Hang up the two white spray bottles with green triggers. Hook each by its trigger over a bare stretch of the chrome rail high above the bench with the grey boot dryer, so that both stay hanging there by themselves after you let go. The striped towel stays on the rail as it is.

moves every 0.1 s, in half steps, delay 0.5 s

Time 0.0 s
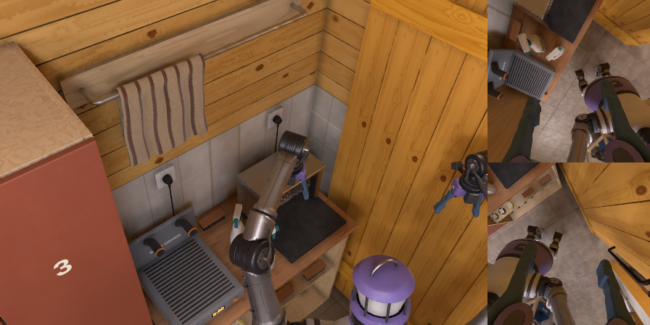C546 R668779466500600500599500488100e688762398 L539776481500600500599500488100e509759417

hold
R500498500
R500494500
R500490500e500488500 L500502500e493490497
R500486500e503480499 Le488482493
R500480500e503478499 Le488478493
R500476500e500476500 Le485478494
R500472500e500472500 Le483474493
R500468500e500468500 Le483470493
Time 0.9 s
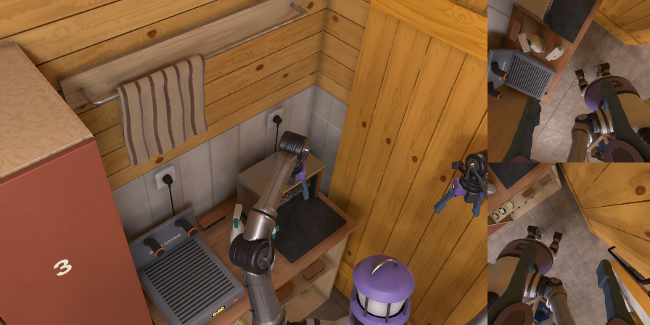C546 R668778466500600500599500488100e688761399 L539776481500600500599500489100e509758417

R500466500e500464500 Le481468495
R500464500e500462500 Le480466496
R500460500e500460500 Le480466496
R500458500e500460500 Le479466498
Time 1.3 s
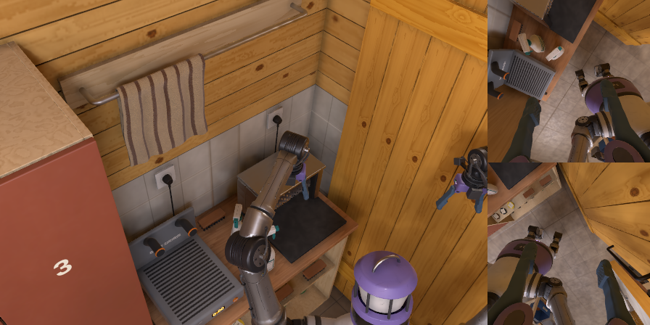C546 R668772466500600500599500488100e688755398 L539776481500600500599500489100e506753416

R500458500e500460500 Le481466499
R500458500e500460500 Le483466500
R500460500e500460500 Le482468502
R500460500e500460500 Le482468502
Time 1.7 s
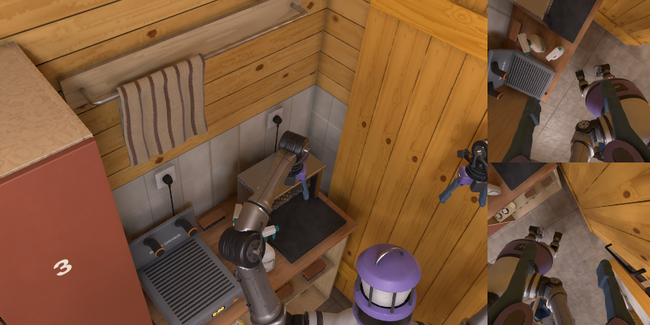C546 R668764466500600500599500488100e688747398 L539776481500600500599500488100e502746415

R500460500e500460500 Le484468502
R500462500e501460498 Le486468503
R500466500e501460498 Le486468503
R500470500e503466499 Le488472504
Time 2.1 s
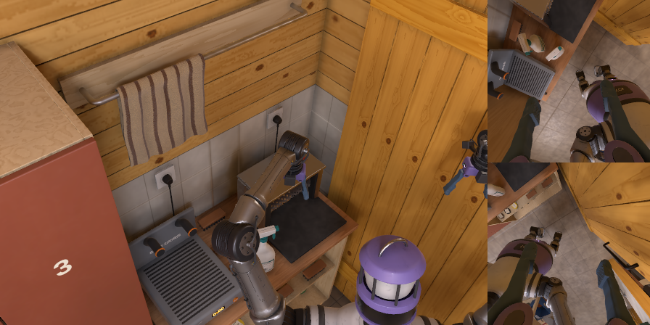C546 R668754466500600500599500488100e688738399 L539776481500600500599500488100e497738415

R500474500e502472501 Le490478505
R500478500e500478500 L500498500e492484503
R500482500e498482499 Le495486502
R500486500e500486500
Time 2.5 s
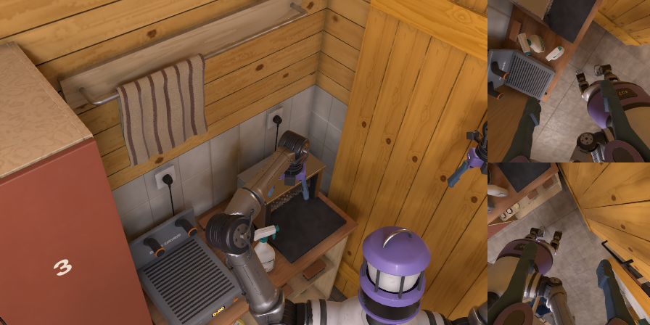C546 R668746466500600500599500488100e688729398 L539776481500600500599500489100e494731415

R500490500e499492502
hold
hold
hold
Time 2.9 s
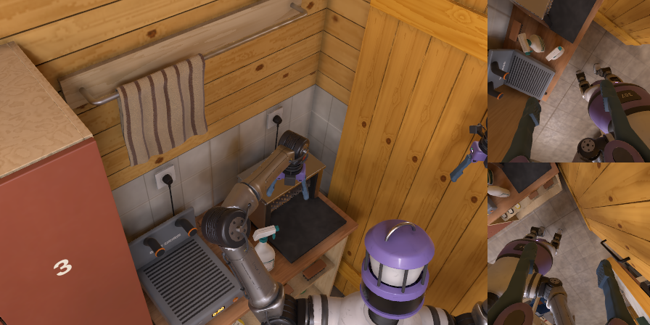C546 R668741466500600500599500488100e688723398 L539776481500600500599500488100e492727416

L516508513503500486500e479516515
L535518526505500470496e455538534
L547528538504500457500e440562549
L558532544504500446494e434582560
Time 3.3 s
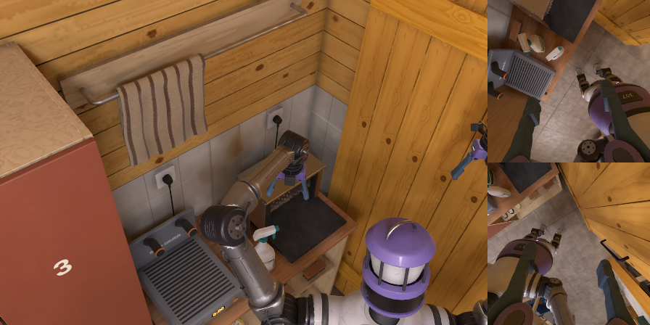C546 R668740466500600500599500488100e688722398 L539776481500600500599500488100e492726416

L562532546501496442500e435594561
L560532543499494442497e443600557
L556532539495490442500e451600548
L549530539491484441500
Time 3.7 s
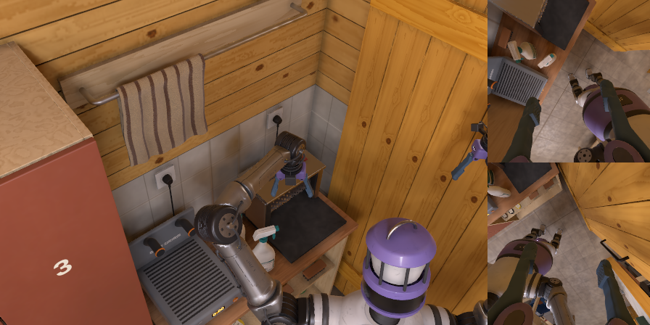C546 R668740466500600500599500488100e688722398 L546780486520598503597480488096e484734423

L543532538486476443500
L536532535479470444495
L528530532472464446500
L521532528466458450497
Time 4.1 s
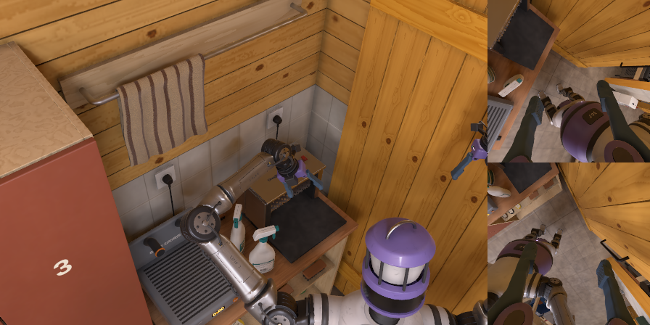C546 R668740466500600500599500488100e688722398 L559787496559581504581441493091e472754436

L515534523458452454500e477540489
L507534520448450456500
L502534516443450460500
L497536512437448463495
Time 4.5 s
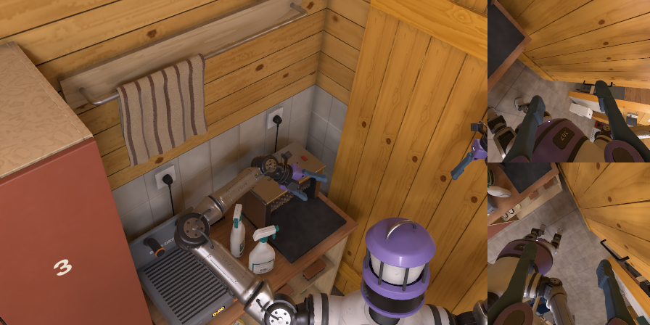C546 R668740466500600500599500488100e688722398 L567794504586551510548415519086e466769439

L492538510435448464500
L489538506433450467500
L485538505433450469500
L482538502432450471500
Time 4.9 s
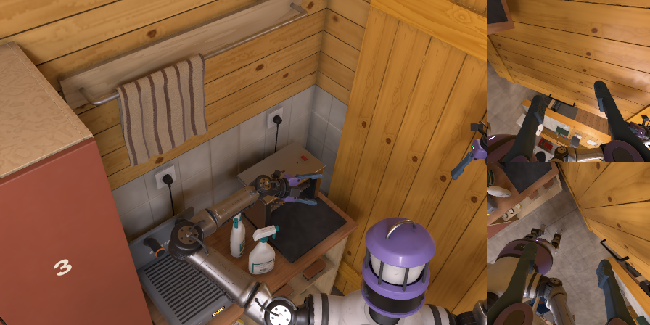C546 R668740466500600500599500488100e688722398 L569802508591528529505422562083e462777437

L478538500432450471500
L474534501433450474497e516458498
L472532500434448476500
L468532498436446477500e514464497
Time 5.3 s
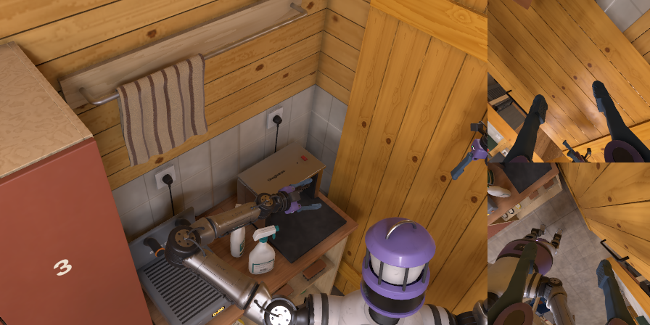C546 R668740466500600500599500488100e688722398 L567810510582526551459466585078e460776434

L467532496438446478500e503488497
L466532493440446479500e496510500
L463530490440444479500e490526503
L462530487441442481500e489538506
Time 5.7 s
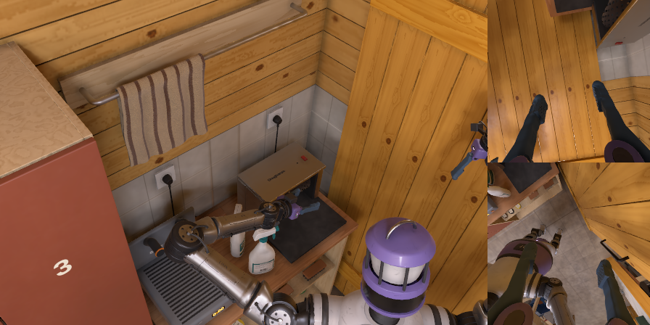C546 R668740466500600500599500488100e688722398 L562817510569538562430514570076e462770433

L460528487444440484500e491544512
L458526486446438485500e495538513
L458526488448438486500e505516515
L456526487451436489500e513496516
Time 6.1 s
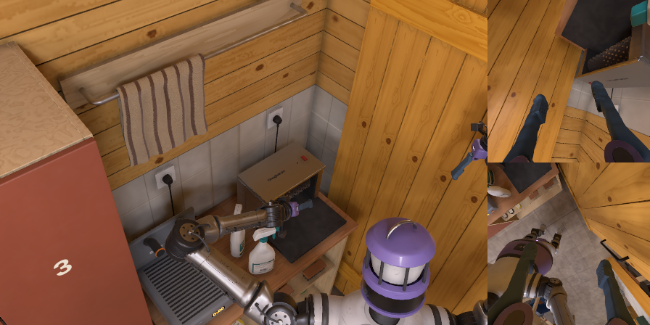C546 R668740466500600500599500488100e688722398 L553825509548561563416553512075e462768432

L458524486452434492500e517486517
L458522486453434494500e517486517
L458522486454434497500e517486517
L458522486457432500500e518488520
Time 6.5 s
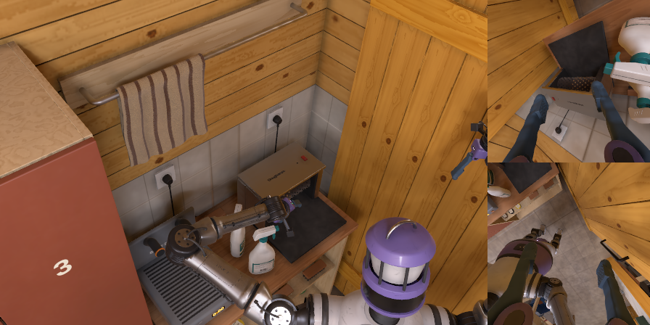C546 R668740466500600500599500488100e688722398 L544831505529581551432555451075e461776435

L456520485458430503500e520488521
L459520484461432506500
L470514488472446506500
L481510493481464505500
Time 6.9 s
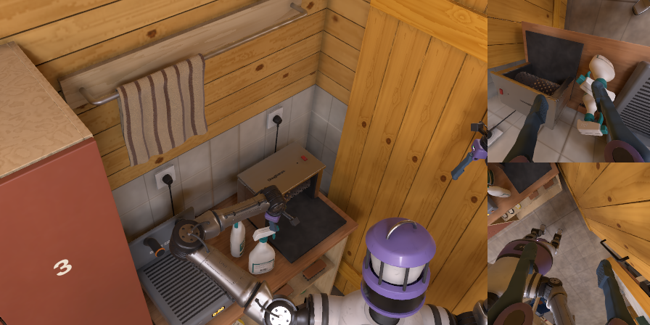C546 R668740466500600500599500488100e688722398 L535836502513595528472531409075e464773438

L489506496490484505500
hold
hold
hold
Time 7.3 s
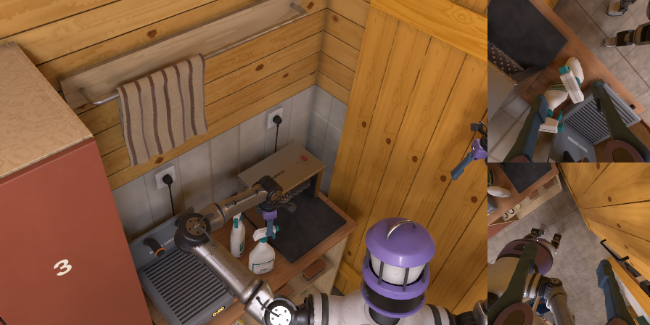C546 R668740466500600500599500488100e688722398 L526840499502600504520504402075e468772442

L500526500
L500550500
L500558500
L500552500e495530507
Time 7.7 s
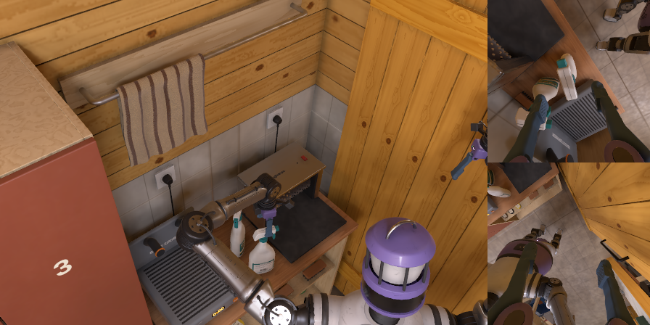C546 R668740466500600500599500488100e688722398 L525841498500600500527500404075e469771443

L501538498e494530504
L500524500e495522502
L500510500
L500504500
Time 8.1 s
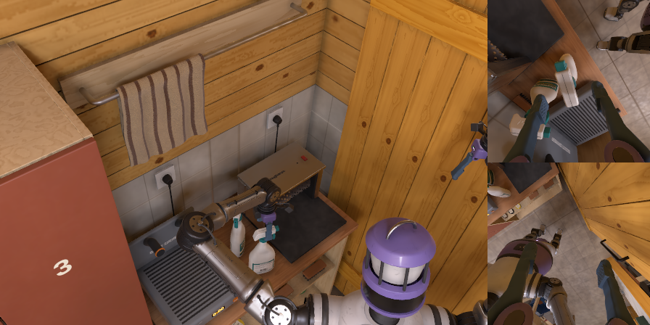C546 R668740466500600500599500488100e688722398 L525850499500600500527500404075e469775445

hold
L500500500
L500500500500498500460
L500500500500498500460
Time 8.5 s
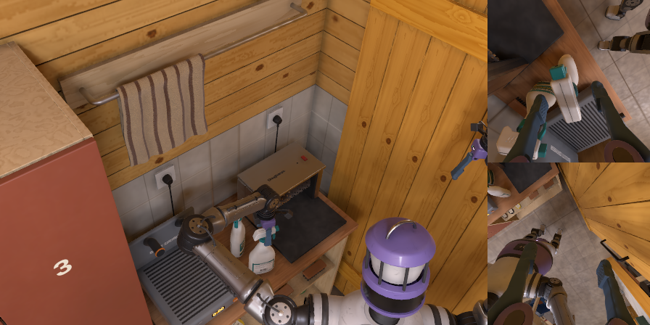C546 R668740466500600500599500488100e688722398 L525856498500600500527500404075e468780446

L500500500500500500460
L500500500500502500460
L500500500500500500465
hold
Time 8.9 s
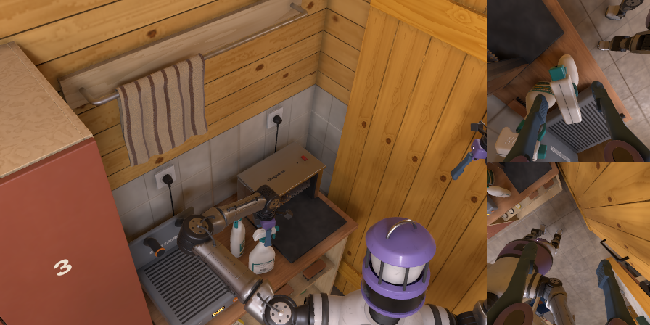C546 R668740466500600500599500488100e689722398 L525856498500600500527500404075e468780446

hold
hold
L500498500
L500492500
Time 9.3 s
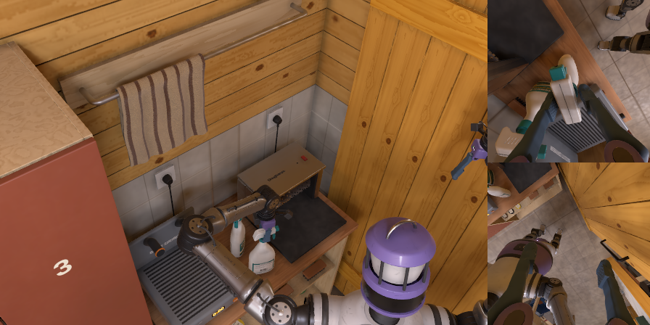C546 R668740466500600500599500488100e689722398 L525856498500600500527500404035e468780446

L500484500500498500500
L502478501500480500500
L503480503502456501500
L503480503502434501500e503488499
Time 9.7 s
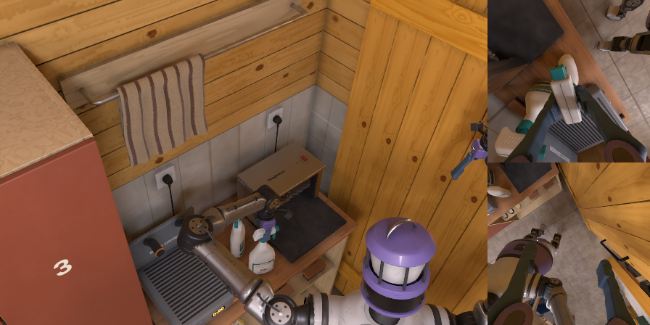C546 R668740466500600500599500488100e689722398 L525856499500600500527500404023e468780446

L500482504500422500500e503488499
L500488504500416500500e506490502
L500496504500414500500e506490502
L502498505502414501500
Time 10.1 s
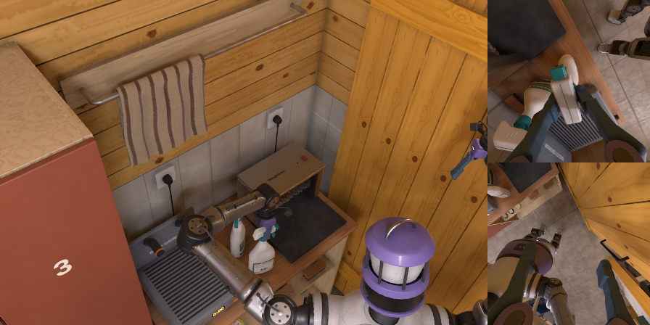C546 R668740466500600500599500488100e688722398 L525853499500600500543500410023e468779446

L502500505502418501500
L501502503500438500500
L500502500498458499500
L500506500500478500500
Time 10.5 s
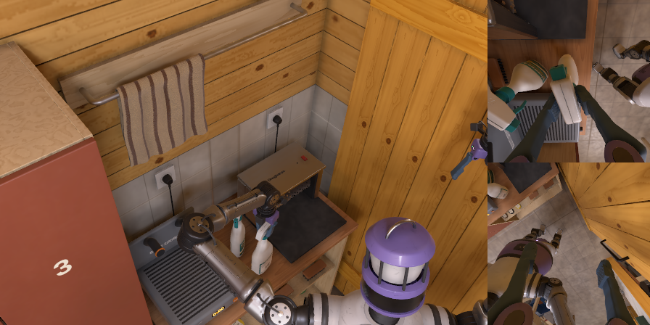C546 R668740466500600500599500488100e688722398 L525852500500600499584500446023e469777446

L501516498500494500540
L501512498500500500540
L500502500500500500540
L501502498498500499540
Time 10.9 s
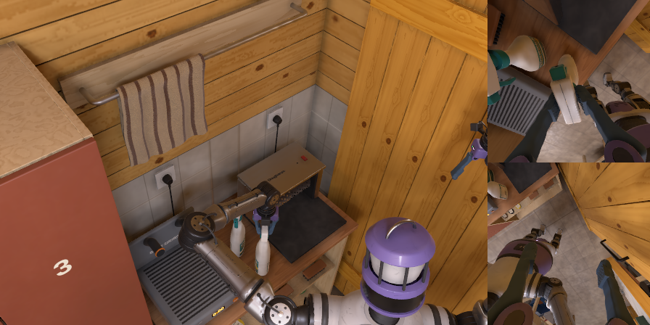C546 R668740466500600500599500488100e688722398 L525853501500600500600500501023e470777447

L499502497497500501517
L498502499
hold
hold
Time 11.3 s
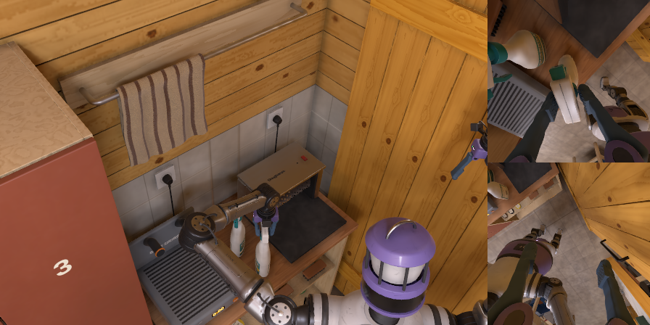C546 R668740466500600500599500488100e688722398 L525856501501600500600499504058e470778447

hold
L501512498513502501507
L500524494528502500518e475520477
L499536487540502501500e461532463
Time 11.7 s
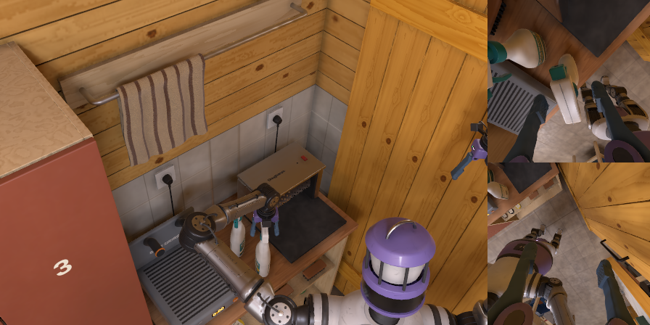C546 R668740466500600500599500488100e688722398 L525856501500600499600500504075e470778447

L499542480549500502507e457546457
L500544478551500501500
L502542479553500501500e469552464
L501542481553500501500e477560472
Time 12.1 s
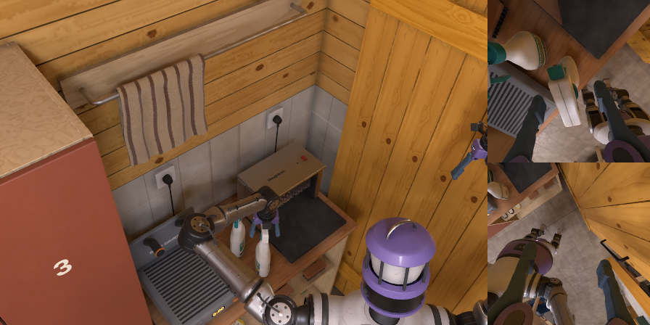C546 R668740466500600500599500488100e688722398 L525859500500600509600500503093e467780445

L501540486553500501500e487562478
L499540491553500501500e494564487
Re504498501 L499540497553500501500e504560500
L500538506553502501500e518556515
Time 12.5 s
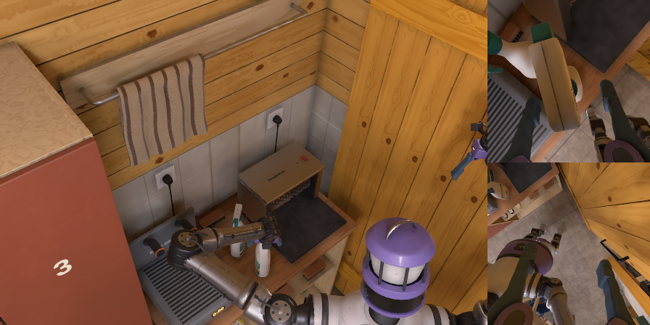C546 R668740466500600500599500488100e688722398 L525868495498589546600500503100e459791436

L501536513553502501500
L502534518549500500500
L500534522545500500500e529570514
L501532524538502502500e529562509
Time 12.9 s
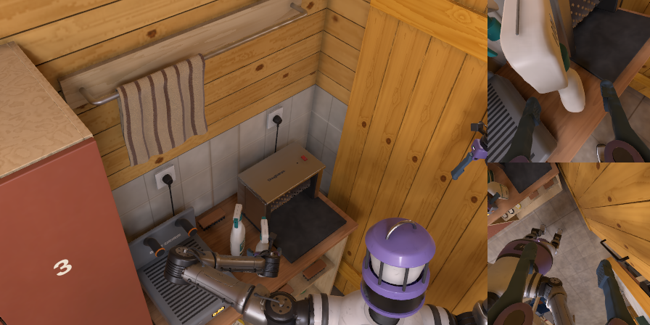C546 R668739466500600500599500488100e688722398 L525878493497564577600500503100e458804434

L501530524527500502500
L500522522514500501500
L499514513
L500506506
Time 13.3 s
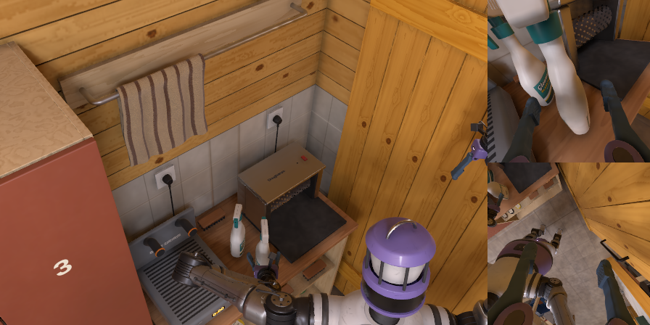C546 R668740466500600500599500488100e688722398 L525886496497532595600500503100e464819438

L499502502500500500500
hold
hold
L500498500500500500460
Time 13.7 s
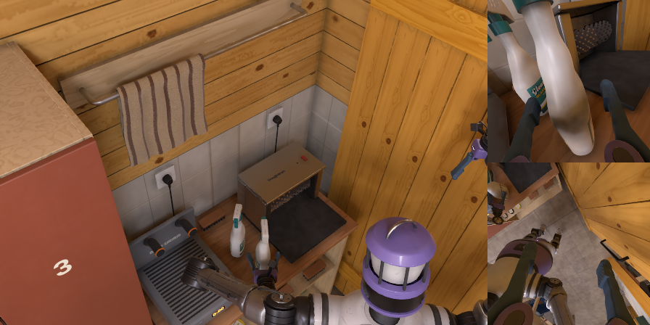C546 R668740466500600500599500488100e689722398 L525891501498519598600500502100e469826440

L500498500500500500460
L500500500500500500460
L500500500500500500460
L500500500500500500460
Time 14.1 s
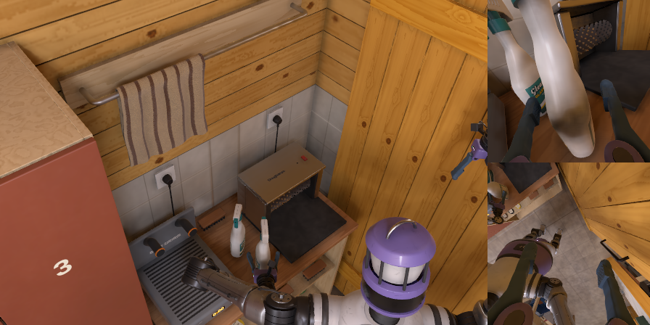C546 R668740466500600500599500488100e689722398 L525892501498519598600500502100e469826440

L500500500500500500490
L500492500500500500490
L502476501500500500490
L502448507502498501500
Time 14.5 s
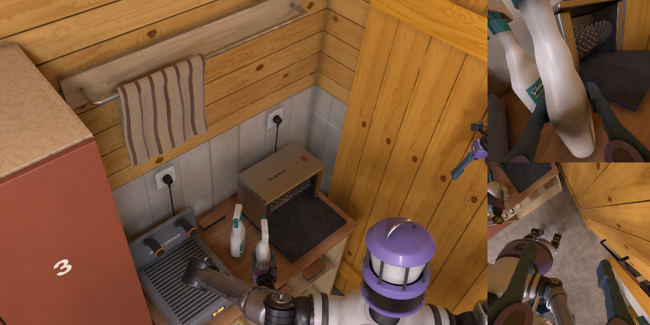C546 R668740466500600500599500488100e689722398 L525891501497519598600500503056e469826440

L498418516504492501500e483464500
L494394528507488503500e484456502
L491380535508484507500e485456500
L489376539507484509500e487458499
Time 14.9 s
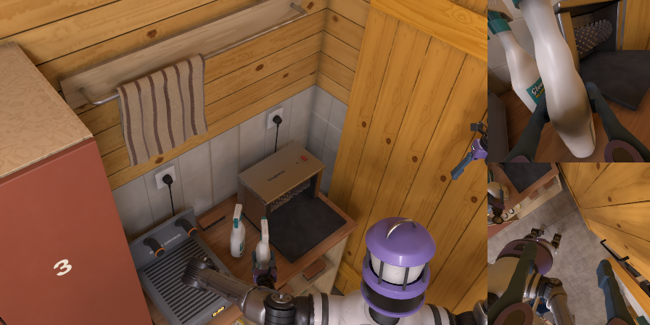C546 R668740466500600500599500488100e689722398 L525890501498520598600500502055e468825440

L489376539507484509500e492460503
L491376539508486507500e497458507
L493376540506486507500e498456510
L493376540507486505500e502460511
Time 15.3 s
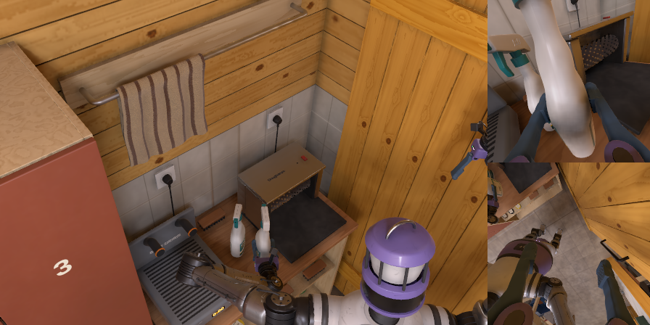C546 R668740466500600500599500488100e688722398 L524869506488517598599503511055e464816440

L497376542508488501500e508466514
L496378543511490498500e508464514
L496378543512490496500e512462518
L498378544510490495500e515462517
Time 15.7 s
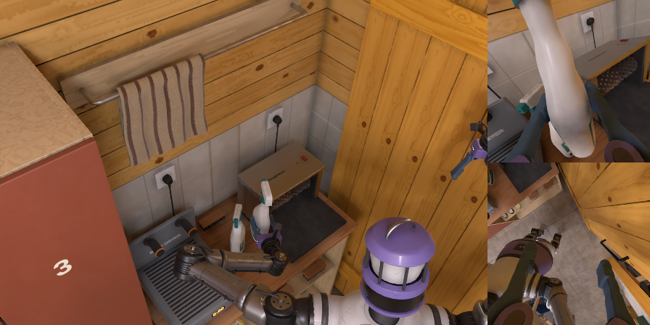C546 R668740466500600500599500488100e688722398 L521842515476513596597509523055e463806441

L500376543509490495500e519462523
L497378542508492497500e519460518
Re500502500 L497378542507494498500e521458519
L497378540504494500500e524460520
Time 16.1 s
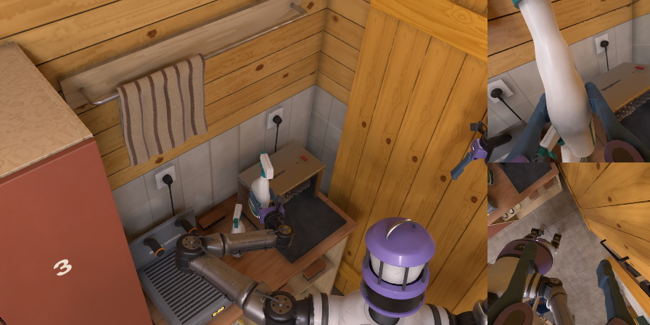C546 R668740466500600500599500488100e688722398 L520815525468508594595506532055e464798444

L495374539501494503500e527452519
L496378537e529454518
L497376535501498503500e532452517
L495376535501496503500e537448516
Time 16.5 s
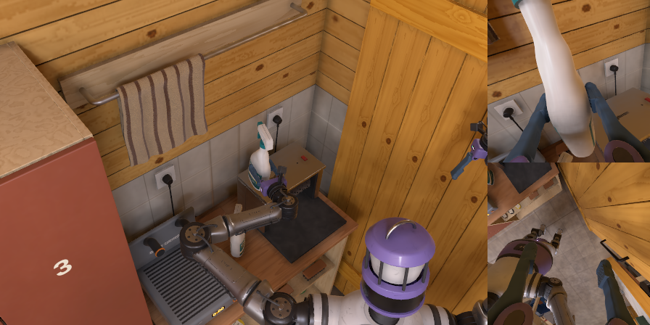C546 R668740466500600500599500488100e688723399 L519789535462505592592502538055e469789448

L495374535500496500500e541448516
L496376533501498498500e545448516
L497374531503498499500e551446513
L495382528503498499500e554448510
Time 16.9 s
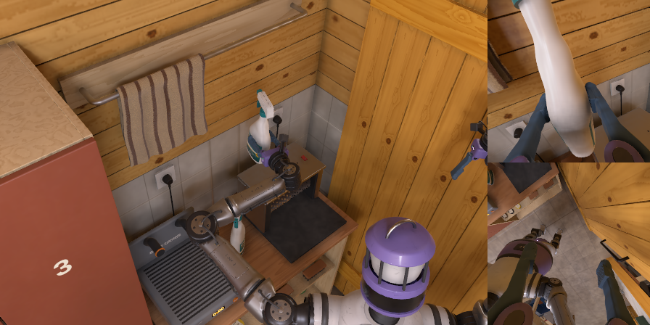C546 R668740466500600500599500488100e688722398 L518762544458506591591504542055e475778453

L497396525e553452508
L498422516502500501500e542464503
L499448508
L500472504
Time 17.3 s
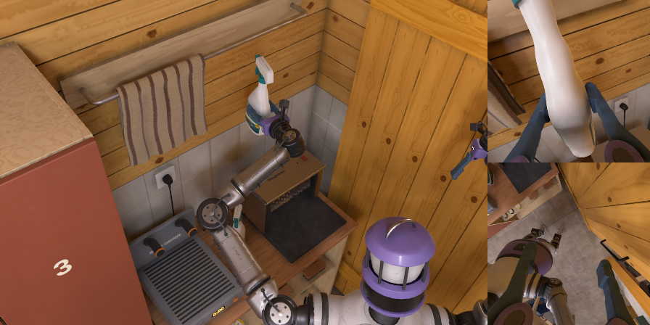C546 R668740466500600500599500488100e689722398 L517735552456507589590503544055e486766456

L499488502
L500494500
hold
hold
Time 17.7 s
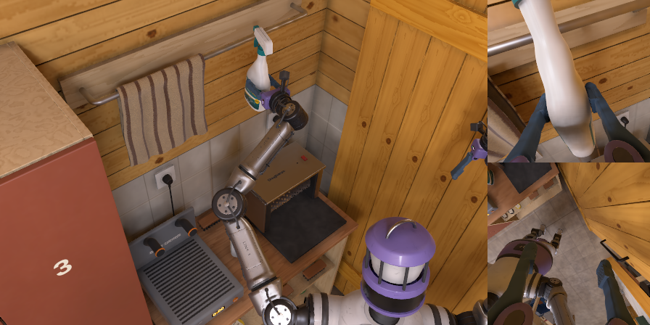C546 R668740466500600500599500488100e688722398 L516718556455508589589502545055e496758457

hold
hold
hold
L503496497
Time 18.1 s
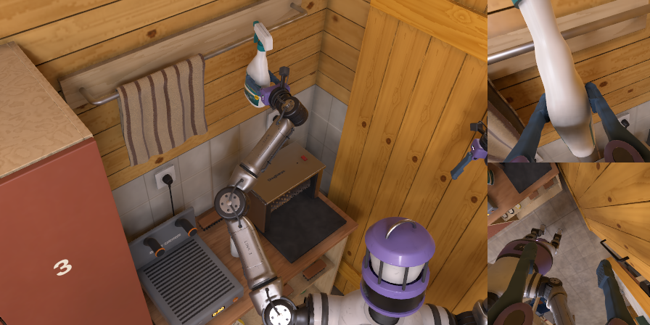C546 R668740466500600500599500488100e688722398 L516717557455507589589502545055e496758458

L502494494
hold
hold
L501496498
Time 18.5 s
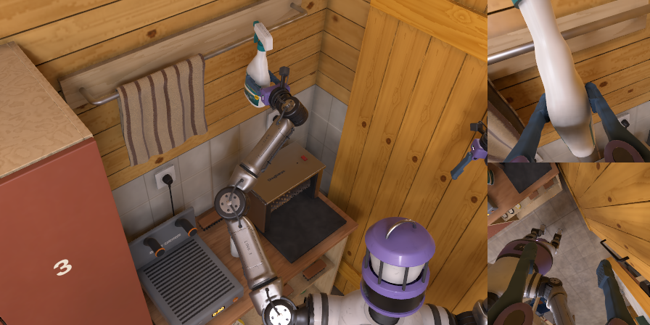C546 R668740466500600500599500488100e688722398 L516717557455507589589502545055e496758458

L499496504
L485494533
L470494561
L467498567500502500500
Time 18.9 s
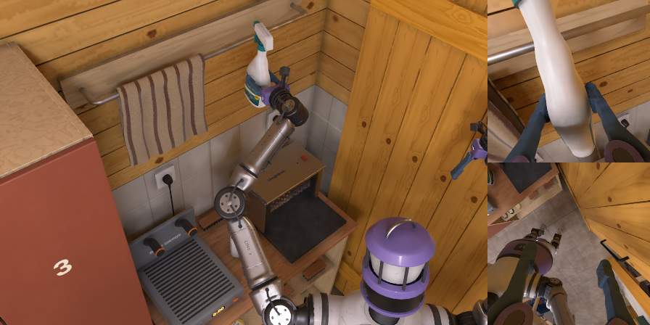C546 R668740466500600500599500488100e688722398 L516717556455507589589502545055e496757457

L474498554
L482498534502500501500
L492500516
L499508504
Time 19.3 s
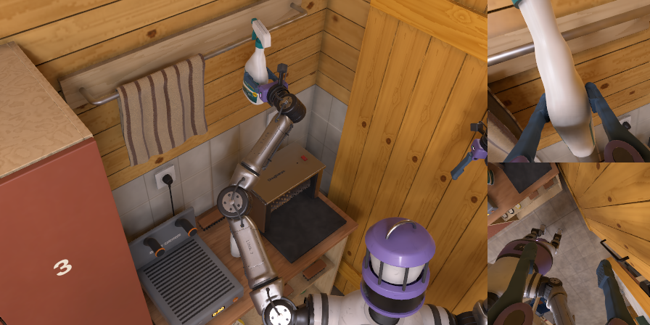C546 R668740466500600500599500488100e688722398 L512716564455508589589502545055e501757459

L501520498
L499524497
L498522499e480510496
L501522498e482508497
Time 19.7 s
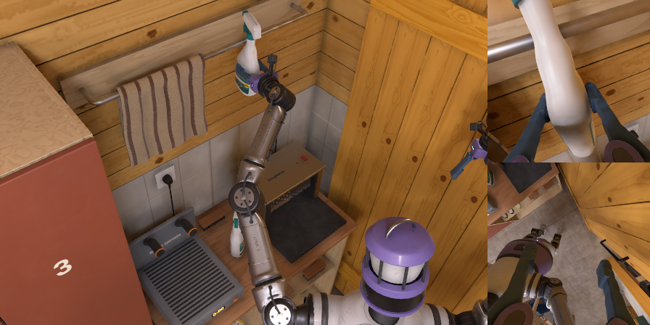C546 R668740466500600500599500488100e688722398 L508717573456508589590502544055e507758462

L503520497
L500514500
hold
hold
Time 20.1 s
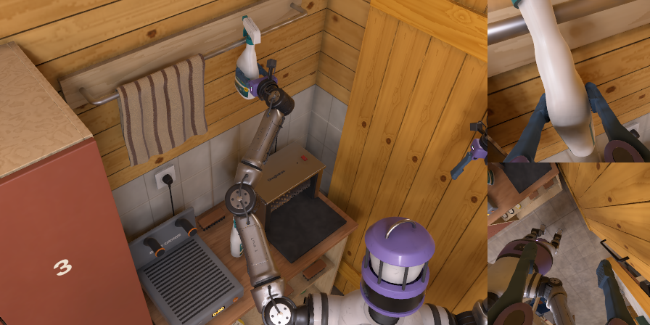C546 R668740467500600500599500488100e688722398 L507723573456508589590502544055e503761462

hold
L499502502500498500500
L502492501504492501500
L502490501504484501500
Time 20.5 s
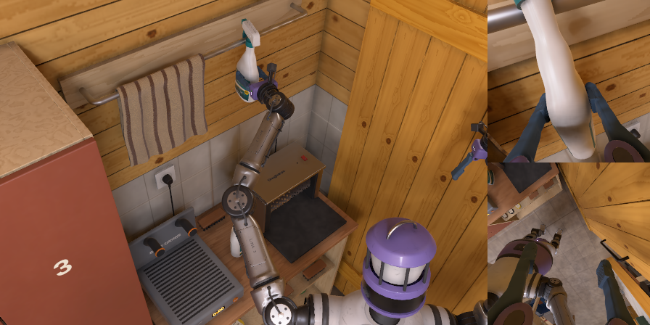C546 R668740466500600500599500488100e689722398 L508724573455506589589502545055e501762462

L504490500504478500500
L505494498503478497500
L505500498503482499500
L503506497502490501500
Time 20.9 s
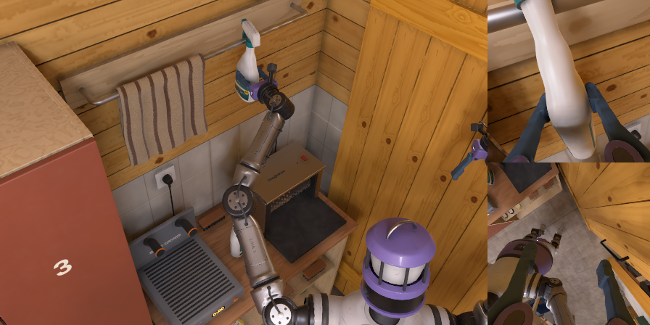C546 R668740466500600500599500488100e689722398 L507724573453505588588502547055e503762462

L501512498
hold
hold
hold
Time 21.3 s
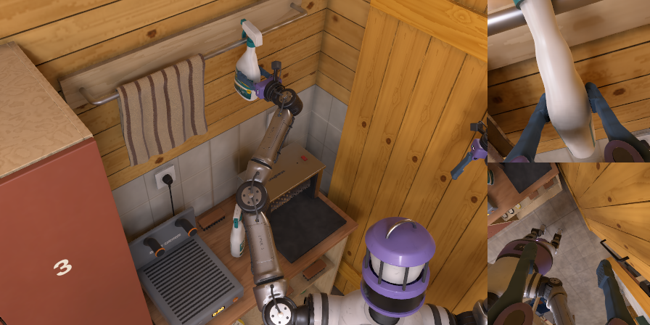C546 R668740466500600500599500488100e688722398 L508724574440504580580500560055e513760465

hold
hold
hold
hold
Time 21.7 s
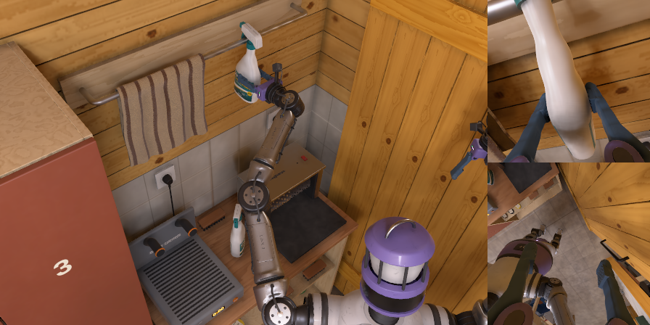C546 R668740466500600500599500488100e688722398 L508727574439504579579500561055e513761465

L501494496
hold
hold
L501498496500500500530
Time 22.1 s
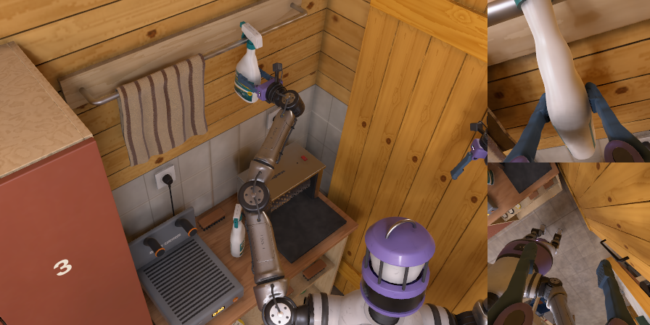C546 R668740467500600500599500488100e688722398 L508726574439504579579500561055e513761465

hold
hold
L501498498
hold
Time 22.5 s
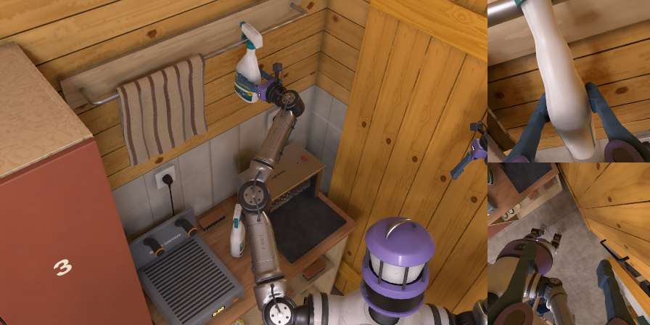C546 R668740466500600500599500488100e688722398 L508726574439504579579500561055e513761465

hold
L505504493
L518504475
L533508455
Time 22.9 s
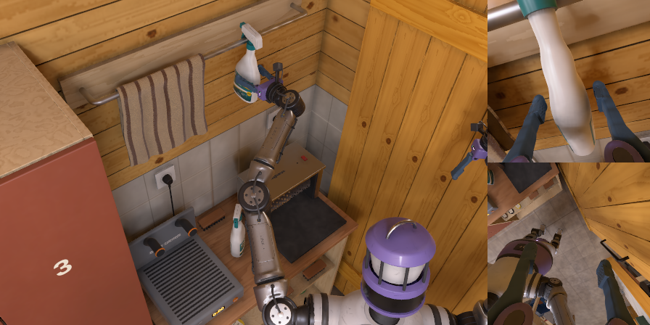C546 R668740466500600500599500488100e688722398 L508725573439504579579500561085e513761465

L547516441e461500489
L550526438e466500489
L545532440500498500500
L533530455
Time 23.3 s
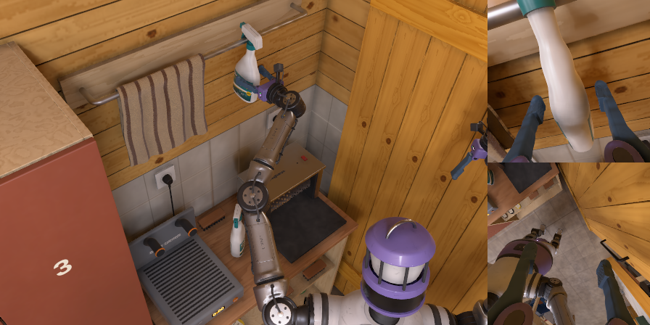C546 R668740466500600500599500488100e689722398 L510726571439504579579500561085e510761465

L520520476
L509510488
L504504495
hold
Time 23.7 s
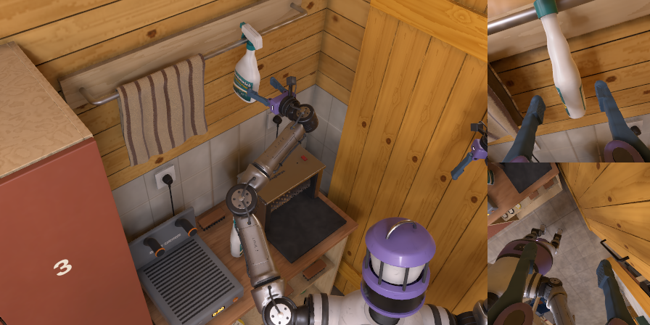C546 R668740466500600500599500488100e689722398 L519730559439503579579500561085e504762463

hold
hold
hold
hold
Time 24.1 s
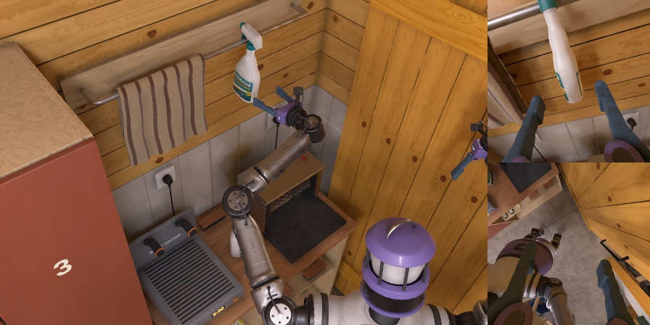C546 R668740466500600500599500488100e688722398 L523734554438503579579500562085e501763462

L499502502
L499504504
hold
L500500500
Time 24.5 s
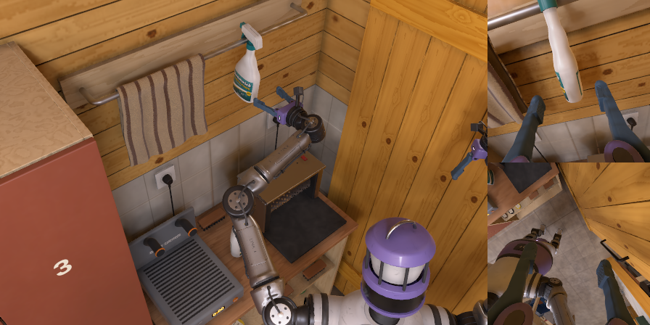C546 R668740466500600500599500488100e688722398 L523734554438504579579500562085e501763463

hold
L501502498497502501500
L497520492482506508500
L493540484462510515497
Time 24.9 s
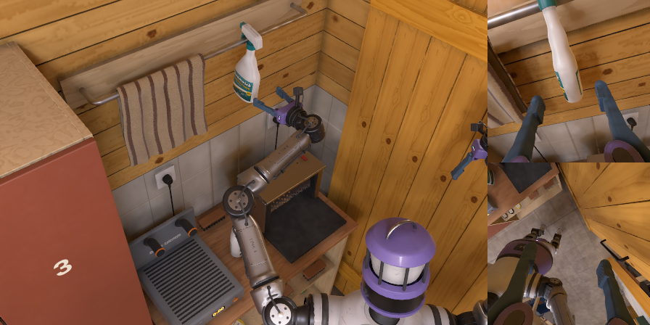C546 R668740466500600500599500488100e688722398 L523735554438504579579500562085e501763463

L488558476446518522500
L486570471435524528496e455500478
L483574472431528533500e457498477
L482574474430532535500e461504478
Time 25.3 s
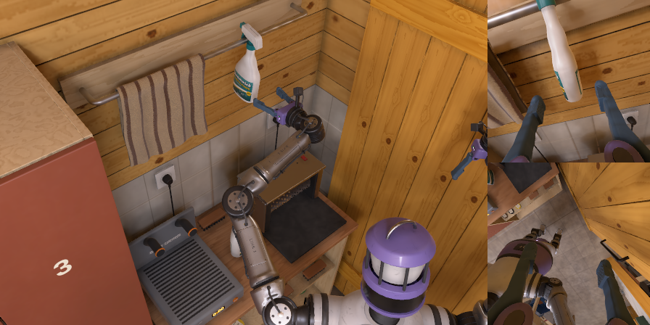C546 R668740466500600500599500488100e688722398 L523736554440507580580506560085e499764462

L483576478432536536500e466508482
L482576480434542537497e470510484
L482576480436548537500e470512484
L481576482440552537500e471514486
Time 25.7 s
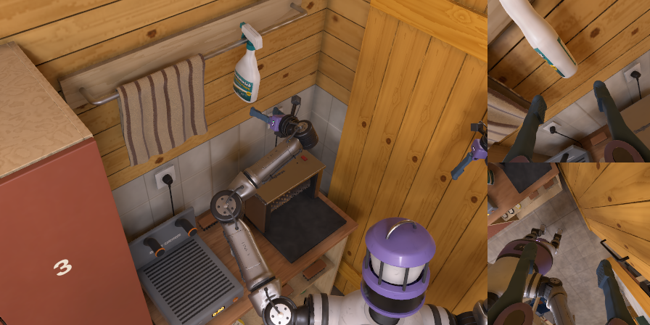C546 R668740466500600500599500488100e688722398 L520751548449532580582546534081e490764458

L482576485443556536500
L483576483446560535497
L483576483448566533500
L483578483449570532500
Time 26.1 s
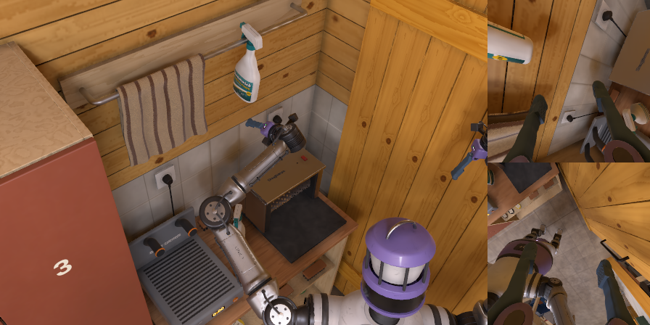C546 R668740466500600500599500488100e688722398 L516768543461558571566572478078e483767454

L483578483452572529500
L483578483456574526500
L482578480458576524500e483518489
L483580478460580521500
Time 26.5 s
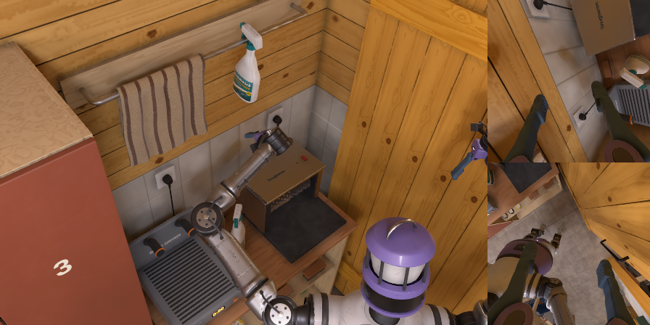C546 R668740466500600500599500488100e689722398 L512785539473576559523564427075e477771451

L481578477461582517500
L482582476463582513500
L482582476466584510500
L480584473469588507500
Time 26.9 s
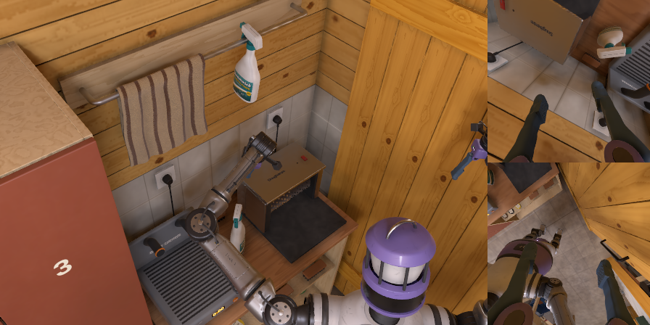C546 R668740466500600500599500488100e689722398 L508803535484590541465534413075e473776449

L479584470471588504500e490524494
L481580471471584502500
L485562479478566500500
L491540486487544499500
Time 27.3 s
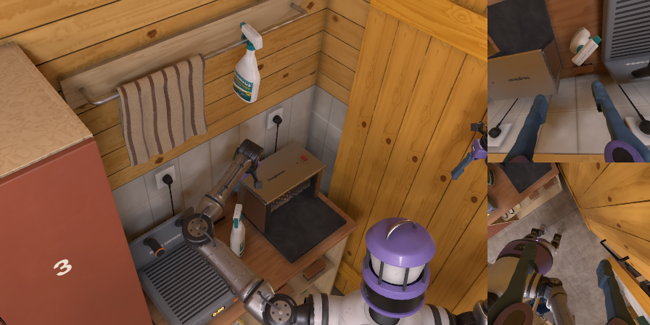C546 R668740466500600500599500488100e688722398 L504821530494598521415506447075e470783449

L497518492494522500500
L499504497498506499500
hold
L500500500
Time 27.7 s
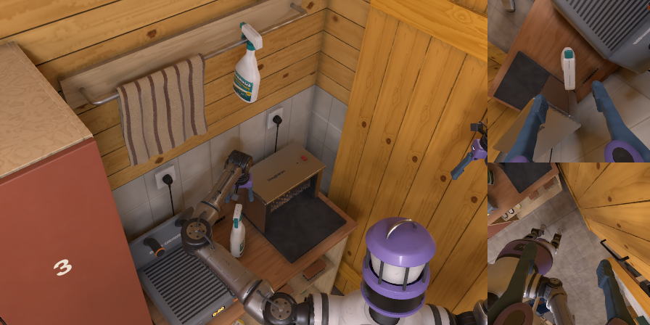C546 R668740466500600500599500488100e689722398 L500838524500600503400499504075e469788449

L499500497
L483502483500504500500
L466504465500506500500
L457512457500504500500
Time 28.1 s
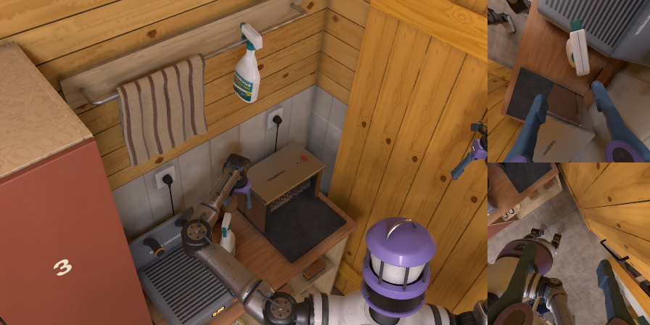C546 R668740466500600500599500488100e689722398 L500841523500600500401500514075e469789449

L458522458
L472534472
L487544489
L495544496
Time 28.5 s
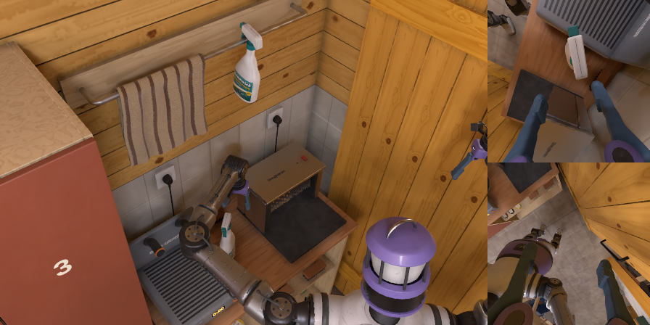C546 R668740466500600500599500488100e689722398 L496841519500600500401500517075e465790445

L499540497
L501530498e502500501
L500520500
L501508503
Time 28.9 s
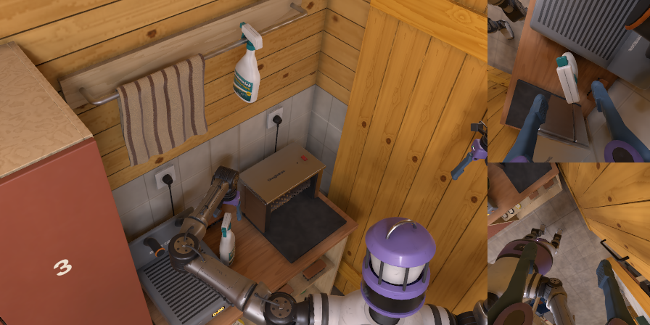C546 R668740466500600500599500488100e689722398 L490848513500600500402500517075e460793438

L500504500
hold
hold
L500500500500500500460
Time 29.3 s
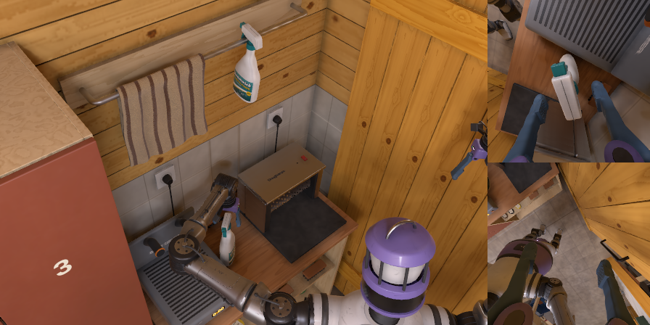C546 R668740466500600500599500488100e688722398 L490855512500600500402500517075e460794438

L500500500500500500460
L500500500500500500460
L500500500500500500460
L500500500500500500460
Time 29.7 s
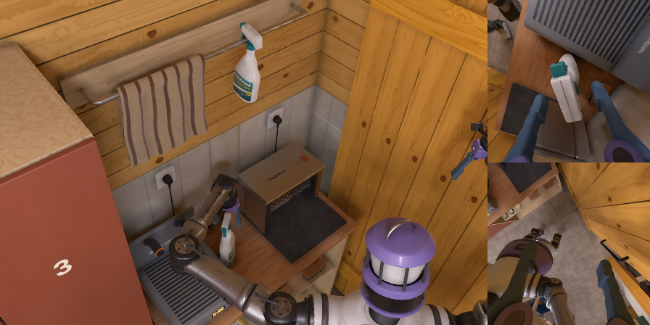C546 R668740466500600500599500488100e688722398 L490856512500600500402500517075e460794438

L500500500500500500465
hold
hold
L500498500
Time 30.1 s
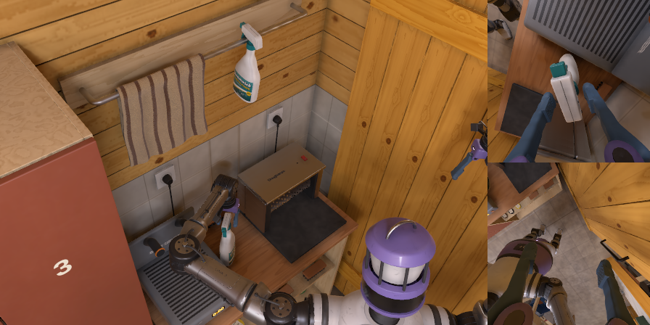C546 R668740466500600500599500488100e688722398 L490856512500600500402500517035e460794438

L500492500
L502484501500496500500
L507480505500478500500
L513482510502458501500
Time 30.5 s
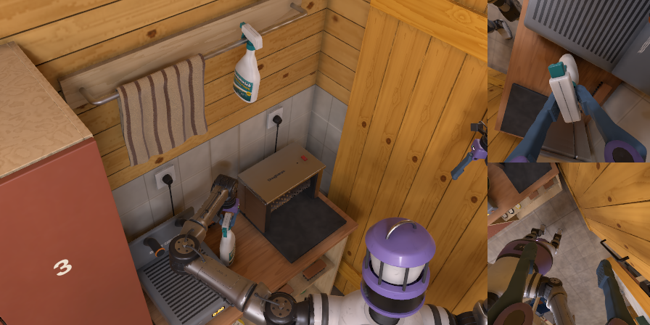C546 R668740466500600500599500488100e688722398 L490856512500600500402500517023e460794438

L516488513502440501500
L518486514500426500500
L518486514500420500500
L519488512502420501500e511494515
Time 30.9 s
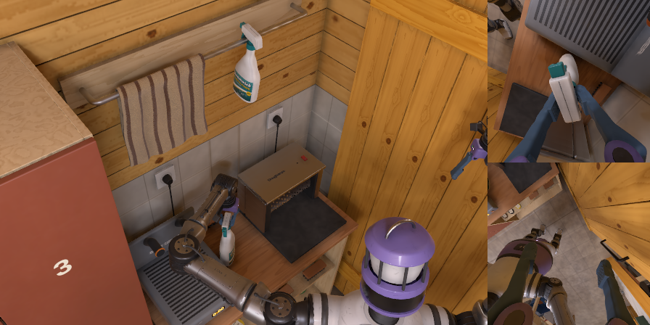C546 R668740466500600500599500488100e688722398 L490854513500600499400500510023e460794439

L517490511500420500500e510492513
L515492510500420500500e513492516
L513494510500418500500e510496513
L513492510502418501500e507500509
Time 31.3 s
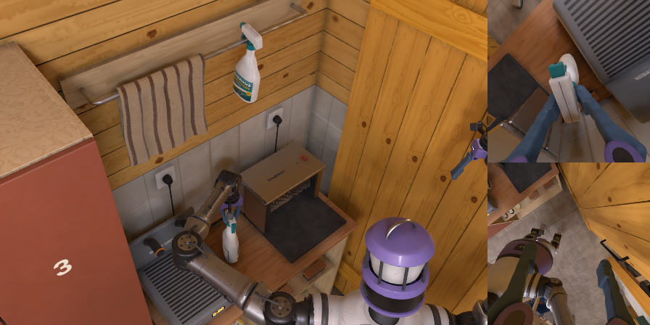C546 R668740466500600500599500488100e688722398 L493853515500600499406500465023e462794441

L513492510500420500500e509496510
L512494507500420500500e509498510
L510492506500418500500e509494510
L510492506500420500500
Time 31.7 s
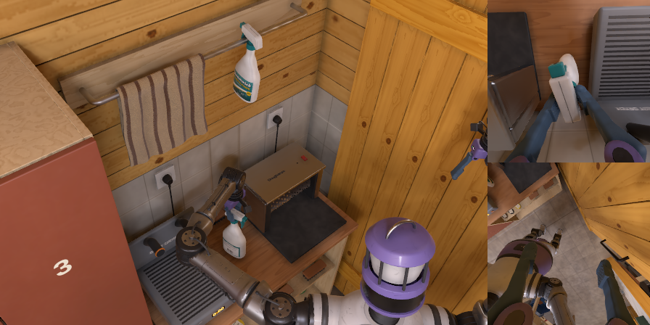C546 R668740466500600500599500488100e688723399 L497852518500600500452500412023e465793445

L509494506500420500500
L507496505499418502500
L507496505500418500500
L507496503500420500500e506494507
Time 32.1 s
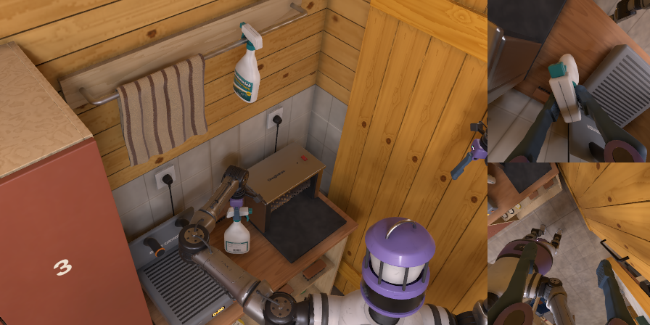C546 R668740466500600500599500488100e688723399 L500852520500600500513500401023e467792447

L506496502500420500500e503494503
L504496501500418500500
L504498501500418500500
L504498501500420500500e502496501
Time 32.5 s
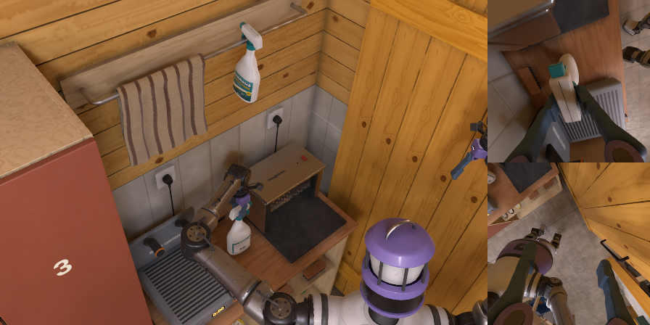C546 R668740466500600500599500488100e688723399 L501852522500600500569500427023e468792448

L504496501500420500500
L503496499500422500500
L501496498500440500500
L501496498500460500500
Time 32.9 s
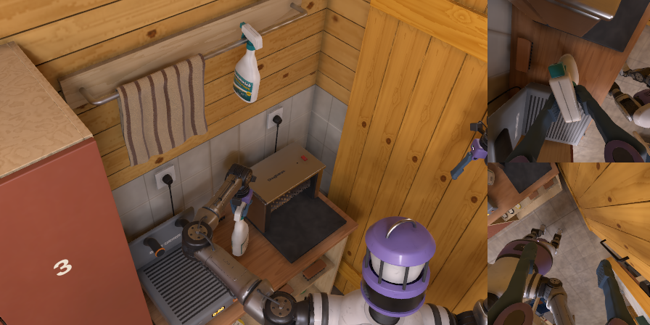C546 R668740466500600500599500488100e689722398 L502853522500600500598500482023e469792449

L501504498500480500500
L501518498500494500540e503500503
L501512498500500500540
L500500500500500500540
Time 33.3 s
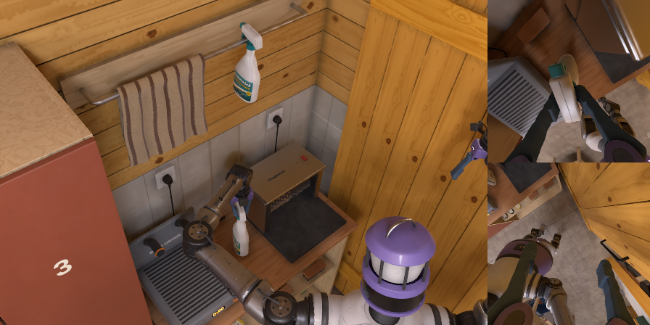C546 R668740466500600500599500488100e689722398 L502853523500600500593500537023e469792449

L498502499500500500540
L498504499500500500530
hold
hold
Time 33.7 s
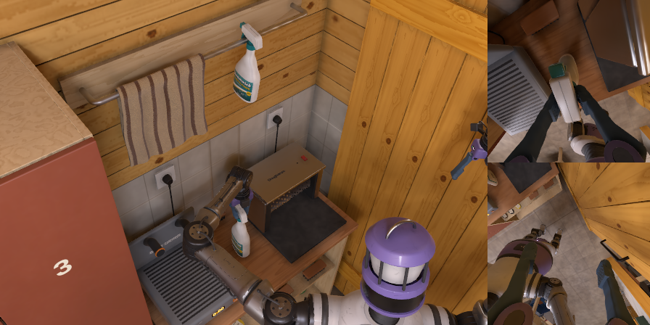C546 R668740466500600500599500488100e688723399 L503856522500600501589500545025e469792449

hold
L503514499512502507508
L505530498526502515521
L506540490539500522500
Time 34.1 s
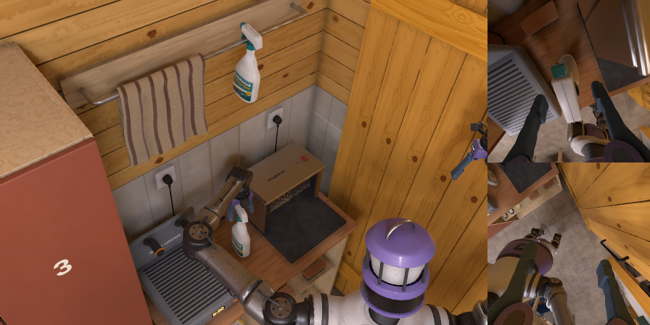C546 R668740466500600500599500488100e688723399 L502856523500600501589499545075e469792449

L509548482546500525504
L511550477551500524500
L511550477551500524500
L508548484551502524500
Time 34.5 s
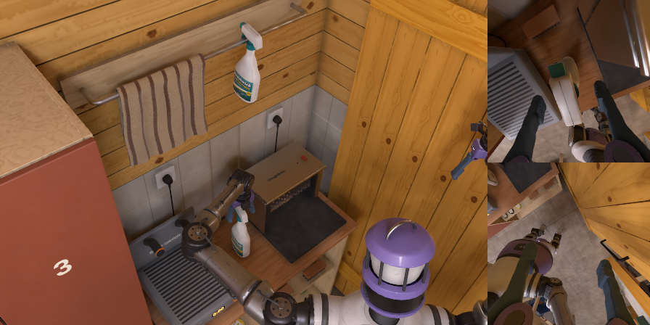C546 R668740466500600500599500488100e688723399 L503859522495599511590500545096e467793447

L506548490551502524500
L501548496551500524500
L498546506551500524500e528548526
L493542517549500523500e537550532
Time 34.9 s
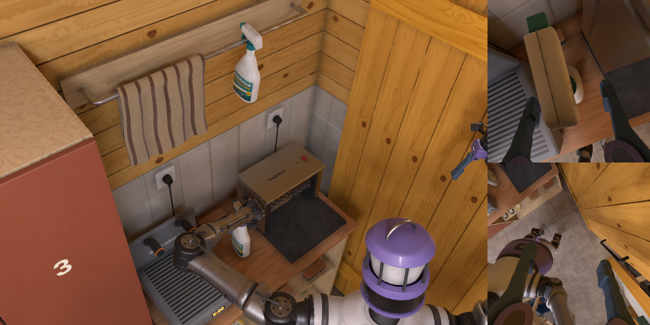C546 R668740466500600500599500488100e688723399 L505870518477586545589501545100e462798441

L491540522547500523500e540558529
L488538525538500519500e540556524
L488534525529500514500e534544518
L490524520516500508500e523528511
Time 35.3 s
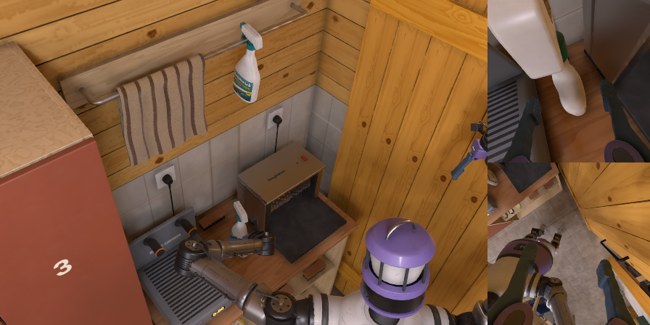C546 R668740466500600500599500488100e688722398 L506881516463557573589500545100e466808444

L493516512e509512504
Le502502501
hold
hold
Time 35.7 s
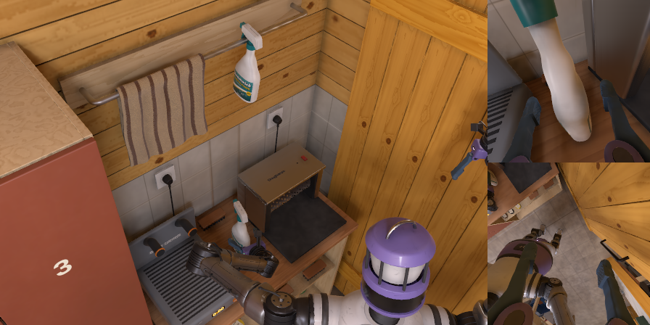C546 R668740466500600500599500488100e688722398 L504890522457528586590500545100e474819449

L500500500500500500460
L499500502500500500460
L500500500500500500460
L500500500500500500460
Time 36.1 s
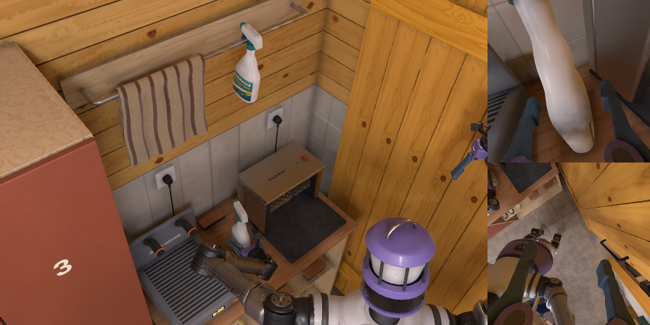C546 R668740466500600500599500488100e688722398 L503892523457526586590500545100e476821450

L500500500500500500460
L500500500500500500490
L500492500500500500490
L500478500500500500490
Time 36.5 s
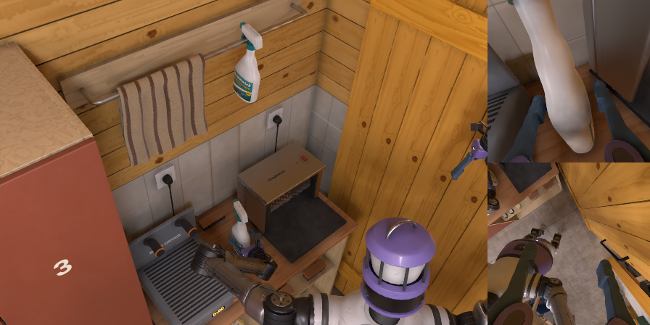C546 R668740466500600500599500488100e688722398 L503892523457526586590500545059e476821450

L499450504502498501500
L499420508504496501500e480460496
L501394513504494501500e478450496
L499382519504494501500e478450491
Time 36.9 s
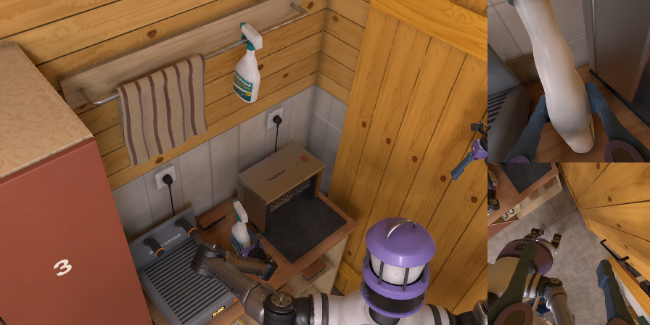C546 R668740466500600500599500488100e689722398 L503892523457526586590500544055e475821450

L498376521506494502500e481448493
L499374519506492502500
L499374519506492502500
L497376518505494504500e491456494
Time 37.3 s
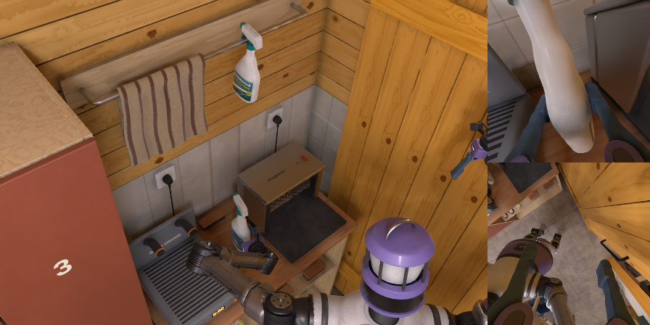C546 R668740466500600500599500488100e688722398 L502877525455526585588500547055e471813449

L500378517505494504500e494456498
L500376517506494502500e497462497
L498376516504496501500e496460494
L499376514504496501500e501460498
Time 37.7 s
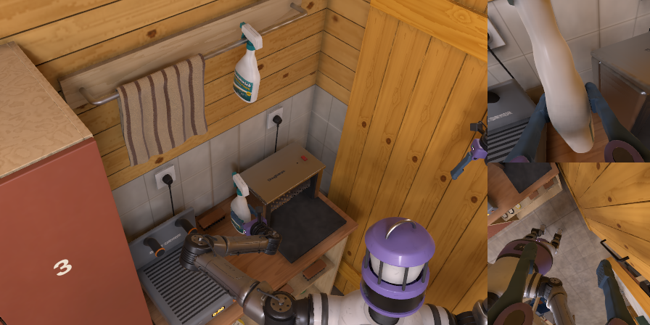C546 R668740466500600500599500488100e688722398 L502850529450524583586500552055e467803446

L499376513506496502500e503460499
L500376511506496502500e504460500
L498376510503496503500e511460504
L498376510503496503500e511460504
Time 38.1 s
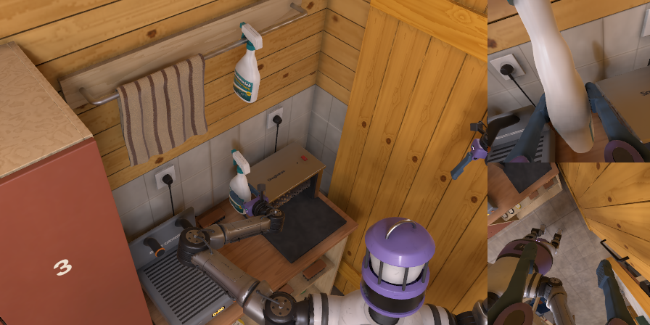C546 R668740466500600500599500488100e688722398 L501823533446521581584501555055e466793445

L498376510506496502500e515458506
L500376511e519458507
L499374508504498501500e519458505
L500376506504498501500e521456506
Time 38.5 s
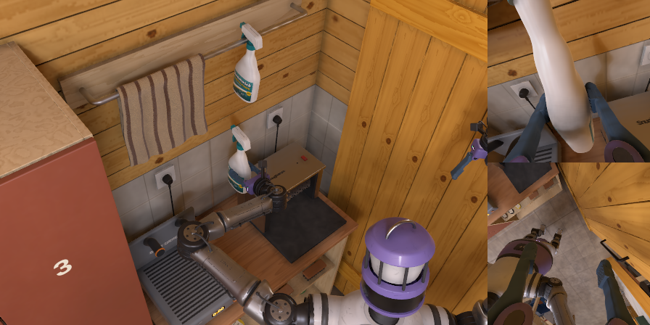C546 R668740466500600500599500488100e688722398 L501796536443519580582501558055e467784445

L498376506504498501500e526454506
L498376506504498501500e528452505
L500376504504498501500e534452507
L502376505506498502500e538450506
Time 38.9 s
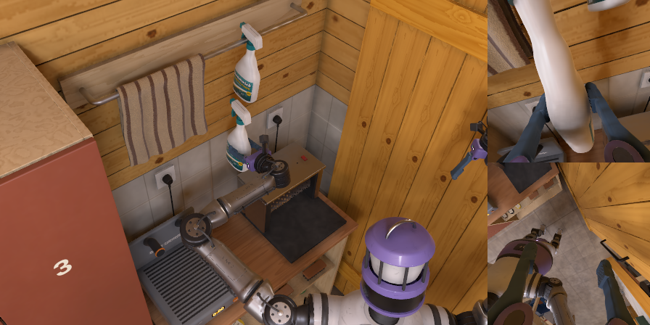C546 R668740466500600500599500488100e688722398 L500769539441518579580501560055e471775447

L502384507e541452505
L503398508e542456503
L505422504
L504450501
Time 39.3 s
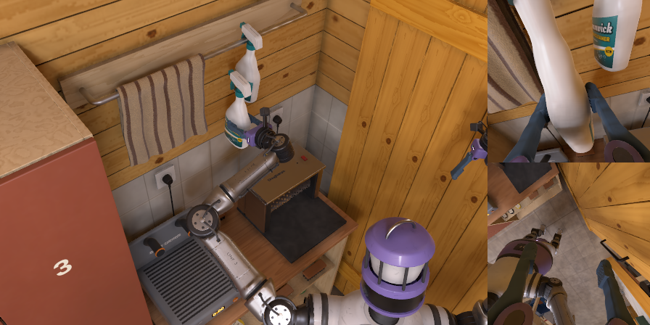C546 R668740466500600500599500488100e688722398 L499742540439517578579500561055e478764449

L502474501503500503500
L500488500
L500494500502500501500
hold
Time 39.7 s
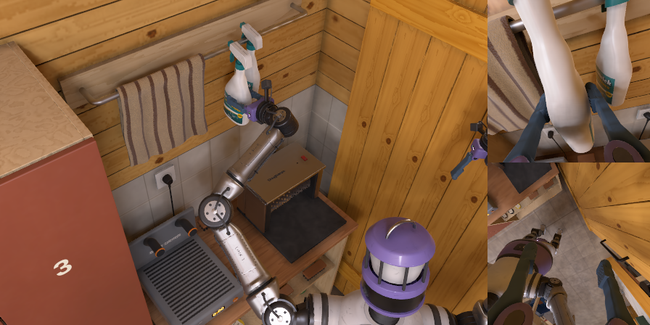C546 R668740466500600500599500488100e688722398 L500721542439516578579500562055e487754450

hold
L503496497
hold
L503496497
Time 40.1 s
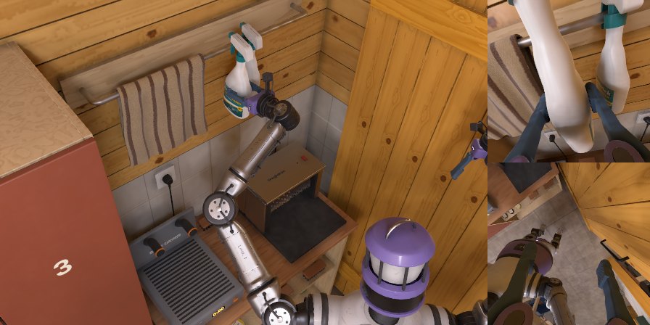C546 R668740466500600500599500488100e688722398 L499718543439514578579500562055e488753450

L504494495
hold
hold
hold
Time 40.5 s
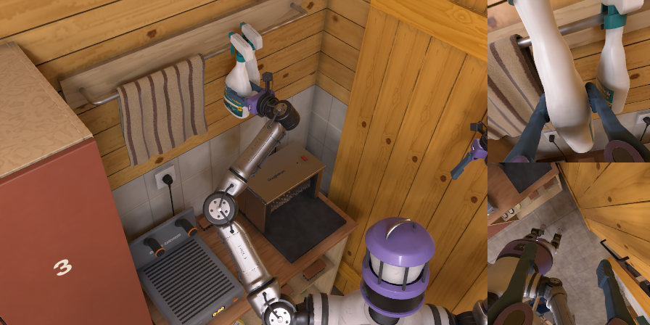C546 R668740466500600500599500488100e688722398 L500718543439514578579500562055e488753450

L475492531502500501500
L450488562
L447494565
L459498550
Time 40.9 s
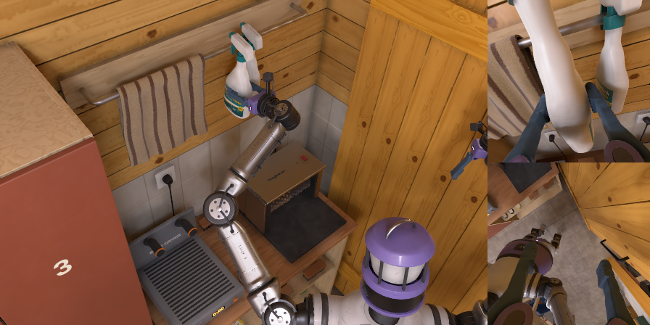C546 R668740466500600500599500488100e688722398 L500717542439514578579500562055e488753450

L476498529
L489500513
L497510503e491504496
L497522501
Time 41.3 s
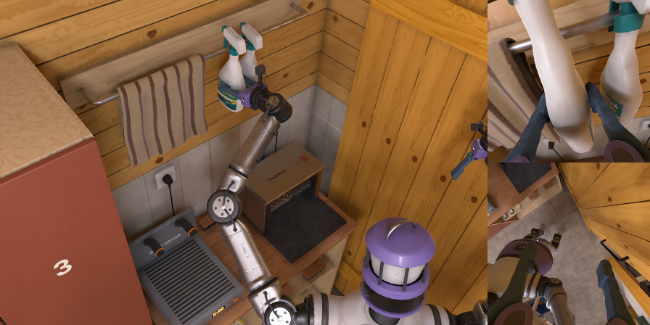C546 R668740467500600500599500488100e688722398 L492716553439514578578500562055e492754453

L500524500
L501524498
L501522498
L501520498
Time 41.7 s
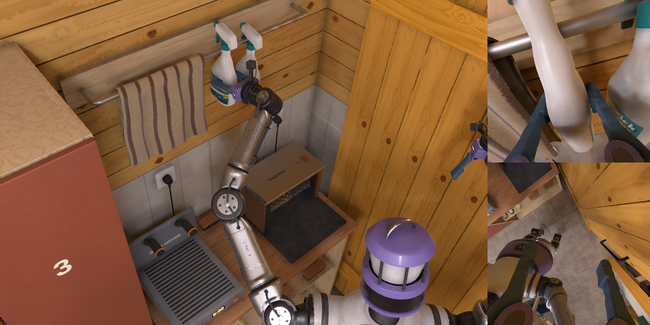C546 R668740466500600500599500488100e688722398 L488718557439514578579500562055e493755454

L499520502
L496520505
hold
hold
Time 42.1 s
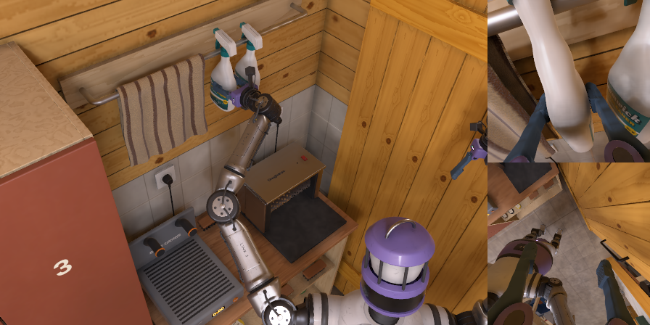C546 R668740466500600500599500488100e688722398 L488723558439513578579500562055e489758454

L496506505500500500500
L497496503504500501500
L497494503504500501500
L498496499
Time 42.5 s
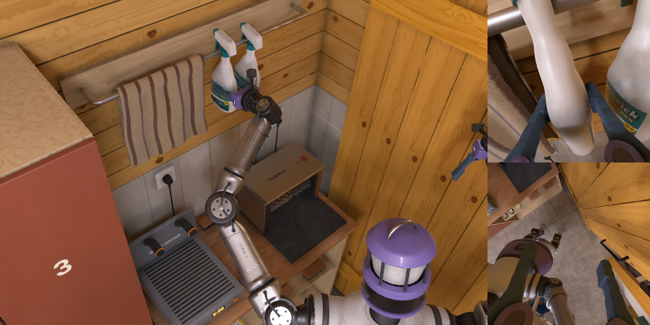C546 R668740466500600500599500488100e689722398 L488723557439511578579500562055e489758454

L501502498
L501508498
L498512499
L497516501
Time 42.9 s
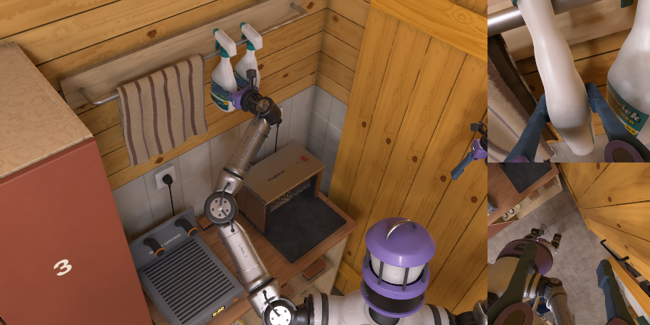C546 R668740467500600500599500488100e688722398 L488723558439509579579499561055e488759454

hold
hold
hold
L497504503500498500500
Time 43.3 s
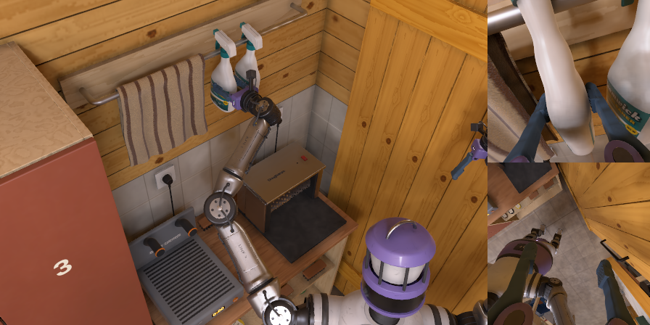C546 R668740466500600500599500488100e688722398 L488724557439509579579499561055e488759454

L497494501502498501500
L500480500
L501486498
L501494498
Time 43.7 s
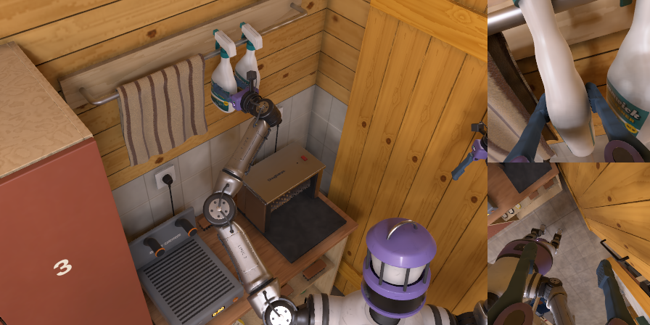C546 R668740466500600500599500488100e689722398 L488724557439508579579499561055e487760453

L500500500e499494497
L499504502
L498508499
L498512499
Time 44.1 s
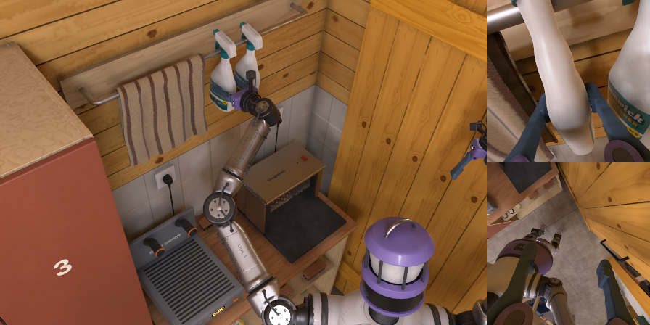C546 R668740466500600500599500488100e688722398 L487724558438508578578499562055e488760454

L497516501
L497518503
hold
hold
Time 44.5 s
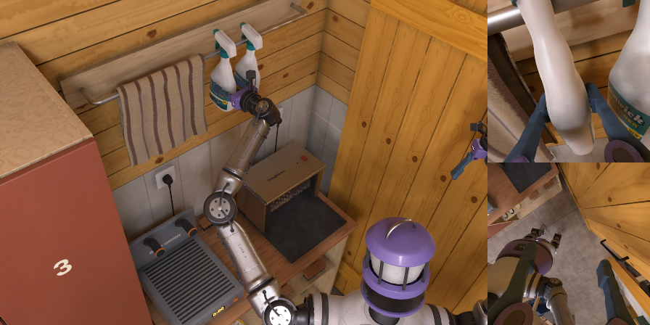C546 R668740466500600500599500488100e689722398 L487724558438507578579499562055e487759453

L500504500498498499500
L503494497
L504492495500500500500
L504492495
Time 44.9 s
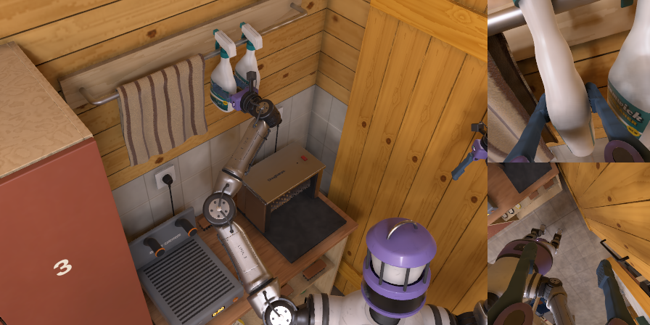C546 R668740466500600500599500488100e689722398 L488724558439506579579499562055e487759453

L504496495
L504500495
L499504497
L498506499
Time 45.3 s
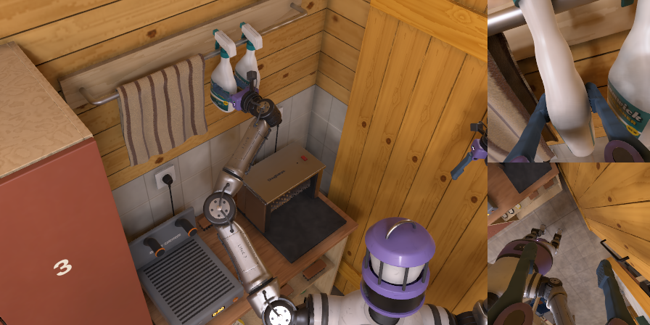C546 R668740467500600500599500488100e689722398 L488724557438507578578499562055e487759453

L500506500
L503504499
L503500499
L501498498
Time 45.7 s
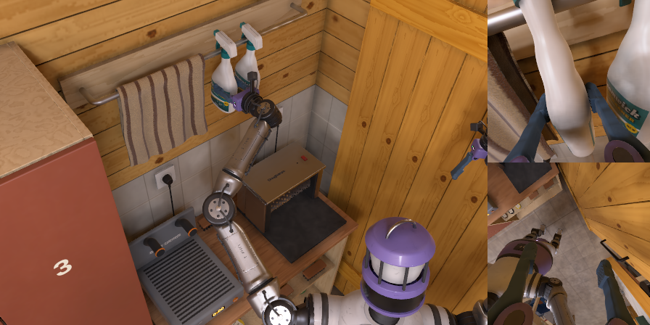C546 R668740466500600500599500488100e688722398 L488725557438507578578500562055e487760453

hold
hold
hold
hold
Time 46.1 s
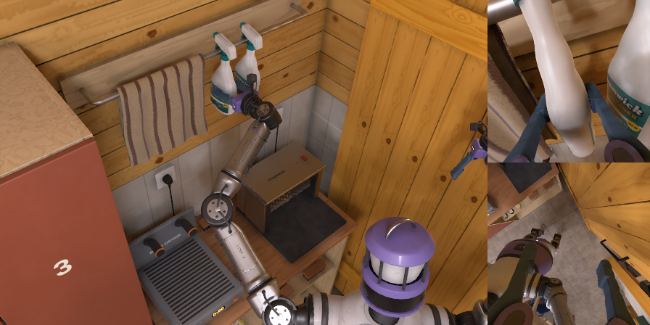C546 R668740466500600500599500488100e689722398 L488727558438507578578500562055e486761453

L501494496
hold
hold
hold
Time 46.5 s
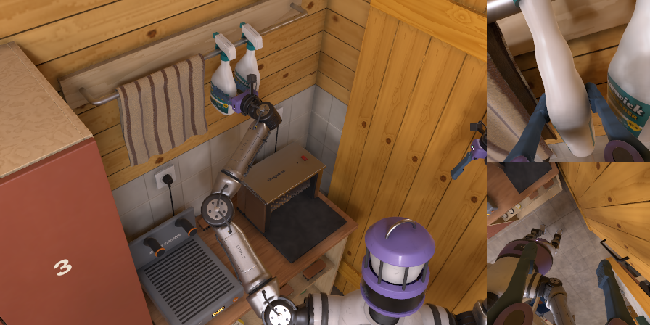C546 R668740466500600500599500488100e689722398 L488727558438507578578500562055e486761453

L501496498500500500530
hold
hold
hold
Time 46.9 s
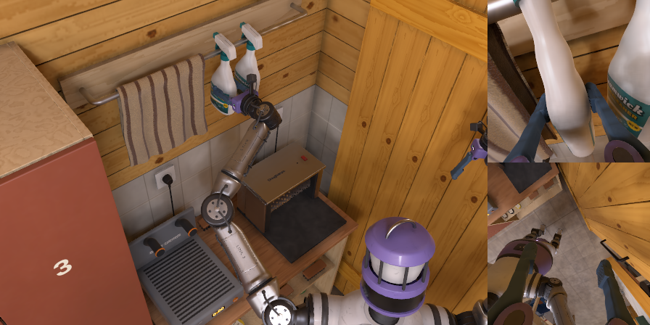C546 R668740466500600500599500488100e689722398 L488727557438507578578500562055e486761453

hold
hold
L507506494
L518504477
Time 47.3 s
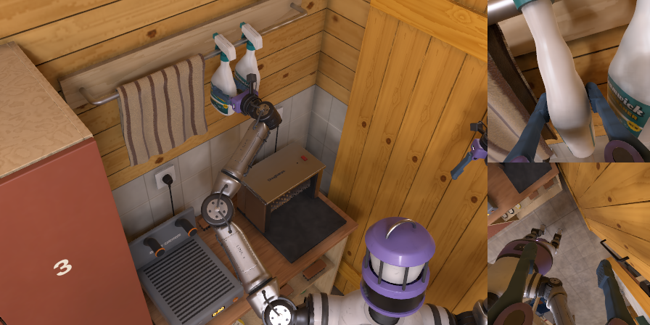C546 R668740466500600500599500488100e689722398 L488725557438507578578499562077e486760453

L532508457
L544516442e478498480
L555528431e478498480
L560540425
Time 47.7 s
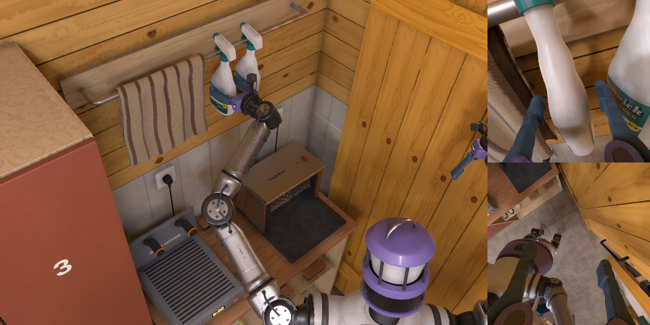C546 R668740466500600500599500488100e689722398 L488726557438507578578500562085e486760453

L559550426
L553556435
L542554448
L530544462
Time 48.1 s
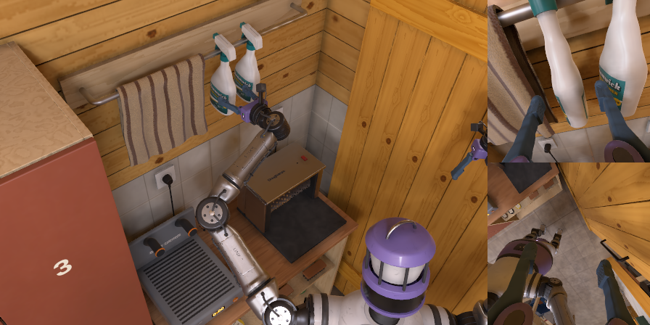C546 R668740466500600500599500488100e688722398 L498730544438506579579499562085e481761449

L518528477
L506512491e501496498
hold
L500500500
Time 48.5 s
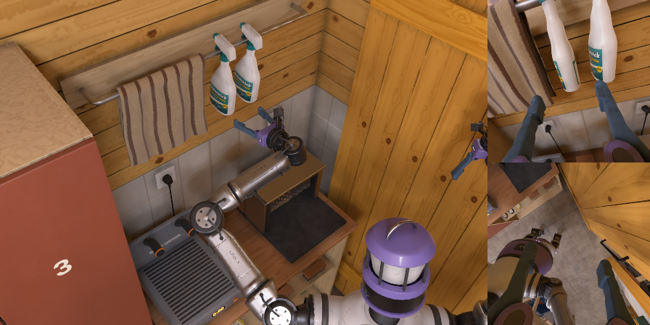C546 R668740466500600500599500488100e688722398 L509741530439506579579499562085e478764448

hold
hold
hold
L499502502
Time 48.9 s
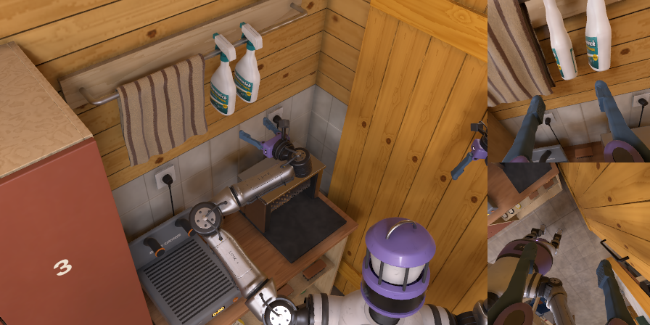C546 R668740466500600500599500488100e688722398 L512745527438507578578499562085e477764448

L499504504
hold
hold
hold
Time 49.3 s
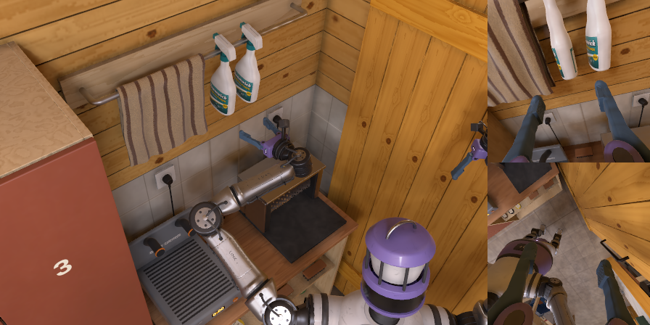C546 R668740466500600500599500488100e688722398 L512745527438507578578499562085e477764448

hold
hold
hold
hold
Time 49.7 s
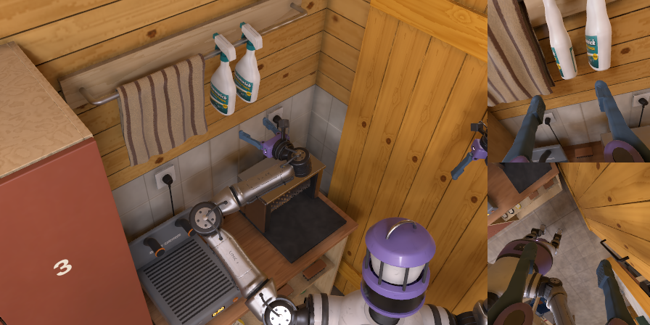C546 R668740466500600500599500488100e688722398 L512745527438507578578499562085e477764448

hold
hold
hold
hold
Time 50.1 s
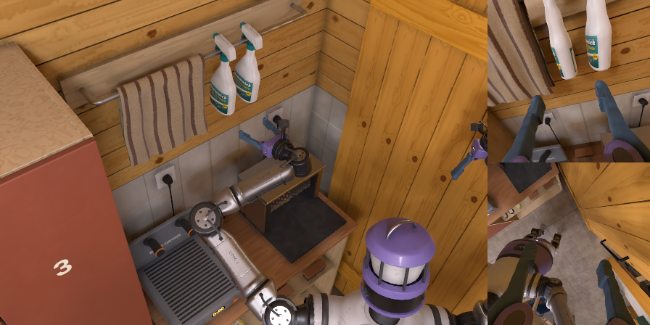C546 R668740466500600500599500488100e688722398 L512745527438507578578499562085e477764448

hold
hold
hold
hold
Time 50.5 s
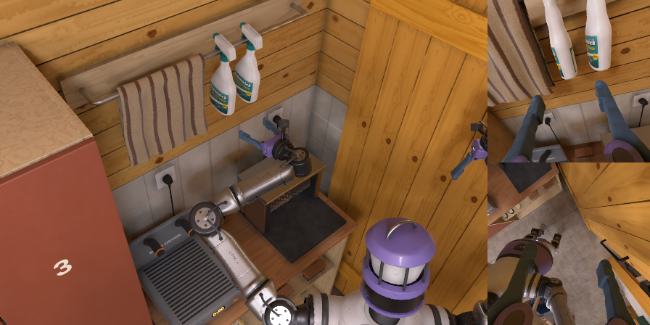C546 R668740466500600500599500488100e688722398 L512745527438507578578499562085e477764448

hold
hold
hold
hold
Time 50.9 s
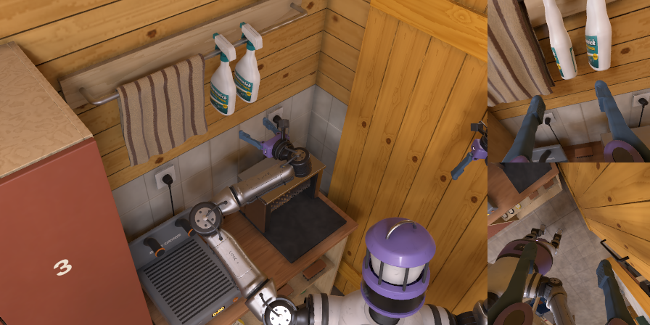C546 R668740466500600500599500488100e688722398 L512745527438507578578499562085e477764448

done
